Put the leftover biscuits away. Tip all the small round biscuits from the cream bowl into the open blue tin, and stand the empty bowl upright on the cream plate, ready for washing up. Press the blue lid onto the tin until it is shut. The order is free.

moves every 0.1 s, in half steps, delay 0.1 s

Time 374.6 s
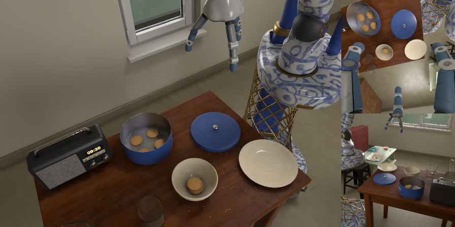C546 R524589391500600500596500474142t500418647i571541647m429541647e591532437

hold
R495514497497506497500t500506500i495497500m505497500
R484536493494516492500t500512500i490494500m510494500
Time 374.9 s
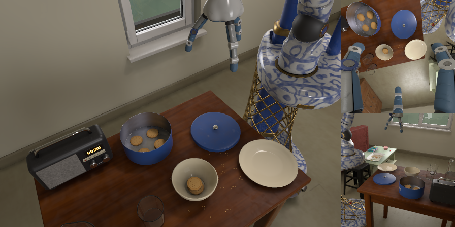C546 R524590391501600499596499472142t500419647i570540647m430540647e590532437

R471560488488526489500i490494500m510494500
R466578485485536486500t500509499i491495499m509495499
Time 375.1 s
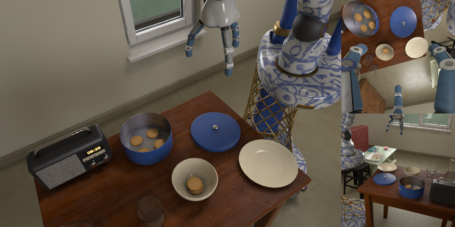C546 R521596389504600495593494464127t500428647i562536647m438536647e587534436

R462590483483542483500t500506500i491495500m509495500
R459598480482544482500t500506500i490495500m510495500
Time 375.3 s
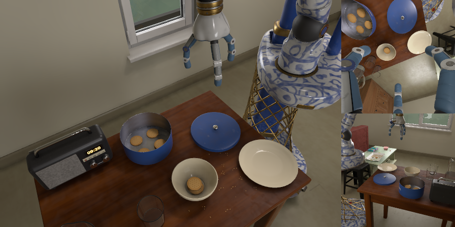C546 R516608387511599487583484447115t500433647i556532647m444532647e582536434

R456602480482546482500t500506500i490494500m510494500
R456600480480546483500t500507500i490494500m510494500
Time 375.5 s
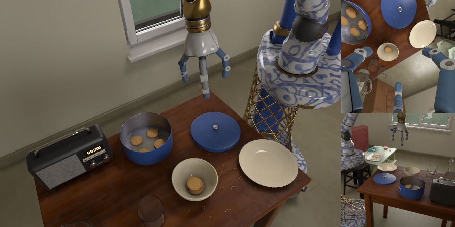C546 R512619384515596478572474436103t500437647i550529647m450529647e576539432

R459598480480546483500t500507500i490494500m510494500
R460598481480546483500t500508500i490494500m510494500
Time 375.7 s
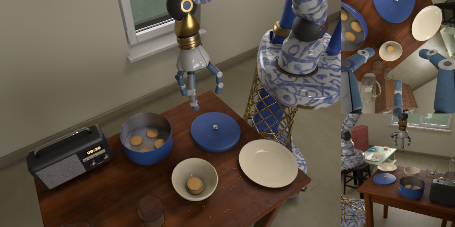C546 R508627382516594471562468429094t500440647i546526647m454526647e570543431

R464592483480546483500t500508500i490494500m510494500
R469582485480546483500t500509500i490494500m510494500
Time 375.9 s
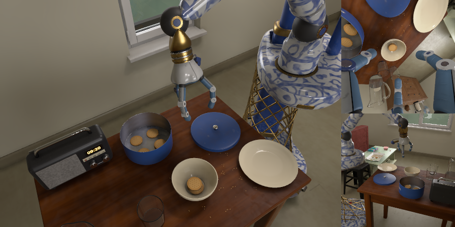C546 R504637380517591462547459422082t500445647i540523647m460523647e564548431

R474574485484540485500t500509500i490494500m510494500
R479578484487534488500t500509500i495497500m505497500
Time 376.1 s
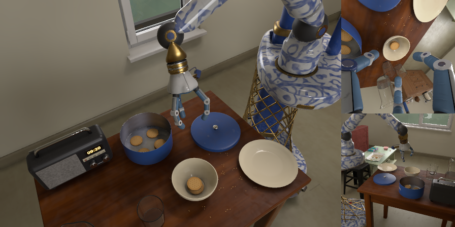C546 R502645379516587454532452419070t500451647i534520647m466520647e559551431

R480588480491522492500t500512500i495497500m505497500
R485596479t500512500
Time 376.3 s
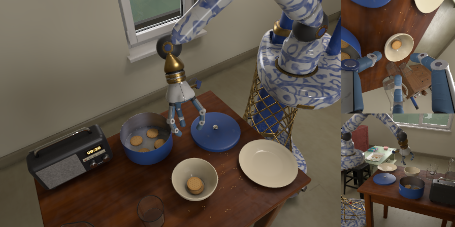C546 R499654376515585450523448418062t500456647i532518647m468518647e555556431

R492588478498502501500t500503499i493496498m507496498
R497572481t500512496i481489493m519489493
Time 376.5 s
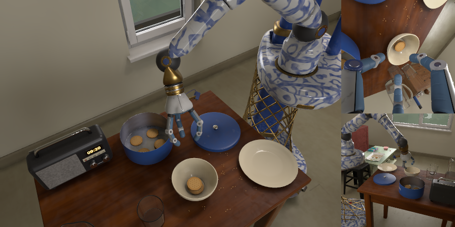C546 R498666374515585449522447418052t500462646i528516646m472516646e550562429

R501546489t500501500i499499500m501499500
R502520496t500510499i493496498m507496498
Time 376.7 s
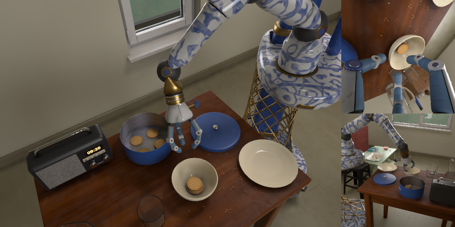C546 R498669373514585449522447418035t500468645i519511643m481511643e548565428

Rt500498502i510506503m490506503
hold
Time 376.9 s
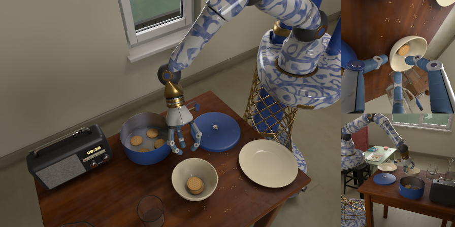C546 R498670373514585449523447418038t500470645i522512645m478512645e548565428

Rt500498501i505503502m495503502
R500510494t500504500i498499501m502499501
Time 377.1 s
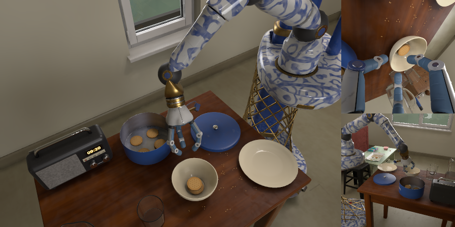C546 R498670373514585449523447418049t500467646i528516646m472516646e548565428

R504526489
R506542482t500505500i496498500m504498500
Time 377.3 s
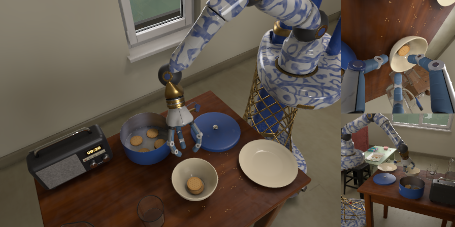C546 R499672372514585449523447418043t500470646i525515647m475514647e548567427

R507550478t500504500i496498500m504498500
R509552477t500504500i496498500m504498500e489534478
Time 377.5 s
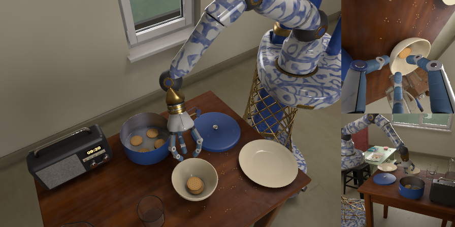C546 R499678369514585449522447418039t500472646i523514647m477514647e546570426

R507550478t500504500i496498500m504498500
R506544482t500504500i496497500m504497500
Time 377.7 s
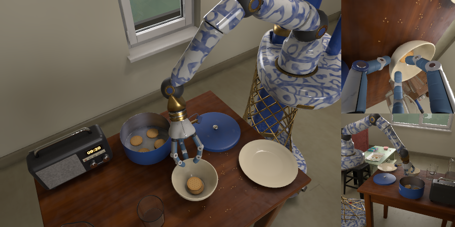C546 R500683367514585449523447418033t500475646i521512647m479512647e545574423

R502532487t500504500i496497500m504497500
R503520492t500499500i496497500m504497500
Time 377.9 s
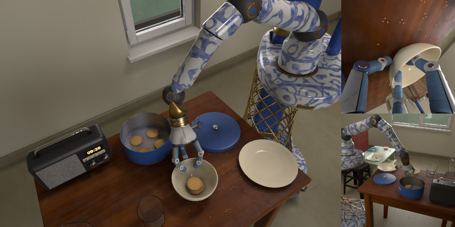C546 R501687365514585449523447418028t500477646i519511647m481511647e544577423

R502508496i496498500m504498500
Ri495498500m505498500
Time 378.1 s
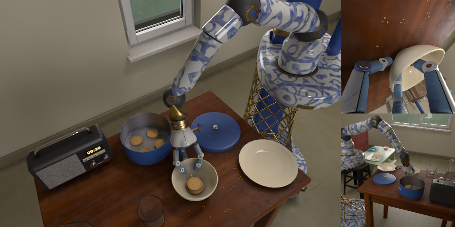C546 R501688365514585449523447418026t500476646i517509647m483509647e544577422

Ri495498500m505498500
Ri495497500m505498500
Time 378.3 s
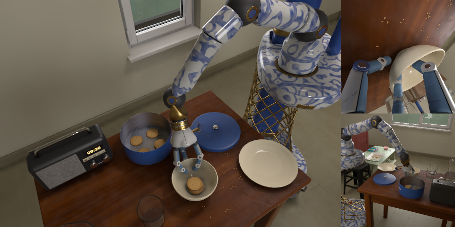C546 R501688365514585449523447418023t500475646i514508647m486508647e544577422

Ri495497500m505497500
Ri495497500m504497500
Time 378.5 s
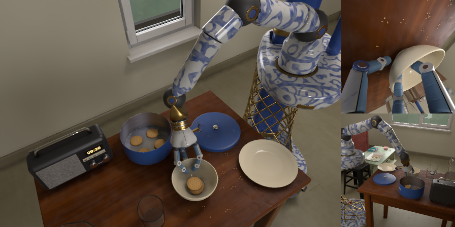C546 R501688365514585449523447418019t500475646i511507647m489507647e544577422

R500500500i495497500m505497500
Ri495497500m505497500
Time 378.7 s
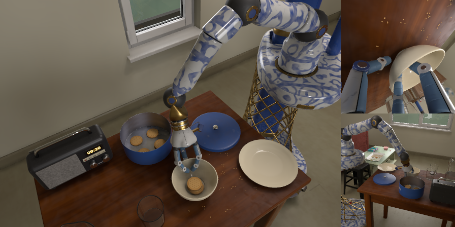C546 R501688365514585449523447418014t500475646i508505647m492505647e544577422

Ri495497500m505497500
Rt500503499i495497497m505497497
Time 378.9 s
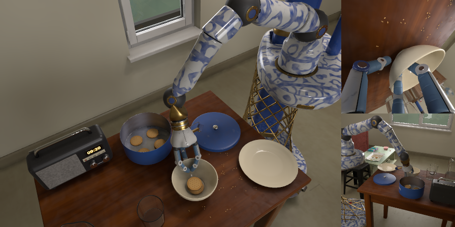C546 R501688365514585449523447418011t500475646i507504648m493504647e544577422

Rt500514495i483490488m517490488
Rt500504500i497499499m503499499
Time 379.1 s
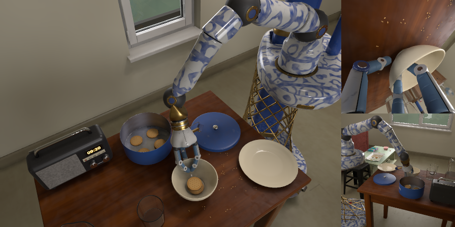C546 R501688365514585449523447418006t500479645i506501646m494501646e544577422

Rt500502501
Rt500502500i491498496m509498496
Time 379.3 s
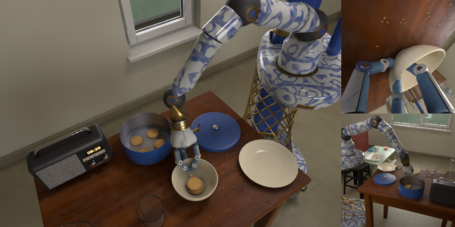C546 R501688365514585449523447418006t500480646i506502647m493502647e544577422

Rt500516492i475488481m525488481
Rt500527484i464481466m536481466
Rt500527483i464482464m536482464
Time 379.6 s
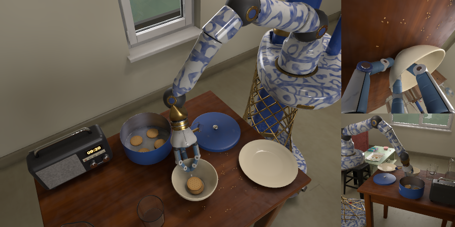C546 R501688365514585449523447418002t500483645i505499646m495499646e544577422

Rm536484465
hold
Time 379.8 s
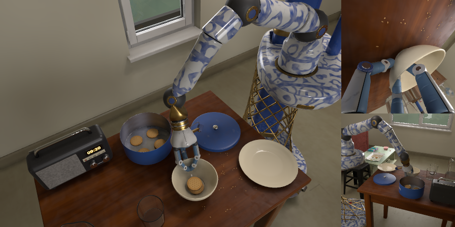C546 R501688365514585449523447418001t500484644i504499646m495498645e544577422

Rt500525484
hold
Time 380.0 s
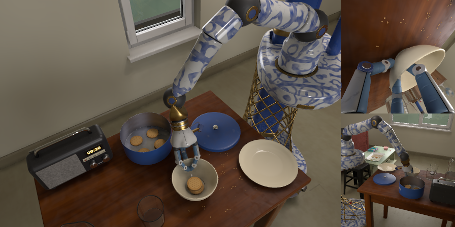C546 R501688365514585449523447418001t500484644i504499646m495498645e544577422

hold
hold
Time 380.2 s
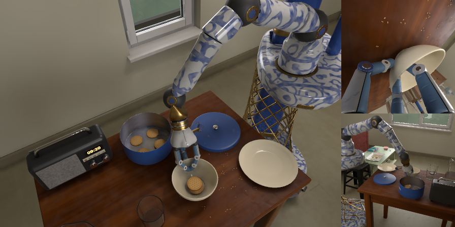C546 R501688365514585449523447418001t500484644i504499646m495498645e544577422

hold
hold
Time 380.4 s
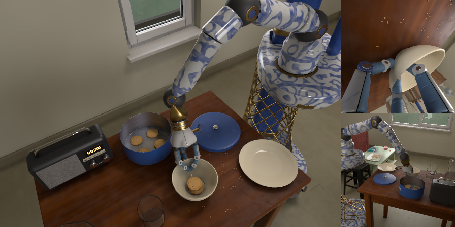C546 R501688365514585449523447418001t500484644i504499646m495498645e544577422

hold
hold
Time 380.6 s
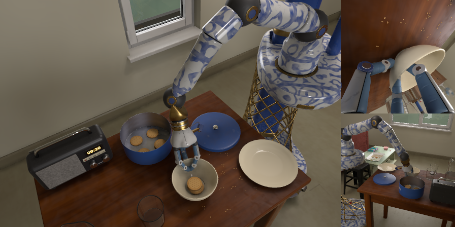C546 R501688365514585449523447418001t500484644i504499646m495498645e544577422

hold
hold
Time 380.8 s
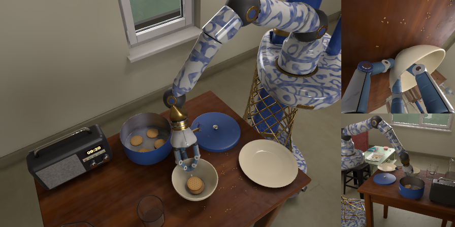C546 R501688365514585449523447418001t500484644i504499646m495498645e544577422

hold
hold
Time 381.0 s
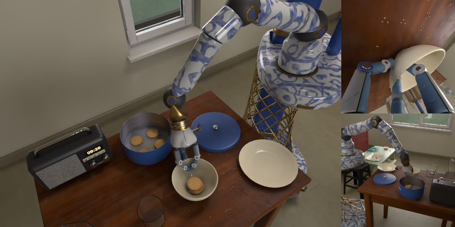C546 R501688365514585449523447418001t500484644i504499646m495498645e544577422

hold
hold
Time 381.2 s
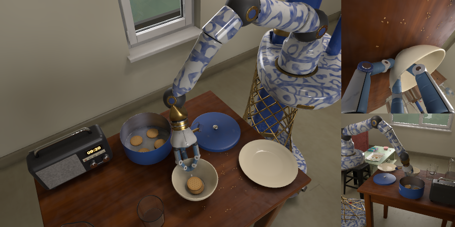C546 R501688365514585449523447418001t500484644i504499646m495498645e544577422

hold
hold
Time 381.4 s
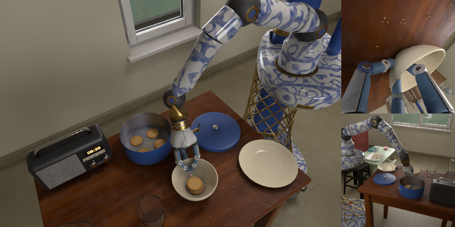C546 R501688365514585449523447418001t500484644i504499646m495498645e544577422

hold
hold
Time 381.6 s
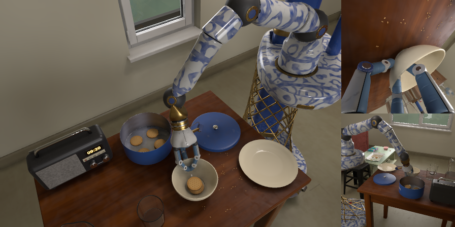C546 R501688365514585449523447418001t500484644i504499646m495498645e544577422

hold
hold
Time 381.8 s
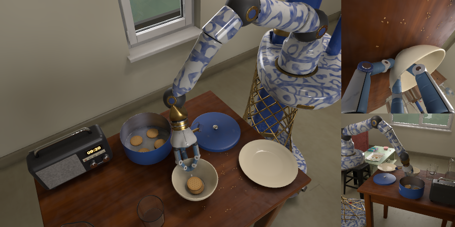C546 R501688365514585449523447418001t500484644i504499646m495498645e544577422

hold
hold
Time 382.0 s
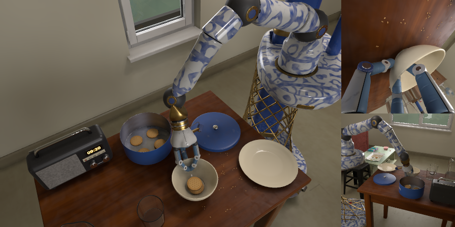C546 R501688365514585449523447418001t500484644i504499646m495498645e544577422

hold
hold
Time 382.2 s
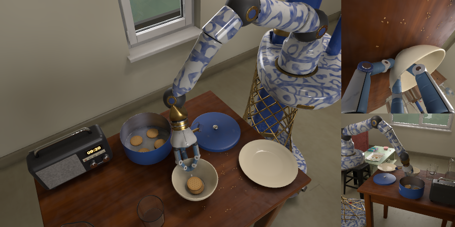C546 R501688365514585449523447418001t500484644i504499646m495498645e544577422

hold
hold
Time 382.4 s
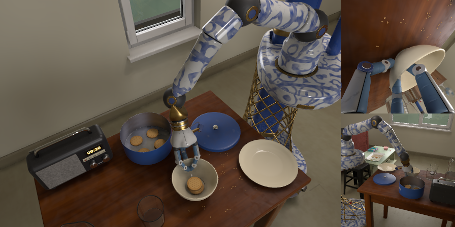C546 R501688365514585449523447418001t500484644i504499646m495498645e544577422

hold
hold
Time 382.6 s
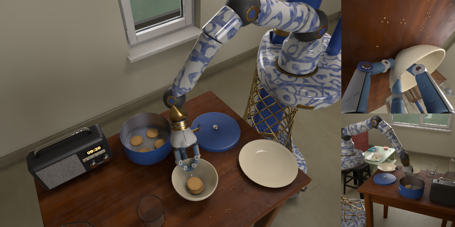C546 R501688365514585449523447418001t500484644i504499646m495498645e544577422

hold
hold
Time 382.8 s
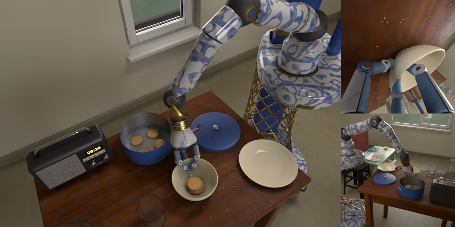C546 R501688365514585449523447418001t500484644i504499646m495498645e544577422

hold
hold
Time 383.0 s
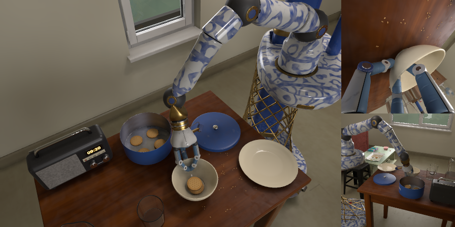C546 R501688365514585449523447418001t500484644i504499646m495498645e544577422

hold
hold
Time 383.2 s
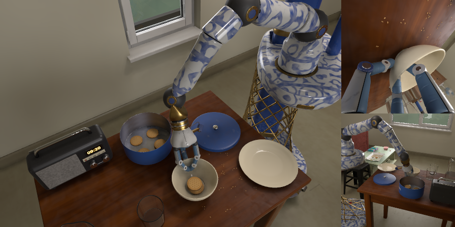C546 R501688365514585449523447418001t500484644i504499646m495498645e544577422

hold
hold
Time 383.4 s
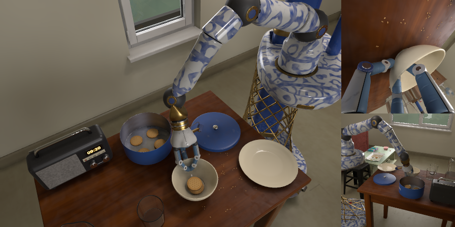C546 R501688365514585449523447418001t500484644i504499646m495498645e544577422

hold
hold
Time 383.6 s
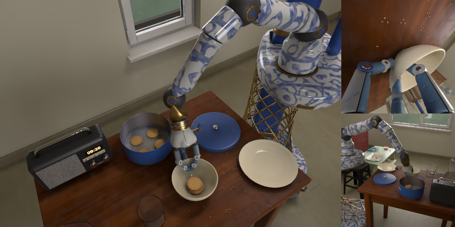C546 R501688365514585449523447418001t500484644i504499646m495498645e544577422

hold
R500478500500502500500
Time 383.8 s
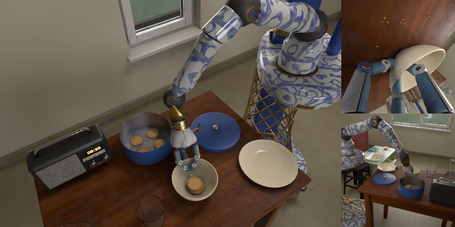C546 R501688365514585449523447418001t500484644i504499646m495498645e544577422

R501454502
R501426504500504500500
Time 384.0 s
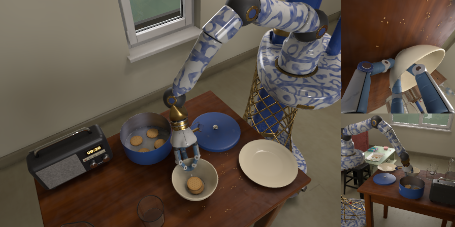C546 R501686365514585449522447418001t500484644i505498645m495498645e545574423

R496410511499506498500
R485402526499508498500
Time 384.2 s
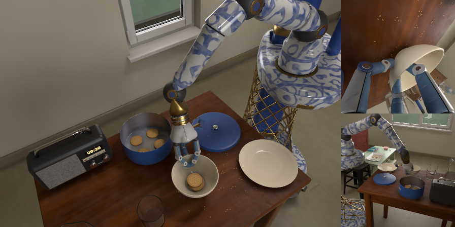C546 R501677365513585449520448417001t500484644i504498645m495498645e548568424

R472402545500508500500m535485466
R459418563503506503500
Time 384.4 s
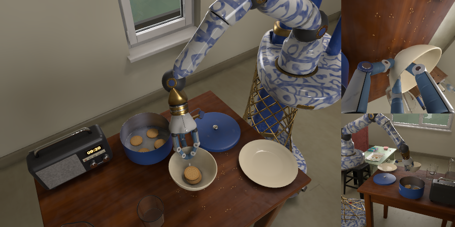C546 R499667369511585449518448417002t500484644i505498645m496498645e551562427

R448438578508506506500
R441458587515508508500
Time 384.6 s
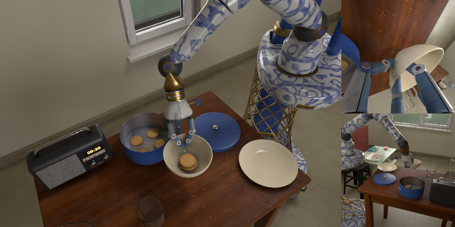C546 R492658379507587451517451414001t500484644i505498645m495498645e553559430

R438474590519508510500
R434482593520508512500e497502503
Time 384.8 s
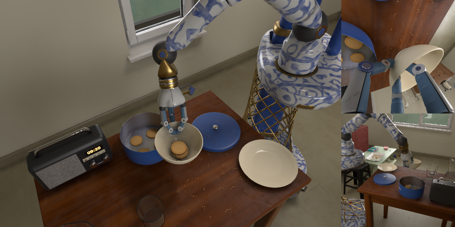C546 R488655386504590456516456412001t500484644i505498645m495498645e553558431

R436486594522508513500e494504502
R436486594522508513500
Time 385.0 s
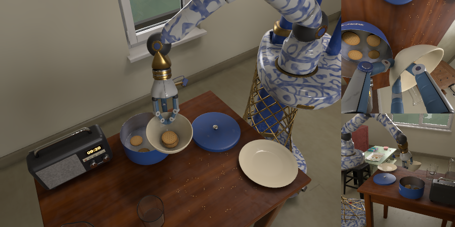C546 R481654396499593463515464408001t500484644i505498645m495498645e552558432

R436486597523510512500
R436486594522510510500
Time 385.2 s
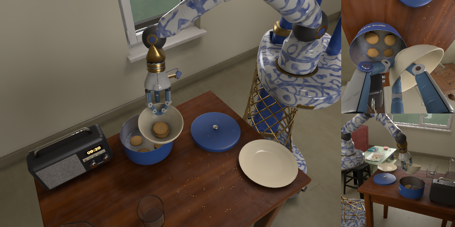C546 R474653406494595471513472405001t500484644i505498645m495498645e551559433

R436486591522508510500
R439486589522508510500
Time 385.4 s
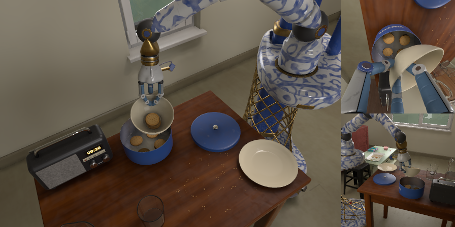C546 R465651419489598481510483402001t500484644i505498645m495498645e549562434

R442488583522508510500
R452490570518506509500
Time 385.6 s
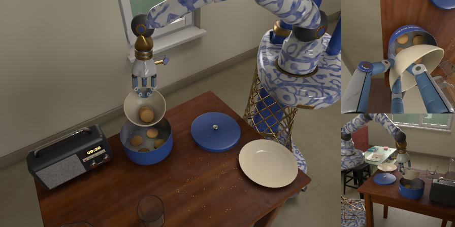C546 R461650426486598488508489401001t500484644i505498645m495498645e546565435

R462492554512504508500
R481494530507504505500
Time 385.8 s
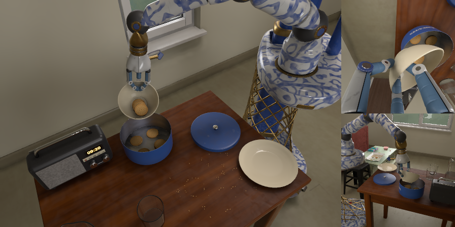C546 R456649434484599494507495400001t500484644i505498645m496498645e545567436

hold
hold
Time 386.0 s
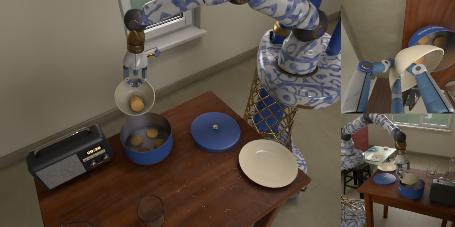C546 R454649436482598497506498400001t500484644i505498645m496498645e544567436

R500498500
R500496500
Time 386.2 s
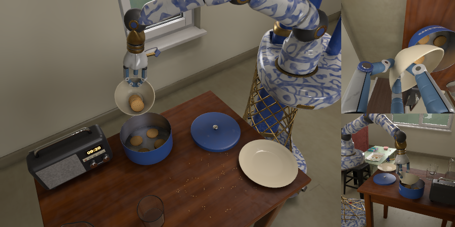C546 R454649436482598497505498400001t500484644i505498645m496498645e544567436

R502492493508500503500
R504488486521500509500
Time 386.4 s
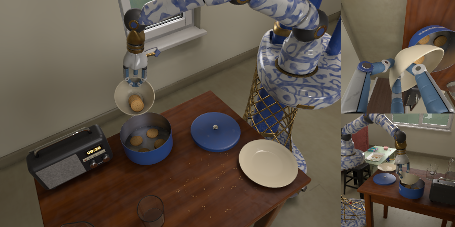C546 R454649436482598497505498400001t500484644i505498645m496498645e545567434

R507488481528500511500
R507486478532500512500
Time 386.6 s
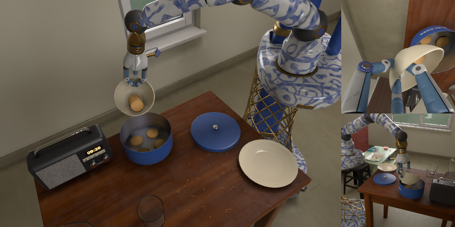C546 R454648435479597506505508400001t500484644i505498645m496498645e547566429

R509488474534500513500
R512488471536500514500
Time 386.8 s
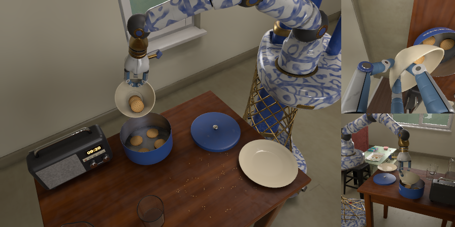C546 R455646433474595518505520402001t500484644i505498645m496498645e551566422

R512492468536500514500
R512492468536500514500e535528420
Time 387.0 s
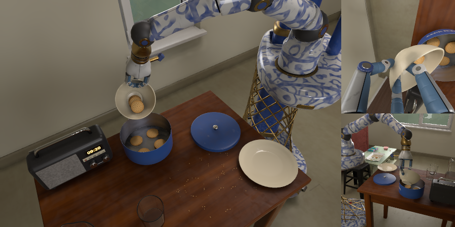C546 R456645430470591530504532405001t500484644i505498645m496498645e554567415

R513494466536500514500
R514494464536500514500
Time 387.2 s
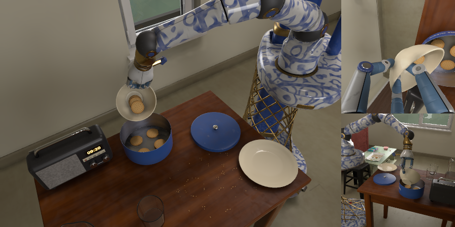C546 R457645427465584542502545411001t500484644i505498645m496498645e558571406

R514498464536500514500
R514500461536500514500
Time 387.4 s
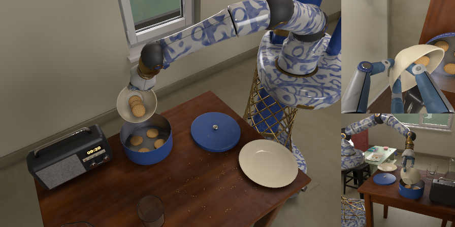C546 R458644424462576552500556417001t500484644i505498645m496498645e561576399

R516500460536500514500
R517500459536500514500
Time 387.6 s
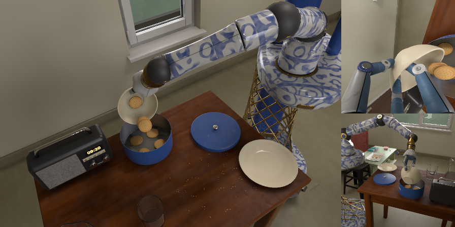C546 R460644420458567561497566425001t500484644i505498645m496498645e564582393

R517502459536500514500
R517504462536500514500
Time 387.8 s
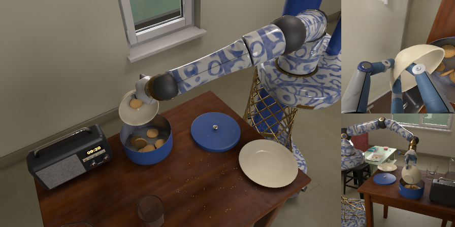C546 R461644415455556569493575434001t500484644i505498645m496498645e567589388

R516506463534500513500
R513506463534500513500
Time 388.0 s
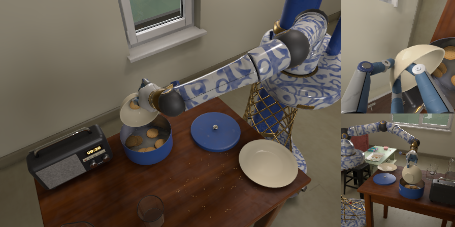C546 R463644411452544576489583445001t500484644i505498645m496498645e569596385

R512508468529500512500
R510508475523500509500
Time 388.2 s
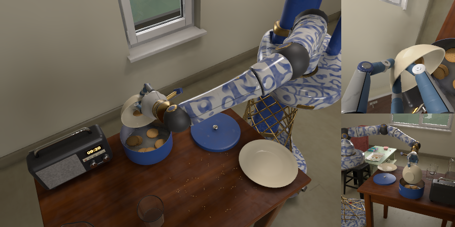C546 R464644408451533580486588455001t500484644i505498645m496498645e569603383

R507504486512500505500
R502500496
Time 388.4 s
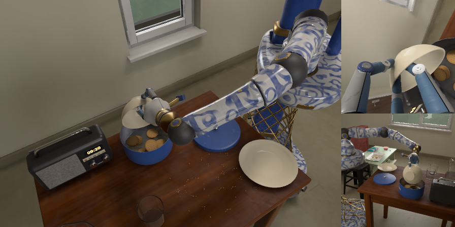C546 R465645405450526583484591462001t500484644i505498645m496498645e569607383

R501498502501502502500
hold
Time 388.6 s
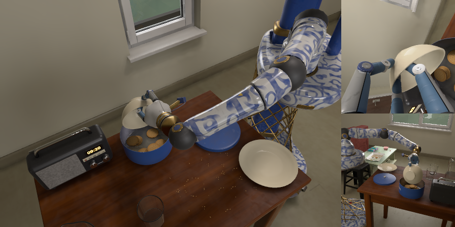C546 R465645405450525583483591462001t500484644i505498645m496498645e569607383

hold
hold
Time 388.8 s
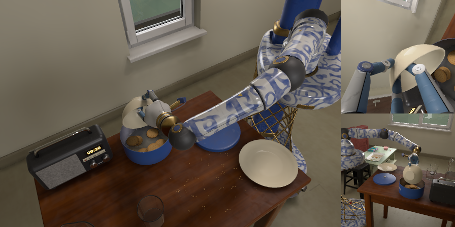C546 R465645405450525583483591463001t500484644i505498645m496498645e569607383

hold
hold
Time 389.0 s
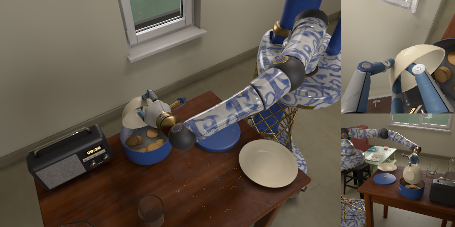C546 R465645405450525583483591462001t500484644i505498645m496498645e569607383

R513474502489496496500
R529452504477494491500
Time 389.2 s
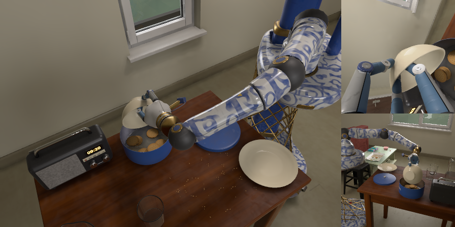C546 R467642405449530581485589457001t500484644i505498646m496498645e571604382

R558452500467488486500
R577470498462484483500
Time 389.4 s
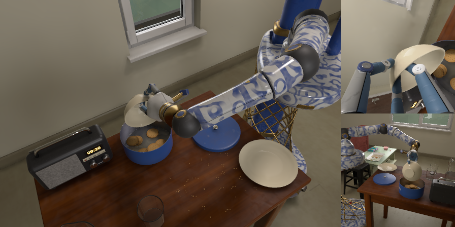C546 R471639405448539576490585449001t500484644i505498645m496498645e578591381

R590488494456480480500e592360519
R594500493456480477500e576368540
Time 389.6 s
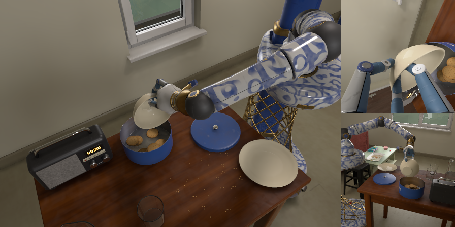C546 R480638404446554564500577436001t500484644i505498646m496498645e588576382

R594506493457480474500e559374560
R592510490458482473500
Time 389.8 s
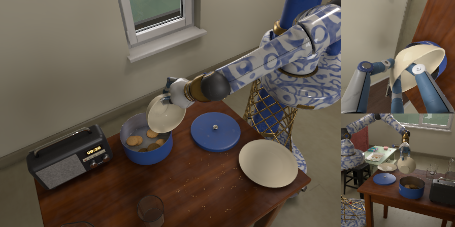C546 R490639403447568550512565425001t500484644i505498645m496498645e595562388

R592512487458482470500
R589514487460482468500
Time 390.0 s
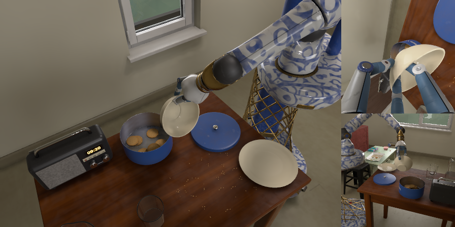C546 R502642401453583532527547416001t500484644i505498645m496498645e599551397

R589514484461480467500
R589516482463480466500
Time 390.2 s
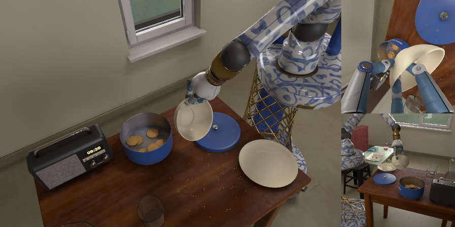C546 R509644399459589520535536413001t500484644i505498645m496498645e599542408

R591518477463480463500
R587518476465480462500
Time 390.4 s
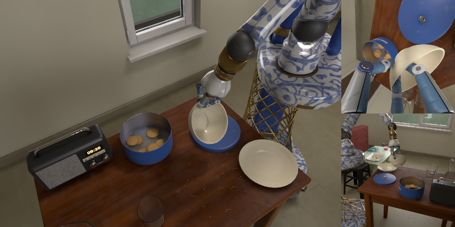C546 R519646396469595505545519413001t500484644i505498645m496498645e597537419

R590520473465480462500
R592522472466480460500
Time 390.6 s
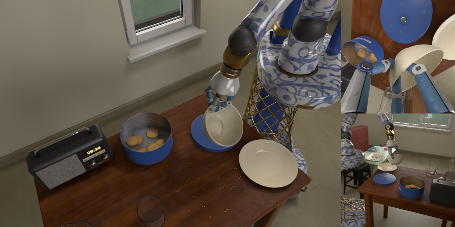C546 R529649393482598492553502415001t500484644i505498645m496498645e595534426

R595526469469480458500
R592532466471480457500
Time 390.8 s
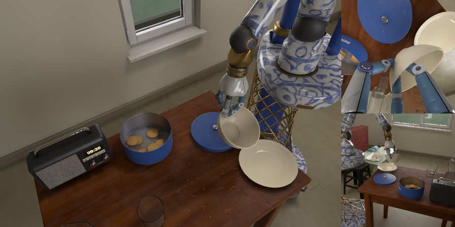C546 R540652389497598480558485420001t500484644i505498645m496498645e593533430

R589552466470480455500e443524483
R581570468471480457500
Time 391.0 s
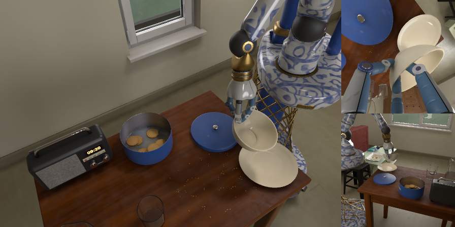C546 R550657385514595471560469427001t500484644i505498645m496498645e588535429

R560586472476480463500
R541592478483482470500
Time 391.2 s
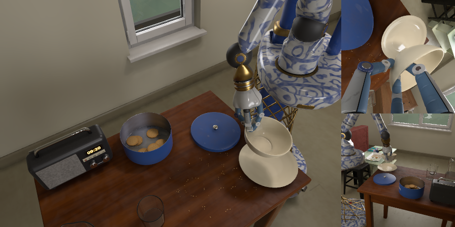C546 R559668381531588464560452436001t500484644i505498645m496498645e578541424

R520584486490488482500
R508568494495494491500
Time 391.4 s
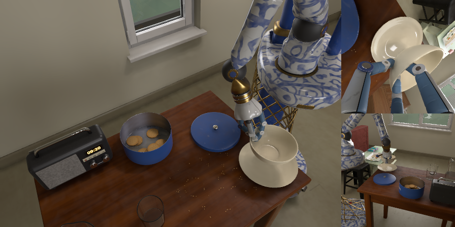C546 R561675380536586463560449439001t500484644i505498645m496498645e570548420

R502538499
hold
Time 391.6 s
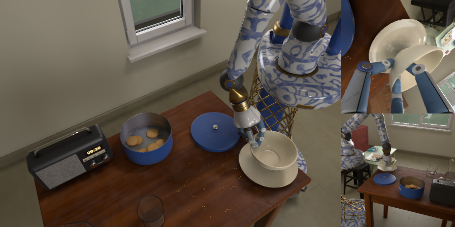C546 R561680380537585463560447440001t500484644i505498645m495498645e566552419

R500500500500500500500
R500498500
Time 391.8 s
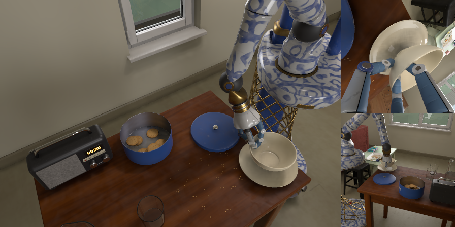C546 R561680380537585463560448440001t500484644i505498645m495498645e566552418

R500498500499500498500
hold
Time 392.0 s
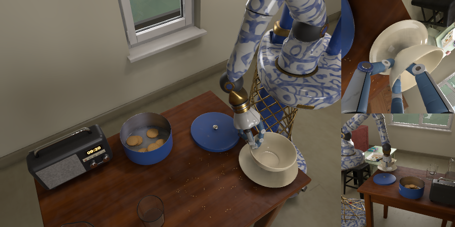C546 R561680380537585463560448440001t500484644i505498645m495498645e566552418

R498500501
R500508500
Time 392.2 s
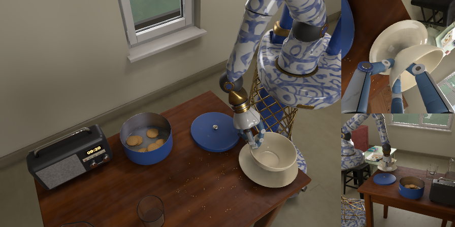C546 R561680380537585463560447440001t500484644i505498645m495498645e566552418

R500518500
R500524500
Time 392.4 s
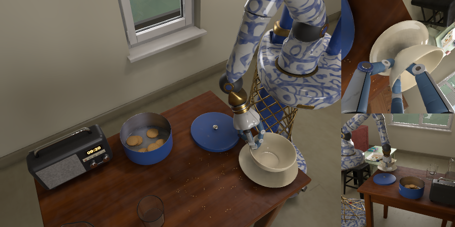C546 R561682380537585463560447440001t500484644i505498645m495498645e564554418

R501524502
R500518503
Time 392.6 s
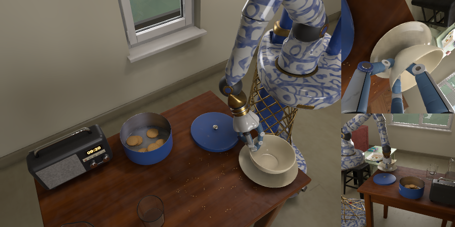C546 R561685380538585463560447440001t500484644i505498645m495498645e562556417

R500512503
R500506500
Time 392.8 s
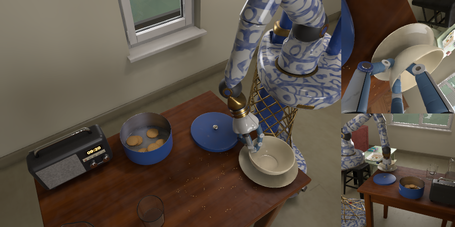C546 R561686380538585463560447440001t500484644i504498645m495498645e561557417

hold
hold
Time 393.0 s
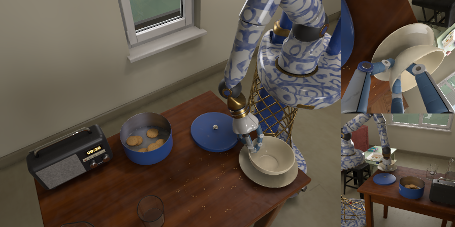C546 R561687380538585463560447440001t500484644i504499645m496498645e561557417

hold
Rt500518490i473487478m527488478
Rt500506498i491496495m509496495
R500500500t500499500i501500500m499500500
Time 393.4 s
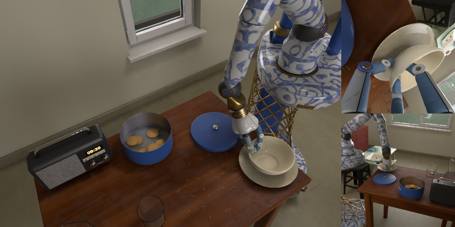C546 R561687380538585463560447440001t500484644i505499646m495498645e561557417

Rt500499500i501501500m499501500
Rt500498499i501501499m499501499
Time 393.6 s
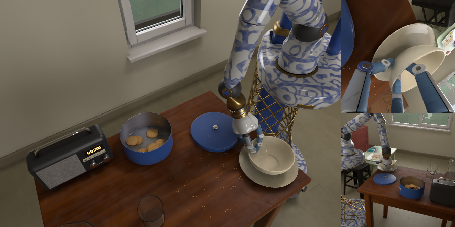C546 R561686380538585463560447440004t500483645i506500646m494499646e561557417

Rt500498499i501500499m499501499
Rt500493500i507504499m493504499
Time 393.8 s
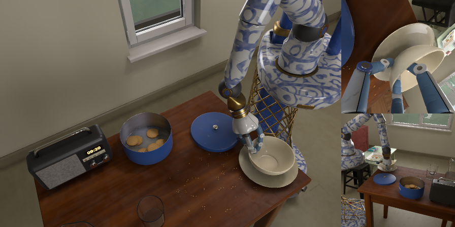C546 R561687380538585463560447440006t500482644i507501646m493500646e561557417

Rt500491502i513509500m488509500
Rt500493502i515512500m490509501
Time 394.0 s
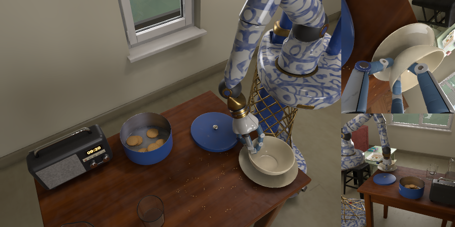C546 R561687380538585463560447440011t500478644i509502645m490502645e561557417

R501496502t500496502i511509501m492507502
R495478507t500492501i509507501m491507501
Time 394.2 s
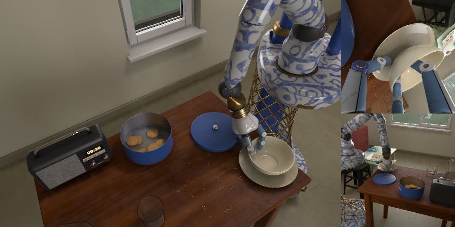C546 R561687380538585463560447440028t500473646i518509646m483508646e561557417

R486456515t500488501i509506501m489508501
R477434522504502505500t500491500m491506500
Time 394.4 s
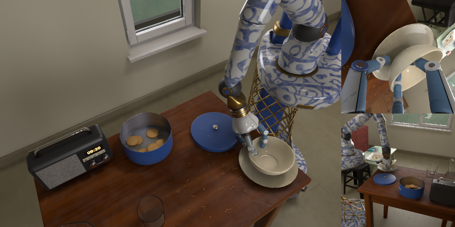C546 R560683381538585463560447440037t500470647i523513646m479511647e564553419

R471422527511506509500t500496500m494504500
R458424541521512516500t500502500
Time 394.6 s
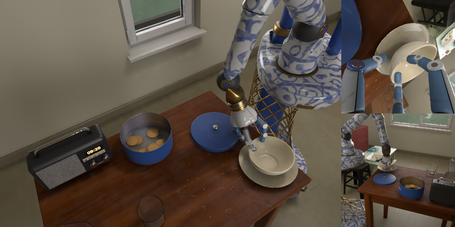C546 R557674384534587465561451437051t500463647i528516647m473516647e570547422

R445438555529516522500t500504500
R432464568535518525500
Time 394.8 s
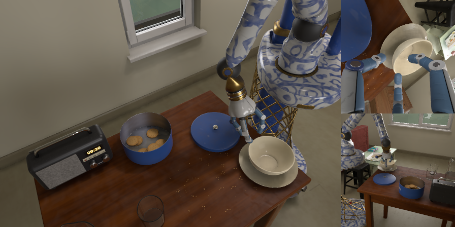C546 R553668389528591470560459431052t500464647i529516647m472516647e577541424

R426488574535520525500e534490487
R426506571532518525500
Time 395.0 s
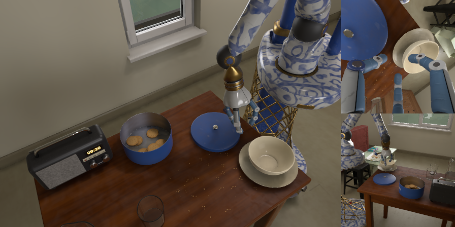C546 R545665396517596480558473423050t500466647i529516647m472516647e581540424

R432518566531516524500
R448528553524512519500
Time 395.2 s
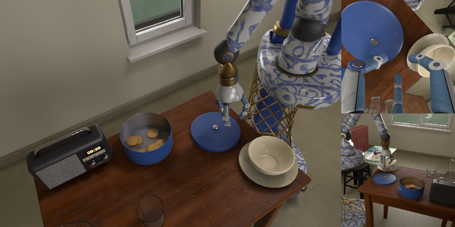C546 R536667406506599492554490416050t500467647i529516647m472516647e581541421

R462530538517508514500
R478520521509504508500
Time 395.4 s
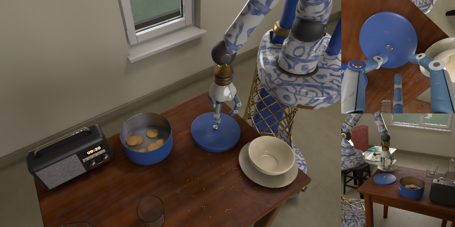C546 R532670409502600497552496414050t500467647i529516647m472516647e580543418

R492508506
hold
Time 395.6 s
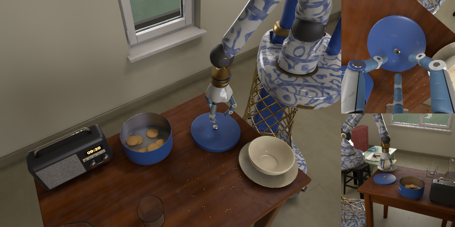C546 R530671411500600499551499414050t500467647i529516647m472516647e579544418

hold
R500518500t500503500i497499500m503498500
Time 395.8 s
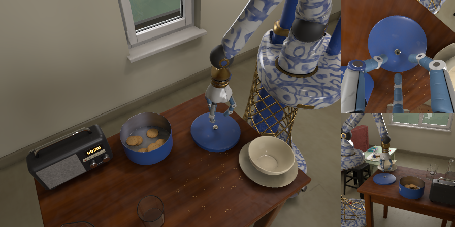C546 R530671411500600500551500414050t500467647i529516647m472516647e579544417

R500540500t500505500i495497500m505497500
R500556500t500505500
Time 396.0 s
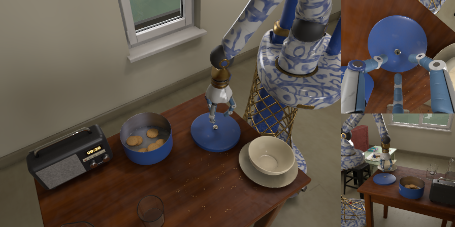C546 R531674411500600500551500414048t500468647i528516647m473516647e577546416

R500560500t500505500i495497500m505497500
R500556500500502500500t500504499i496497499m504498499
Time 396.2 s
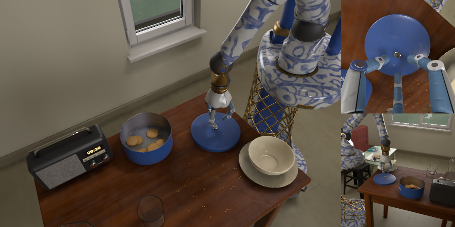C546 R530680411500600500551500414041t500471647i525514647m476514647e572549415

R500550500t500511496i487492494m514492494
R502540499t500503499i497498499m504498499
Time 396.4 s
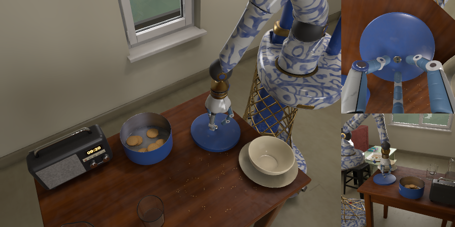C546 R530686411500600500550500414035t500474646i522513646m478512646e569553414

R501526502t500507498i491495497m509495497
R500512500t500496502i506504503m494504503
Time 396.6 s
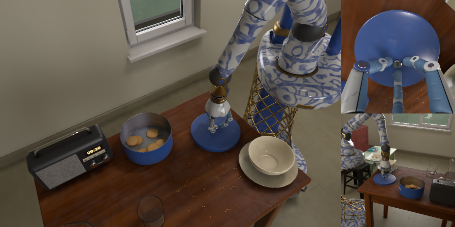C546 R531690411500600500550500414023t500479645i517509644m484509644e566555413

hold
Rt500494503m493504503
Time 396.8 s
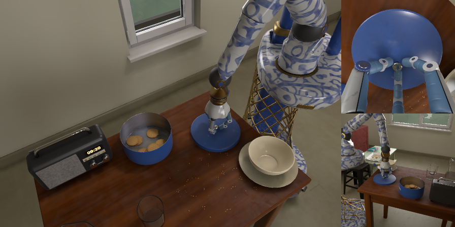C546 R530691411500600500550500413023t500480645i517510645m484509645e566555413

R500502500m494503502
Rt500499502i500500502m499500502
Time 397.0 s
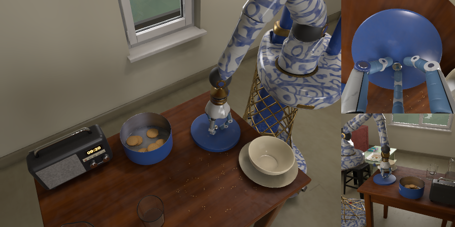C546 R531691411500600500550500414029t500478646i520511646m481511646e566555414

Rt500502501i498499501m502499501
Rt500503501i497498501
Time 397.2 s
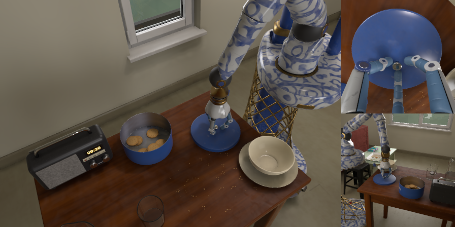C546 R531690411500600500550500414028t500479646i520511646m481511646e566555414

Rt500504500i496498500m504498500
Rt500505500i495497500m505497500
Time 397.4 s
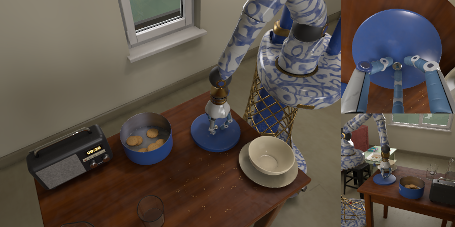C546 R531690411500600500550500413026t500480647i519512647m483510647e566555414

Rt500506500m505497500
Rt500501500i495496500m504497500
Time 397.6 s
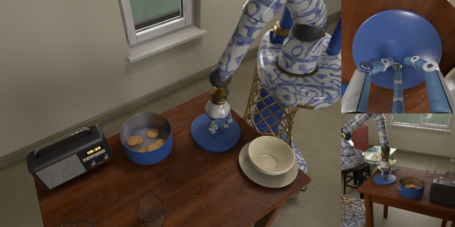C546 R531690411500600500550500413023t500481647i518511647m485509647e567555414

Ri494496499m501499499
Ri495497499m500499499
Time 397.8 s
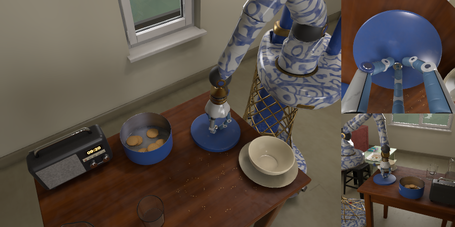C546 R530690411500600500550500413019t500481647i515508647m486509647e567555413

Ri495497500
Ri495497500
Rt500507497i492496496m508495496
Rt500519490i479488485m522487486
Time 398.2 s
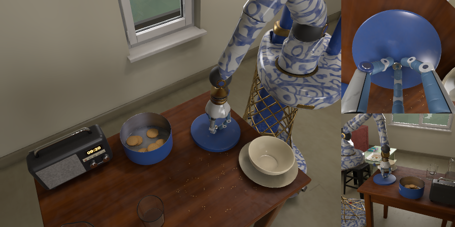C546 R531690411500600500550500414018t500481647i513507647m485508646e567555414

Rt500529482i468482472m533481473
Rt500530481i466480469m535479470
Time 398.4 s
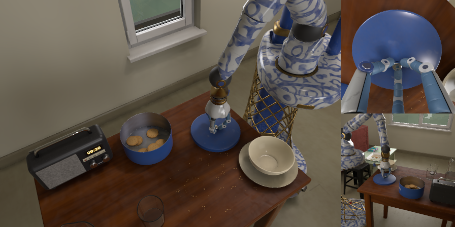C546 R531691411500600500550500414014t500483646i511507646m488508646e566555413

Ri467481470
Rm533479471
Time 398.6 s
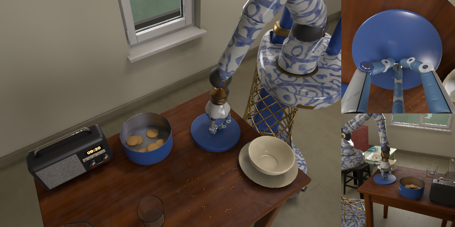C546 R530691411500600500550500414013t500484645i511506645m488508645e566555413

Ri467481471
hold
hold
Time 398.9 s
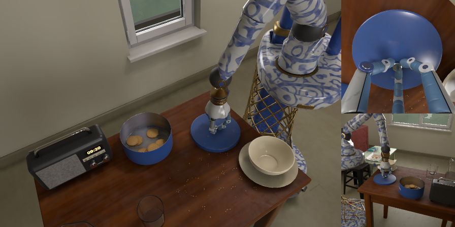C546 R530691411500600500550500414013t500484645i511506645m488508645e566555413

hold
R500478500e519488497
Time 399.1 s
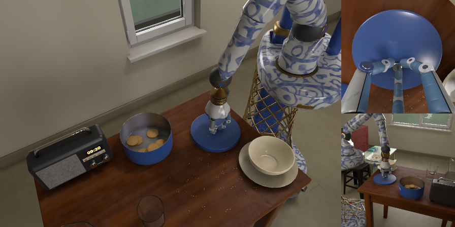C546 R530691411500600500550500414013t500484645i511507645m488508645e566555413

R500450500
R500422500
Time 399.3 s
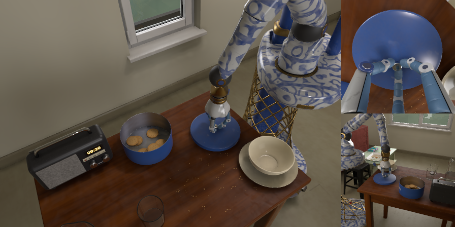C546 R530686411500600500550500413013t500484645i511506645m488508645e570552413

R497406500
R475398495
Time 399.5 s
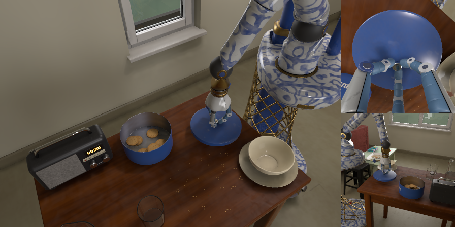C546 R530676411500600500550500413013t500484645i511506645m488508645e576547416

R450404490
R417434486
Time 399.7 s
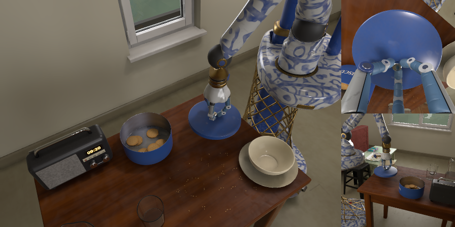C546 R525666410500600499550500413013t500484645i511506645m488508645e580543418

R395468482
R381488481e438554474
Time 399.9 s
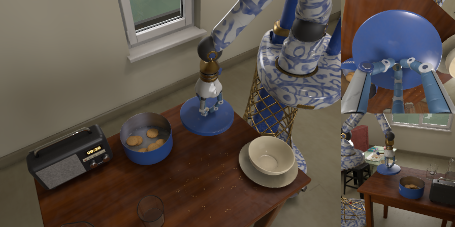C546 R515662409500600500550500413013t500484645i511506645m488508645e576546417

R380496479
R382500479
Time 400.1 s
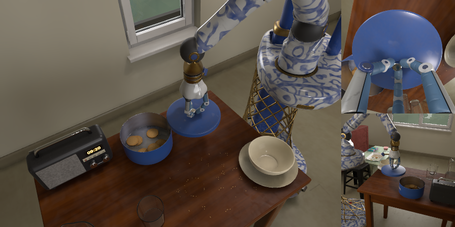C546 R499661406501600500550500413013t500484645i511506645m488508645e569553414

R380502479
R381502481
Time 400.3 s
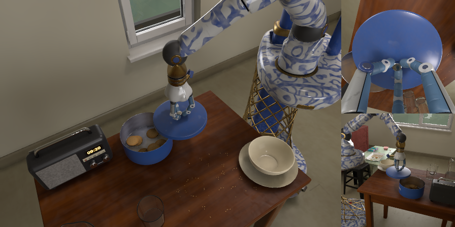C546 R489661405501600500550500413013t500484645i511506645m488508645e560561413

R382502479i468481471m532478470
R391506480
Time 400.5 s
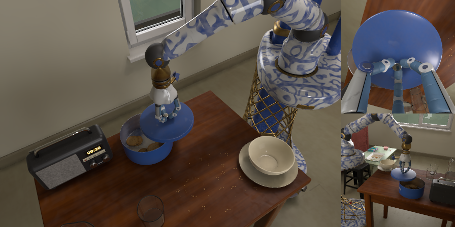C546 R477662403501600501550500413013t500484645i511506645m488508645e552571414

R406512483
R438524489
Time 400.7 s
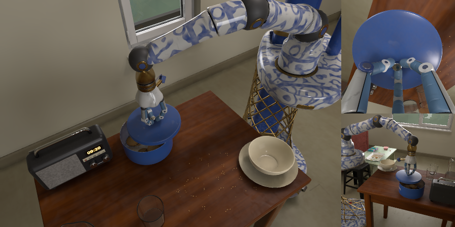C546 R467663401501600501550500413013t500484645i511506645m488508645e544582417

R464532494
R485522497
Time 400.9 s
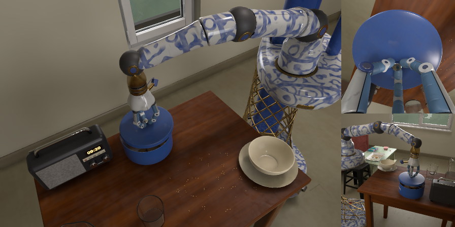C546 R463666400501600501550500413013t500484645i511506645m488508645e541590419

R496508498
hold
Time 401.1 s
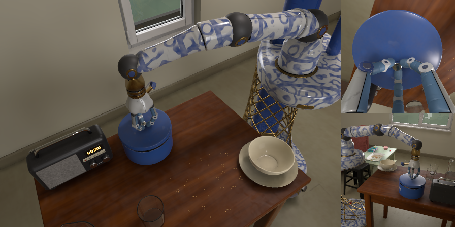C546 R462667400500600500550500413013t500484645i511506645m488508645e540591419

hold
hold
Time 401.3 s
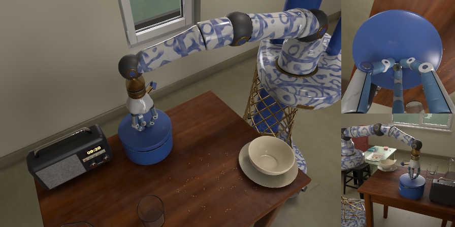C546 R462667400500600500550500413013t500484645i511506645m488508645e540591419

hold
R500500500
R500502500
R501506502
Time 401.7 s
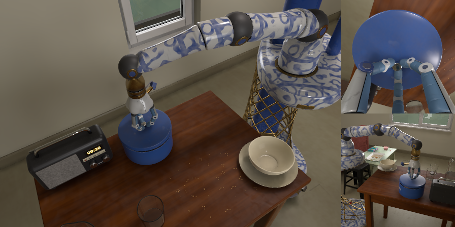C546 R462667400500600500550500413013t500484645i511506645m488508645e540591419

R501508502
R500510500
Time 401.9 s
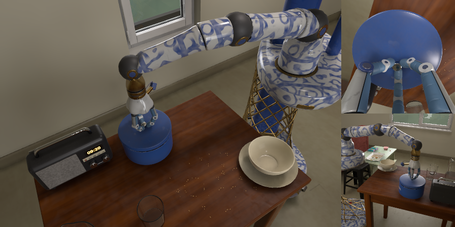C546 R462668400500600500550500413013t500484645i511506645m488508645e540591419

R500512500
R500512500
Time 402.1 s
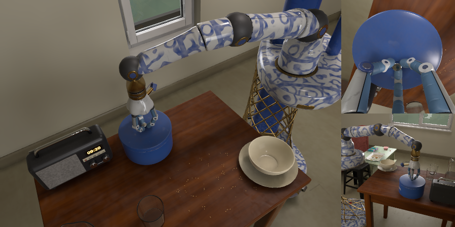C546 R462670400500600500550500413013t500484645i511506645m488508645e540592419

R501510502
R500510500
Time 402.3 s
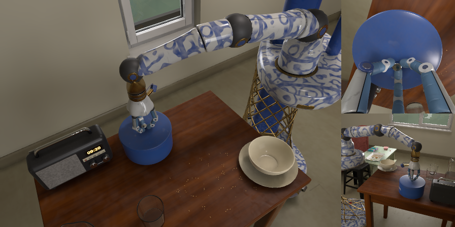C546 R462671400500600500550500413013t500484645i511506645m488508645e540592419

R500510500m532477470
R500510500
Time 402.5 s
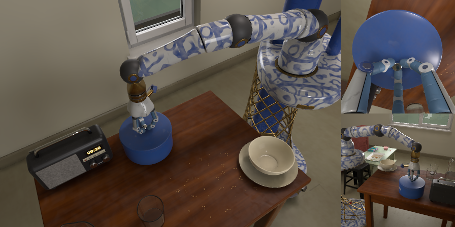C546 R462672400500600500550500413013t500484645i511506645m488508645e540593419

R500510500
R500512500
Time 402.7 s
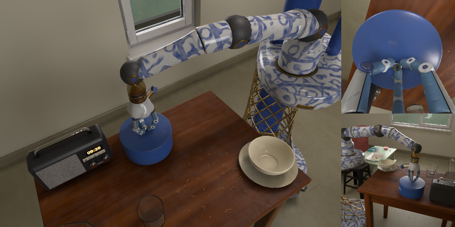C546 R462673400500600500550500413013t500484645i511506645m488508645e540593419

R500516500
R500520500
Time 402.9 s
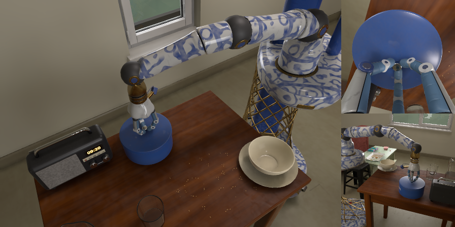C546 R462673400499600500550500413013t500484645i511506645m488508645e540593418

R500500500
Ri467481471m533480471
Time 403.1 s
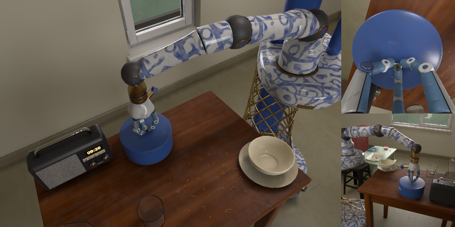C546 R462673400499600500550500413013t500484645i511506645m488508645e540593418

hold
R500500500
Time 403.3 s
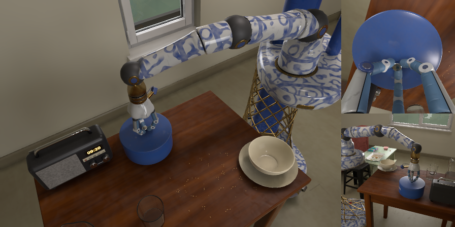C546 R462673400500600500550500413013t500484645i511506645m488508645e540593418

hold
hold
Rt500515493i481489488m519489488
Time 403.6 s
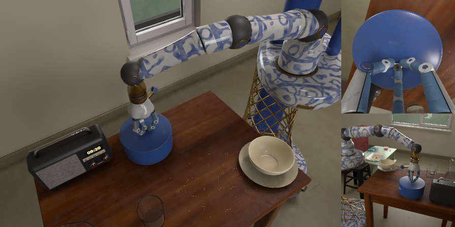C546 R462673400500600500550500413013t500484645i511507645m488508645e540593418

Rt500501500i499500500m501500500
Rt500499500i501500500m499500500
R500502500t500498500i501501500m499501500
Rt500498499i501501499m499501499
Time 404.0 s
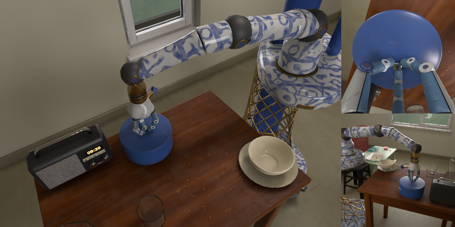C546 R462673400500600500550500413017t500482646i512507646m486509646e540593419

Rt500497500i502501500m498501500
Rt500490501i511507501m490505501
Rt500483501i517510501m485508501
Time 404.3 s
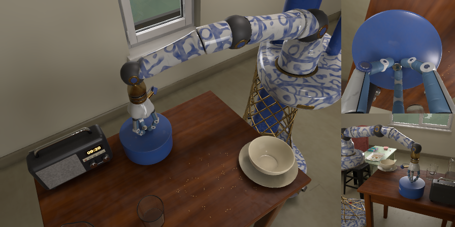C546 R462673400500600500550500413021t500480645i514508645m485510645e540593419

Rt500482501i519511501m483509501
Rt500484501i516509501m486508501
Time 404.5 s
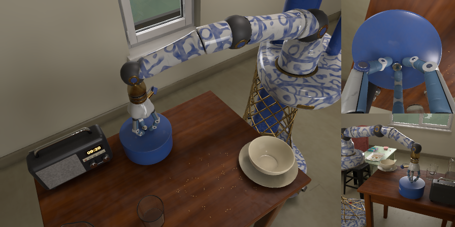C546 R462673400500600500550500413037t500472645i522513646m478513646e540593419

Rt500490501i512506501m490505501
Rt500500501i501500501m499500501
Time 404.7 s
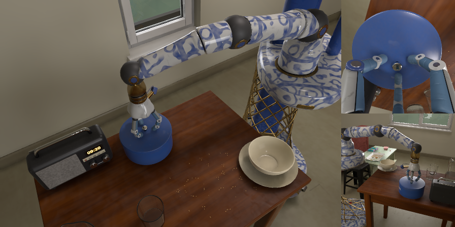C546 R462673400500600500550500413055t500463646i530518646m471517646e540593419

Rm502499501
Ri497498501
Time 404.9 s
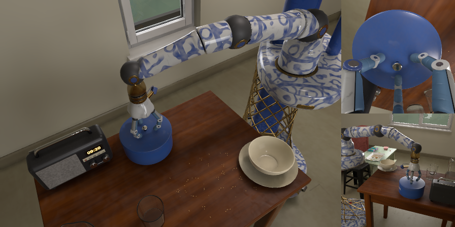C546 R462673400500600500550500413058t500461646i532518646m469518646e540593419

Rt500505500i496498500m504498500
Rt500505500i495498500
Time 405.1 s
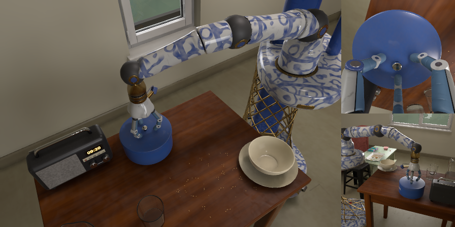C546 R462673400500600500550500413056t500464647i532518647m469517647e540593419

Rt500507498i491495497m509495497
Rt500516495i478488492m521488492
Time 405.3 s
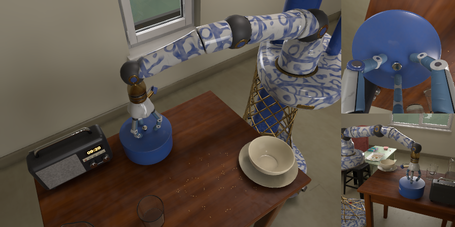C546 R462673400500600500550500413052t500467647i531517647m471517647e540593419

Rt500524490i469482484m530483484
Rt500518493i479488490m521488490
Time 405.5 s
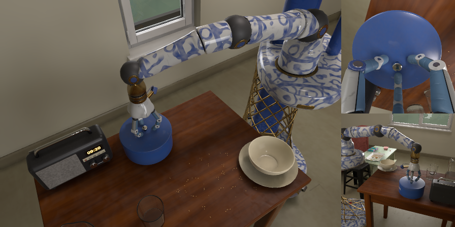C546 R462673400500600500550500413028t500475644i519511643m482510643e540594419

R501488502t500489504i514508506m486508506
R501470502t500485505i518511508m482511507
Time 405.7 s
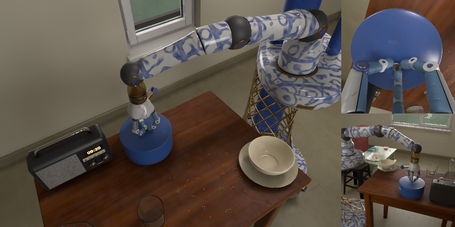C546 R462673400500600500550500413016t500481642i512507640m487507641e540593419

R500450500t500484506i521512508m480512507
R500434500t500494502i509505503m491505502
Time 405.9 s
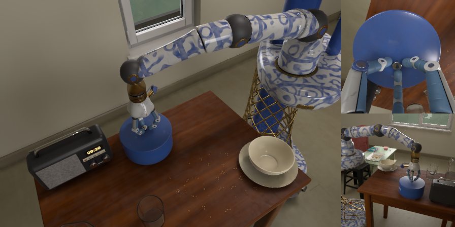C546 R462669400500600500550500413041t500470646i524514646m475514646e540591419

R500422500t500501500i501500500m500500499
R501416502i497498499m504498499
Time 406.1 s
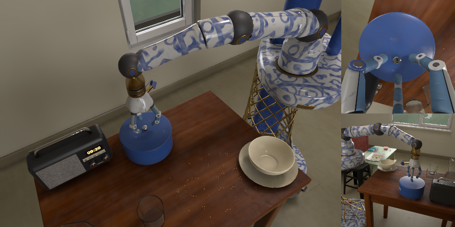C546 R462662400500600500550500413054t500466648i530518648m469518648e541587420

R500422500i497498499
R500438500
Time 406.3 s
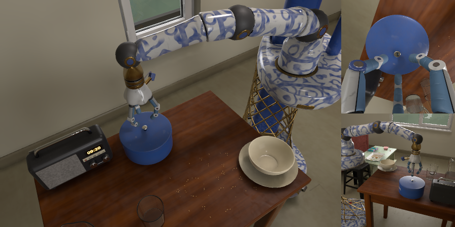C546 R462653400500600500550500413049t500468647i528516647m472516647e541585421

R500458500
R501482502
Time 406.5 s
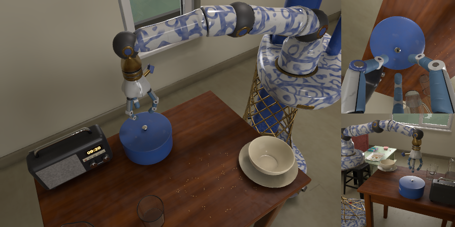C546 R462647400500600500550500413047t500469647i527516647m473516647e541585422

hold
R500500500
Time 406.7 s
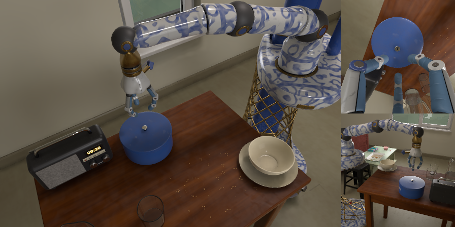C546 R462646400500600500550500413047t500469647i527516647m473516647e541584422

hold
hold
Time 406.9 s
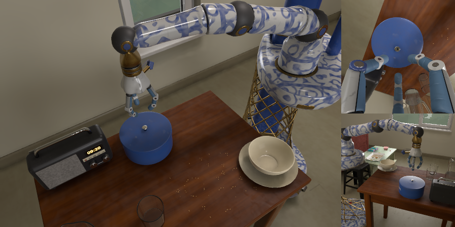C546 R462646400500600500550500413047t500469647i527516647m473516647e541585422

R500524500
R500548500
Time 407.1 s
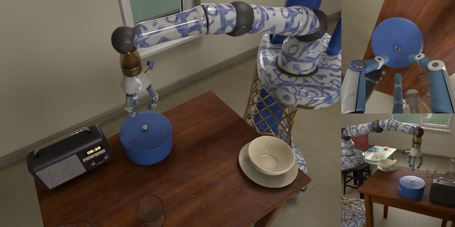C546 R462646400500600500550500413047t500469647i527516647m473516647e541585422

R500570500
R500580500
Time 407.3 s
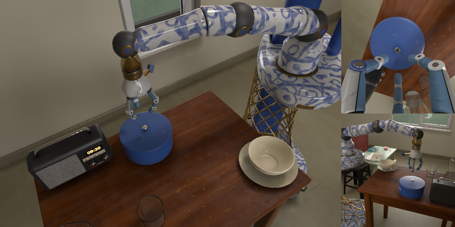C546 R462652400500600500550500413047t500469647i527516647m473516647e541586421

R500582500
R500574500
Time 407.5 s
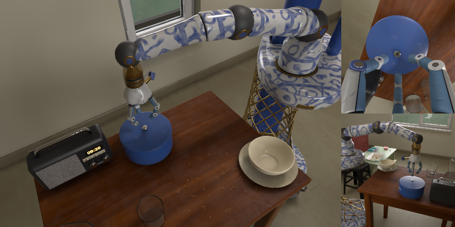C546 R462661400500600500550500413047t500469647i527516647m473516647e540589420

R500556500
R499538498
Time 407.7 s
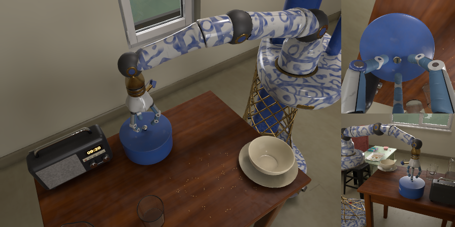C546 R462669400501600500550500413047t500469647i527516647m473516647e540592420

R500526500
R500518500
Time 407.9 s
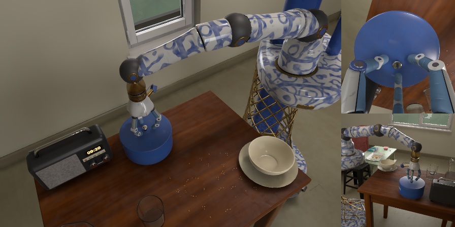C546 R462672400500600500550500413047t500469647i527516647m473516647e539593419

R500516500
R500520500
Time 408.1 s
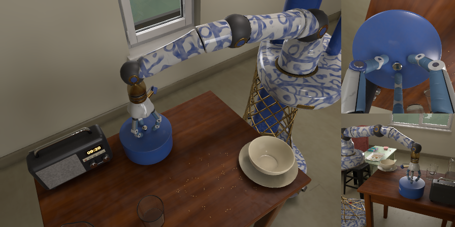C546 R462673400500600500550500414047t500469647i527516646m473516647e539593419

R500522500m500499500
R500524500
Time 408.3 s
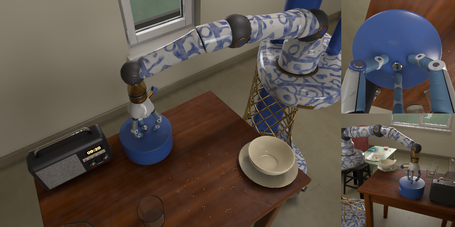C546 R462673400499600500550500414047t500469646i527516646m473516646e539593419

R500526500
Ri499499501
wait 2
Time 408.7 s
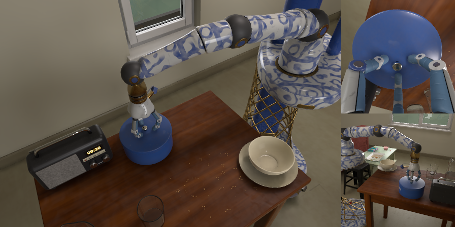C546 R462673400499600500550500414047t500469646i527516646m473516646e539593419

R500506500
R500482500
R500448500
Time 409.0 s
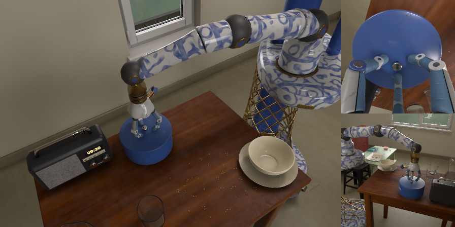C546 R462673400500600500550500414047t500469647i527515647m473515646e540593419

R501418502
R501406502e508468501
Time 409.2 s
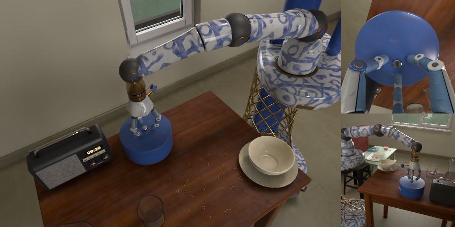C546 R462666400500600500550500413046t500469647i527515647m473515647e540589420

R500410500
R502422499
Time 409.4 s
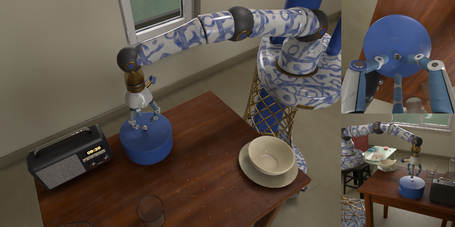C546 R462656400500600500550500413046t500469647i526515647m473515647e541586420

R501442502
R500466500
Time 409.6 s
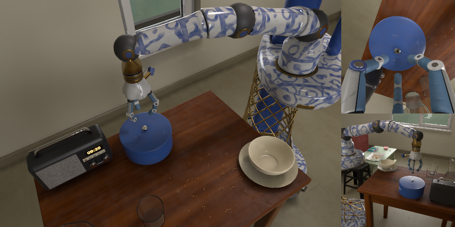C546 R462648400500600500550500413046t500469647i526515647m473515647e541585421

hold
hold
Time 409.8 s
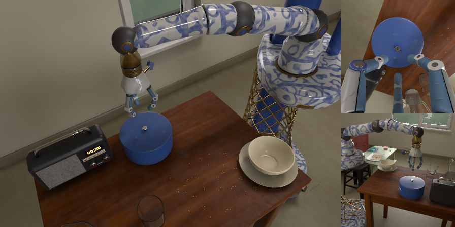C546 R462646400500600500550500413046t500469647i526515647m473515647e541585422

hold
hold
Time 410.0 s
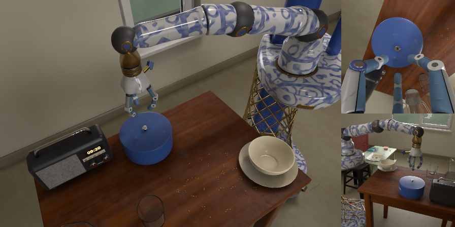C546 R462646400500600500550500413046t500469647i526515647m473515647e541585422

hold
hold
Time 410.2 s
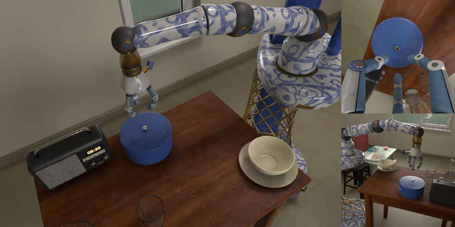C546 R462646400500600500550500413046t500469647i526515647m473515647e541585422

hold
hold
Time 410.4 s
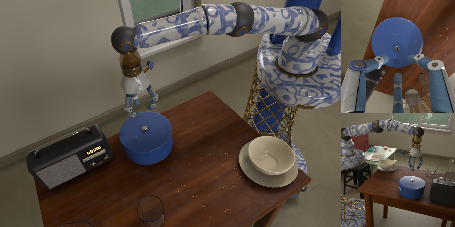C546 R462646400500600500550500413046t500469647i526515647m473515647e541585422

hold
hold
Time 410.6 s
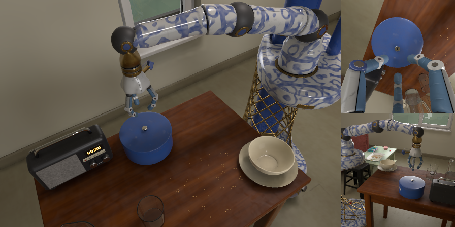C546 R462646400500600500550500413046t500469647i526515647m473515647e541585422

done
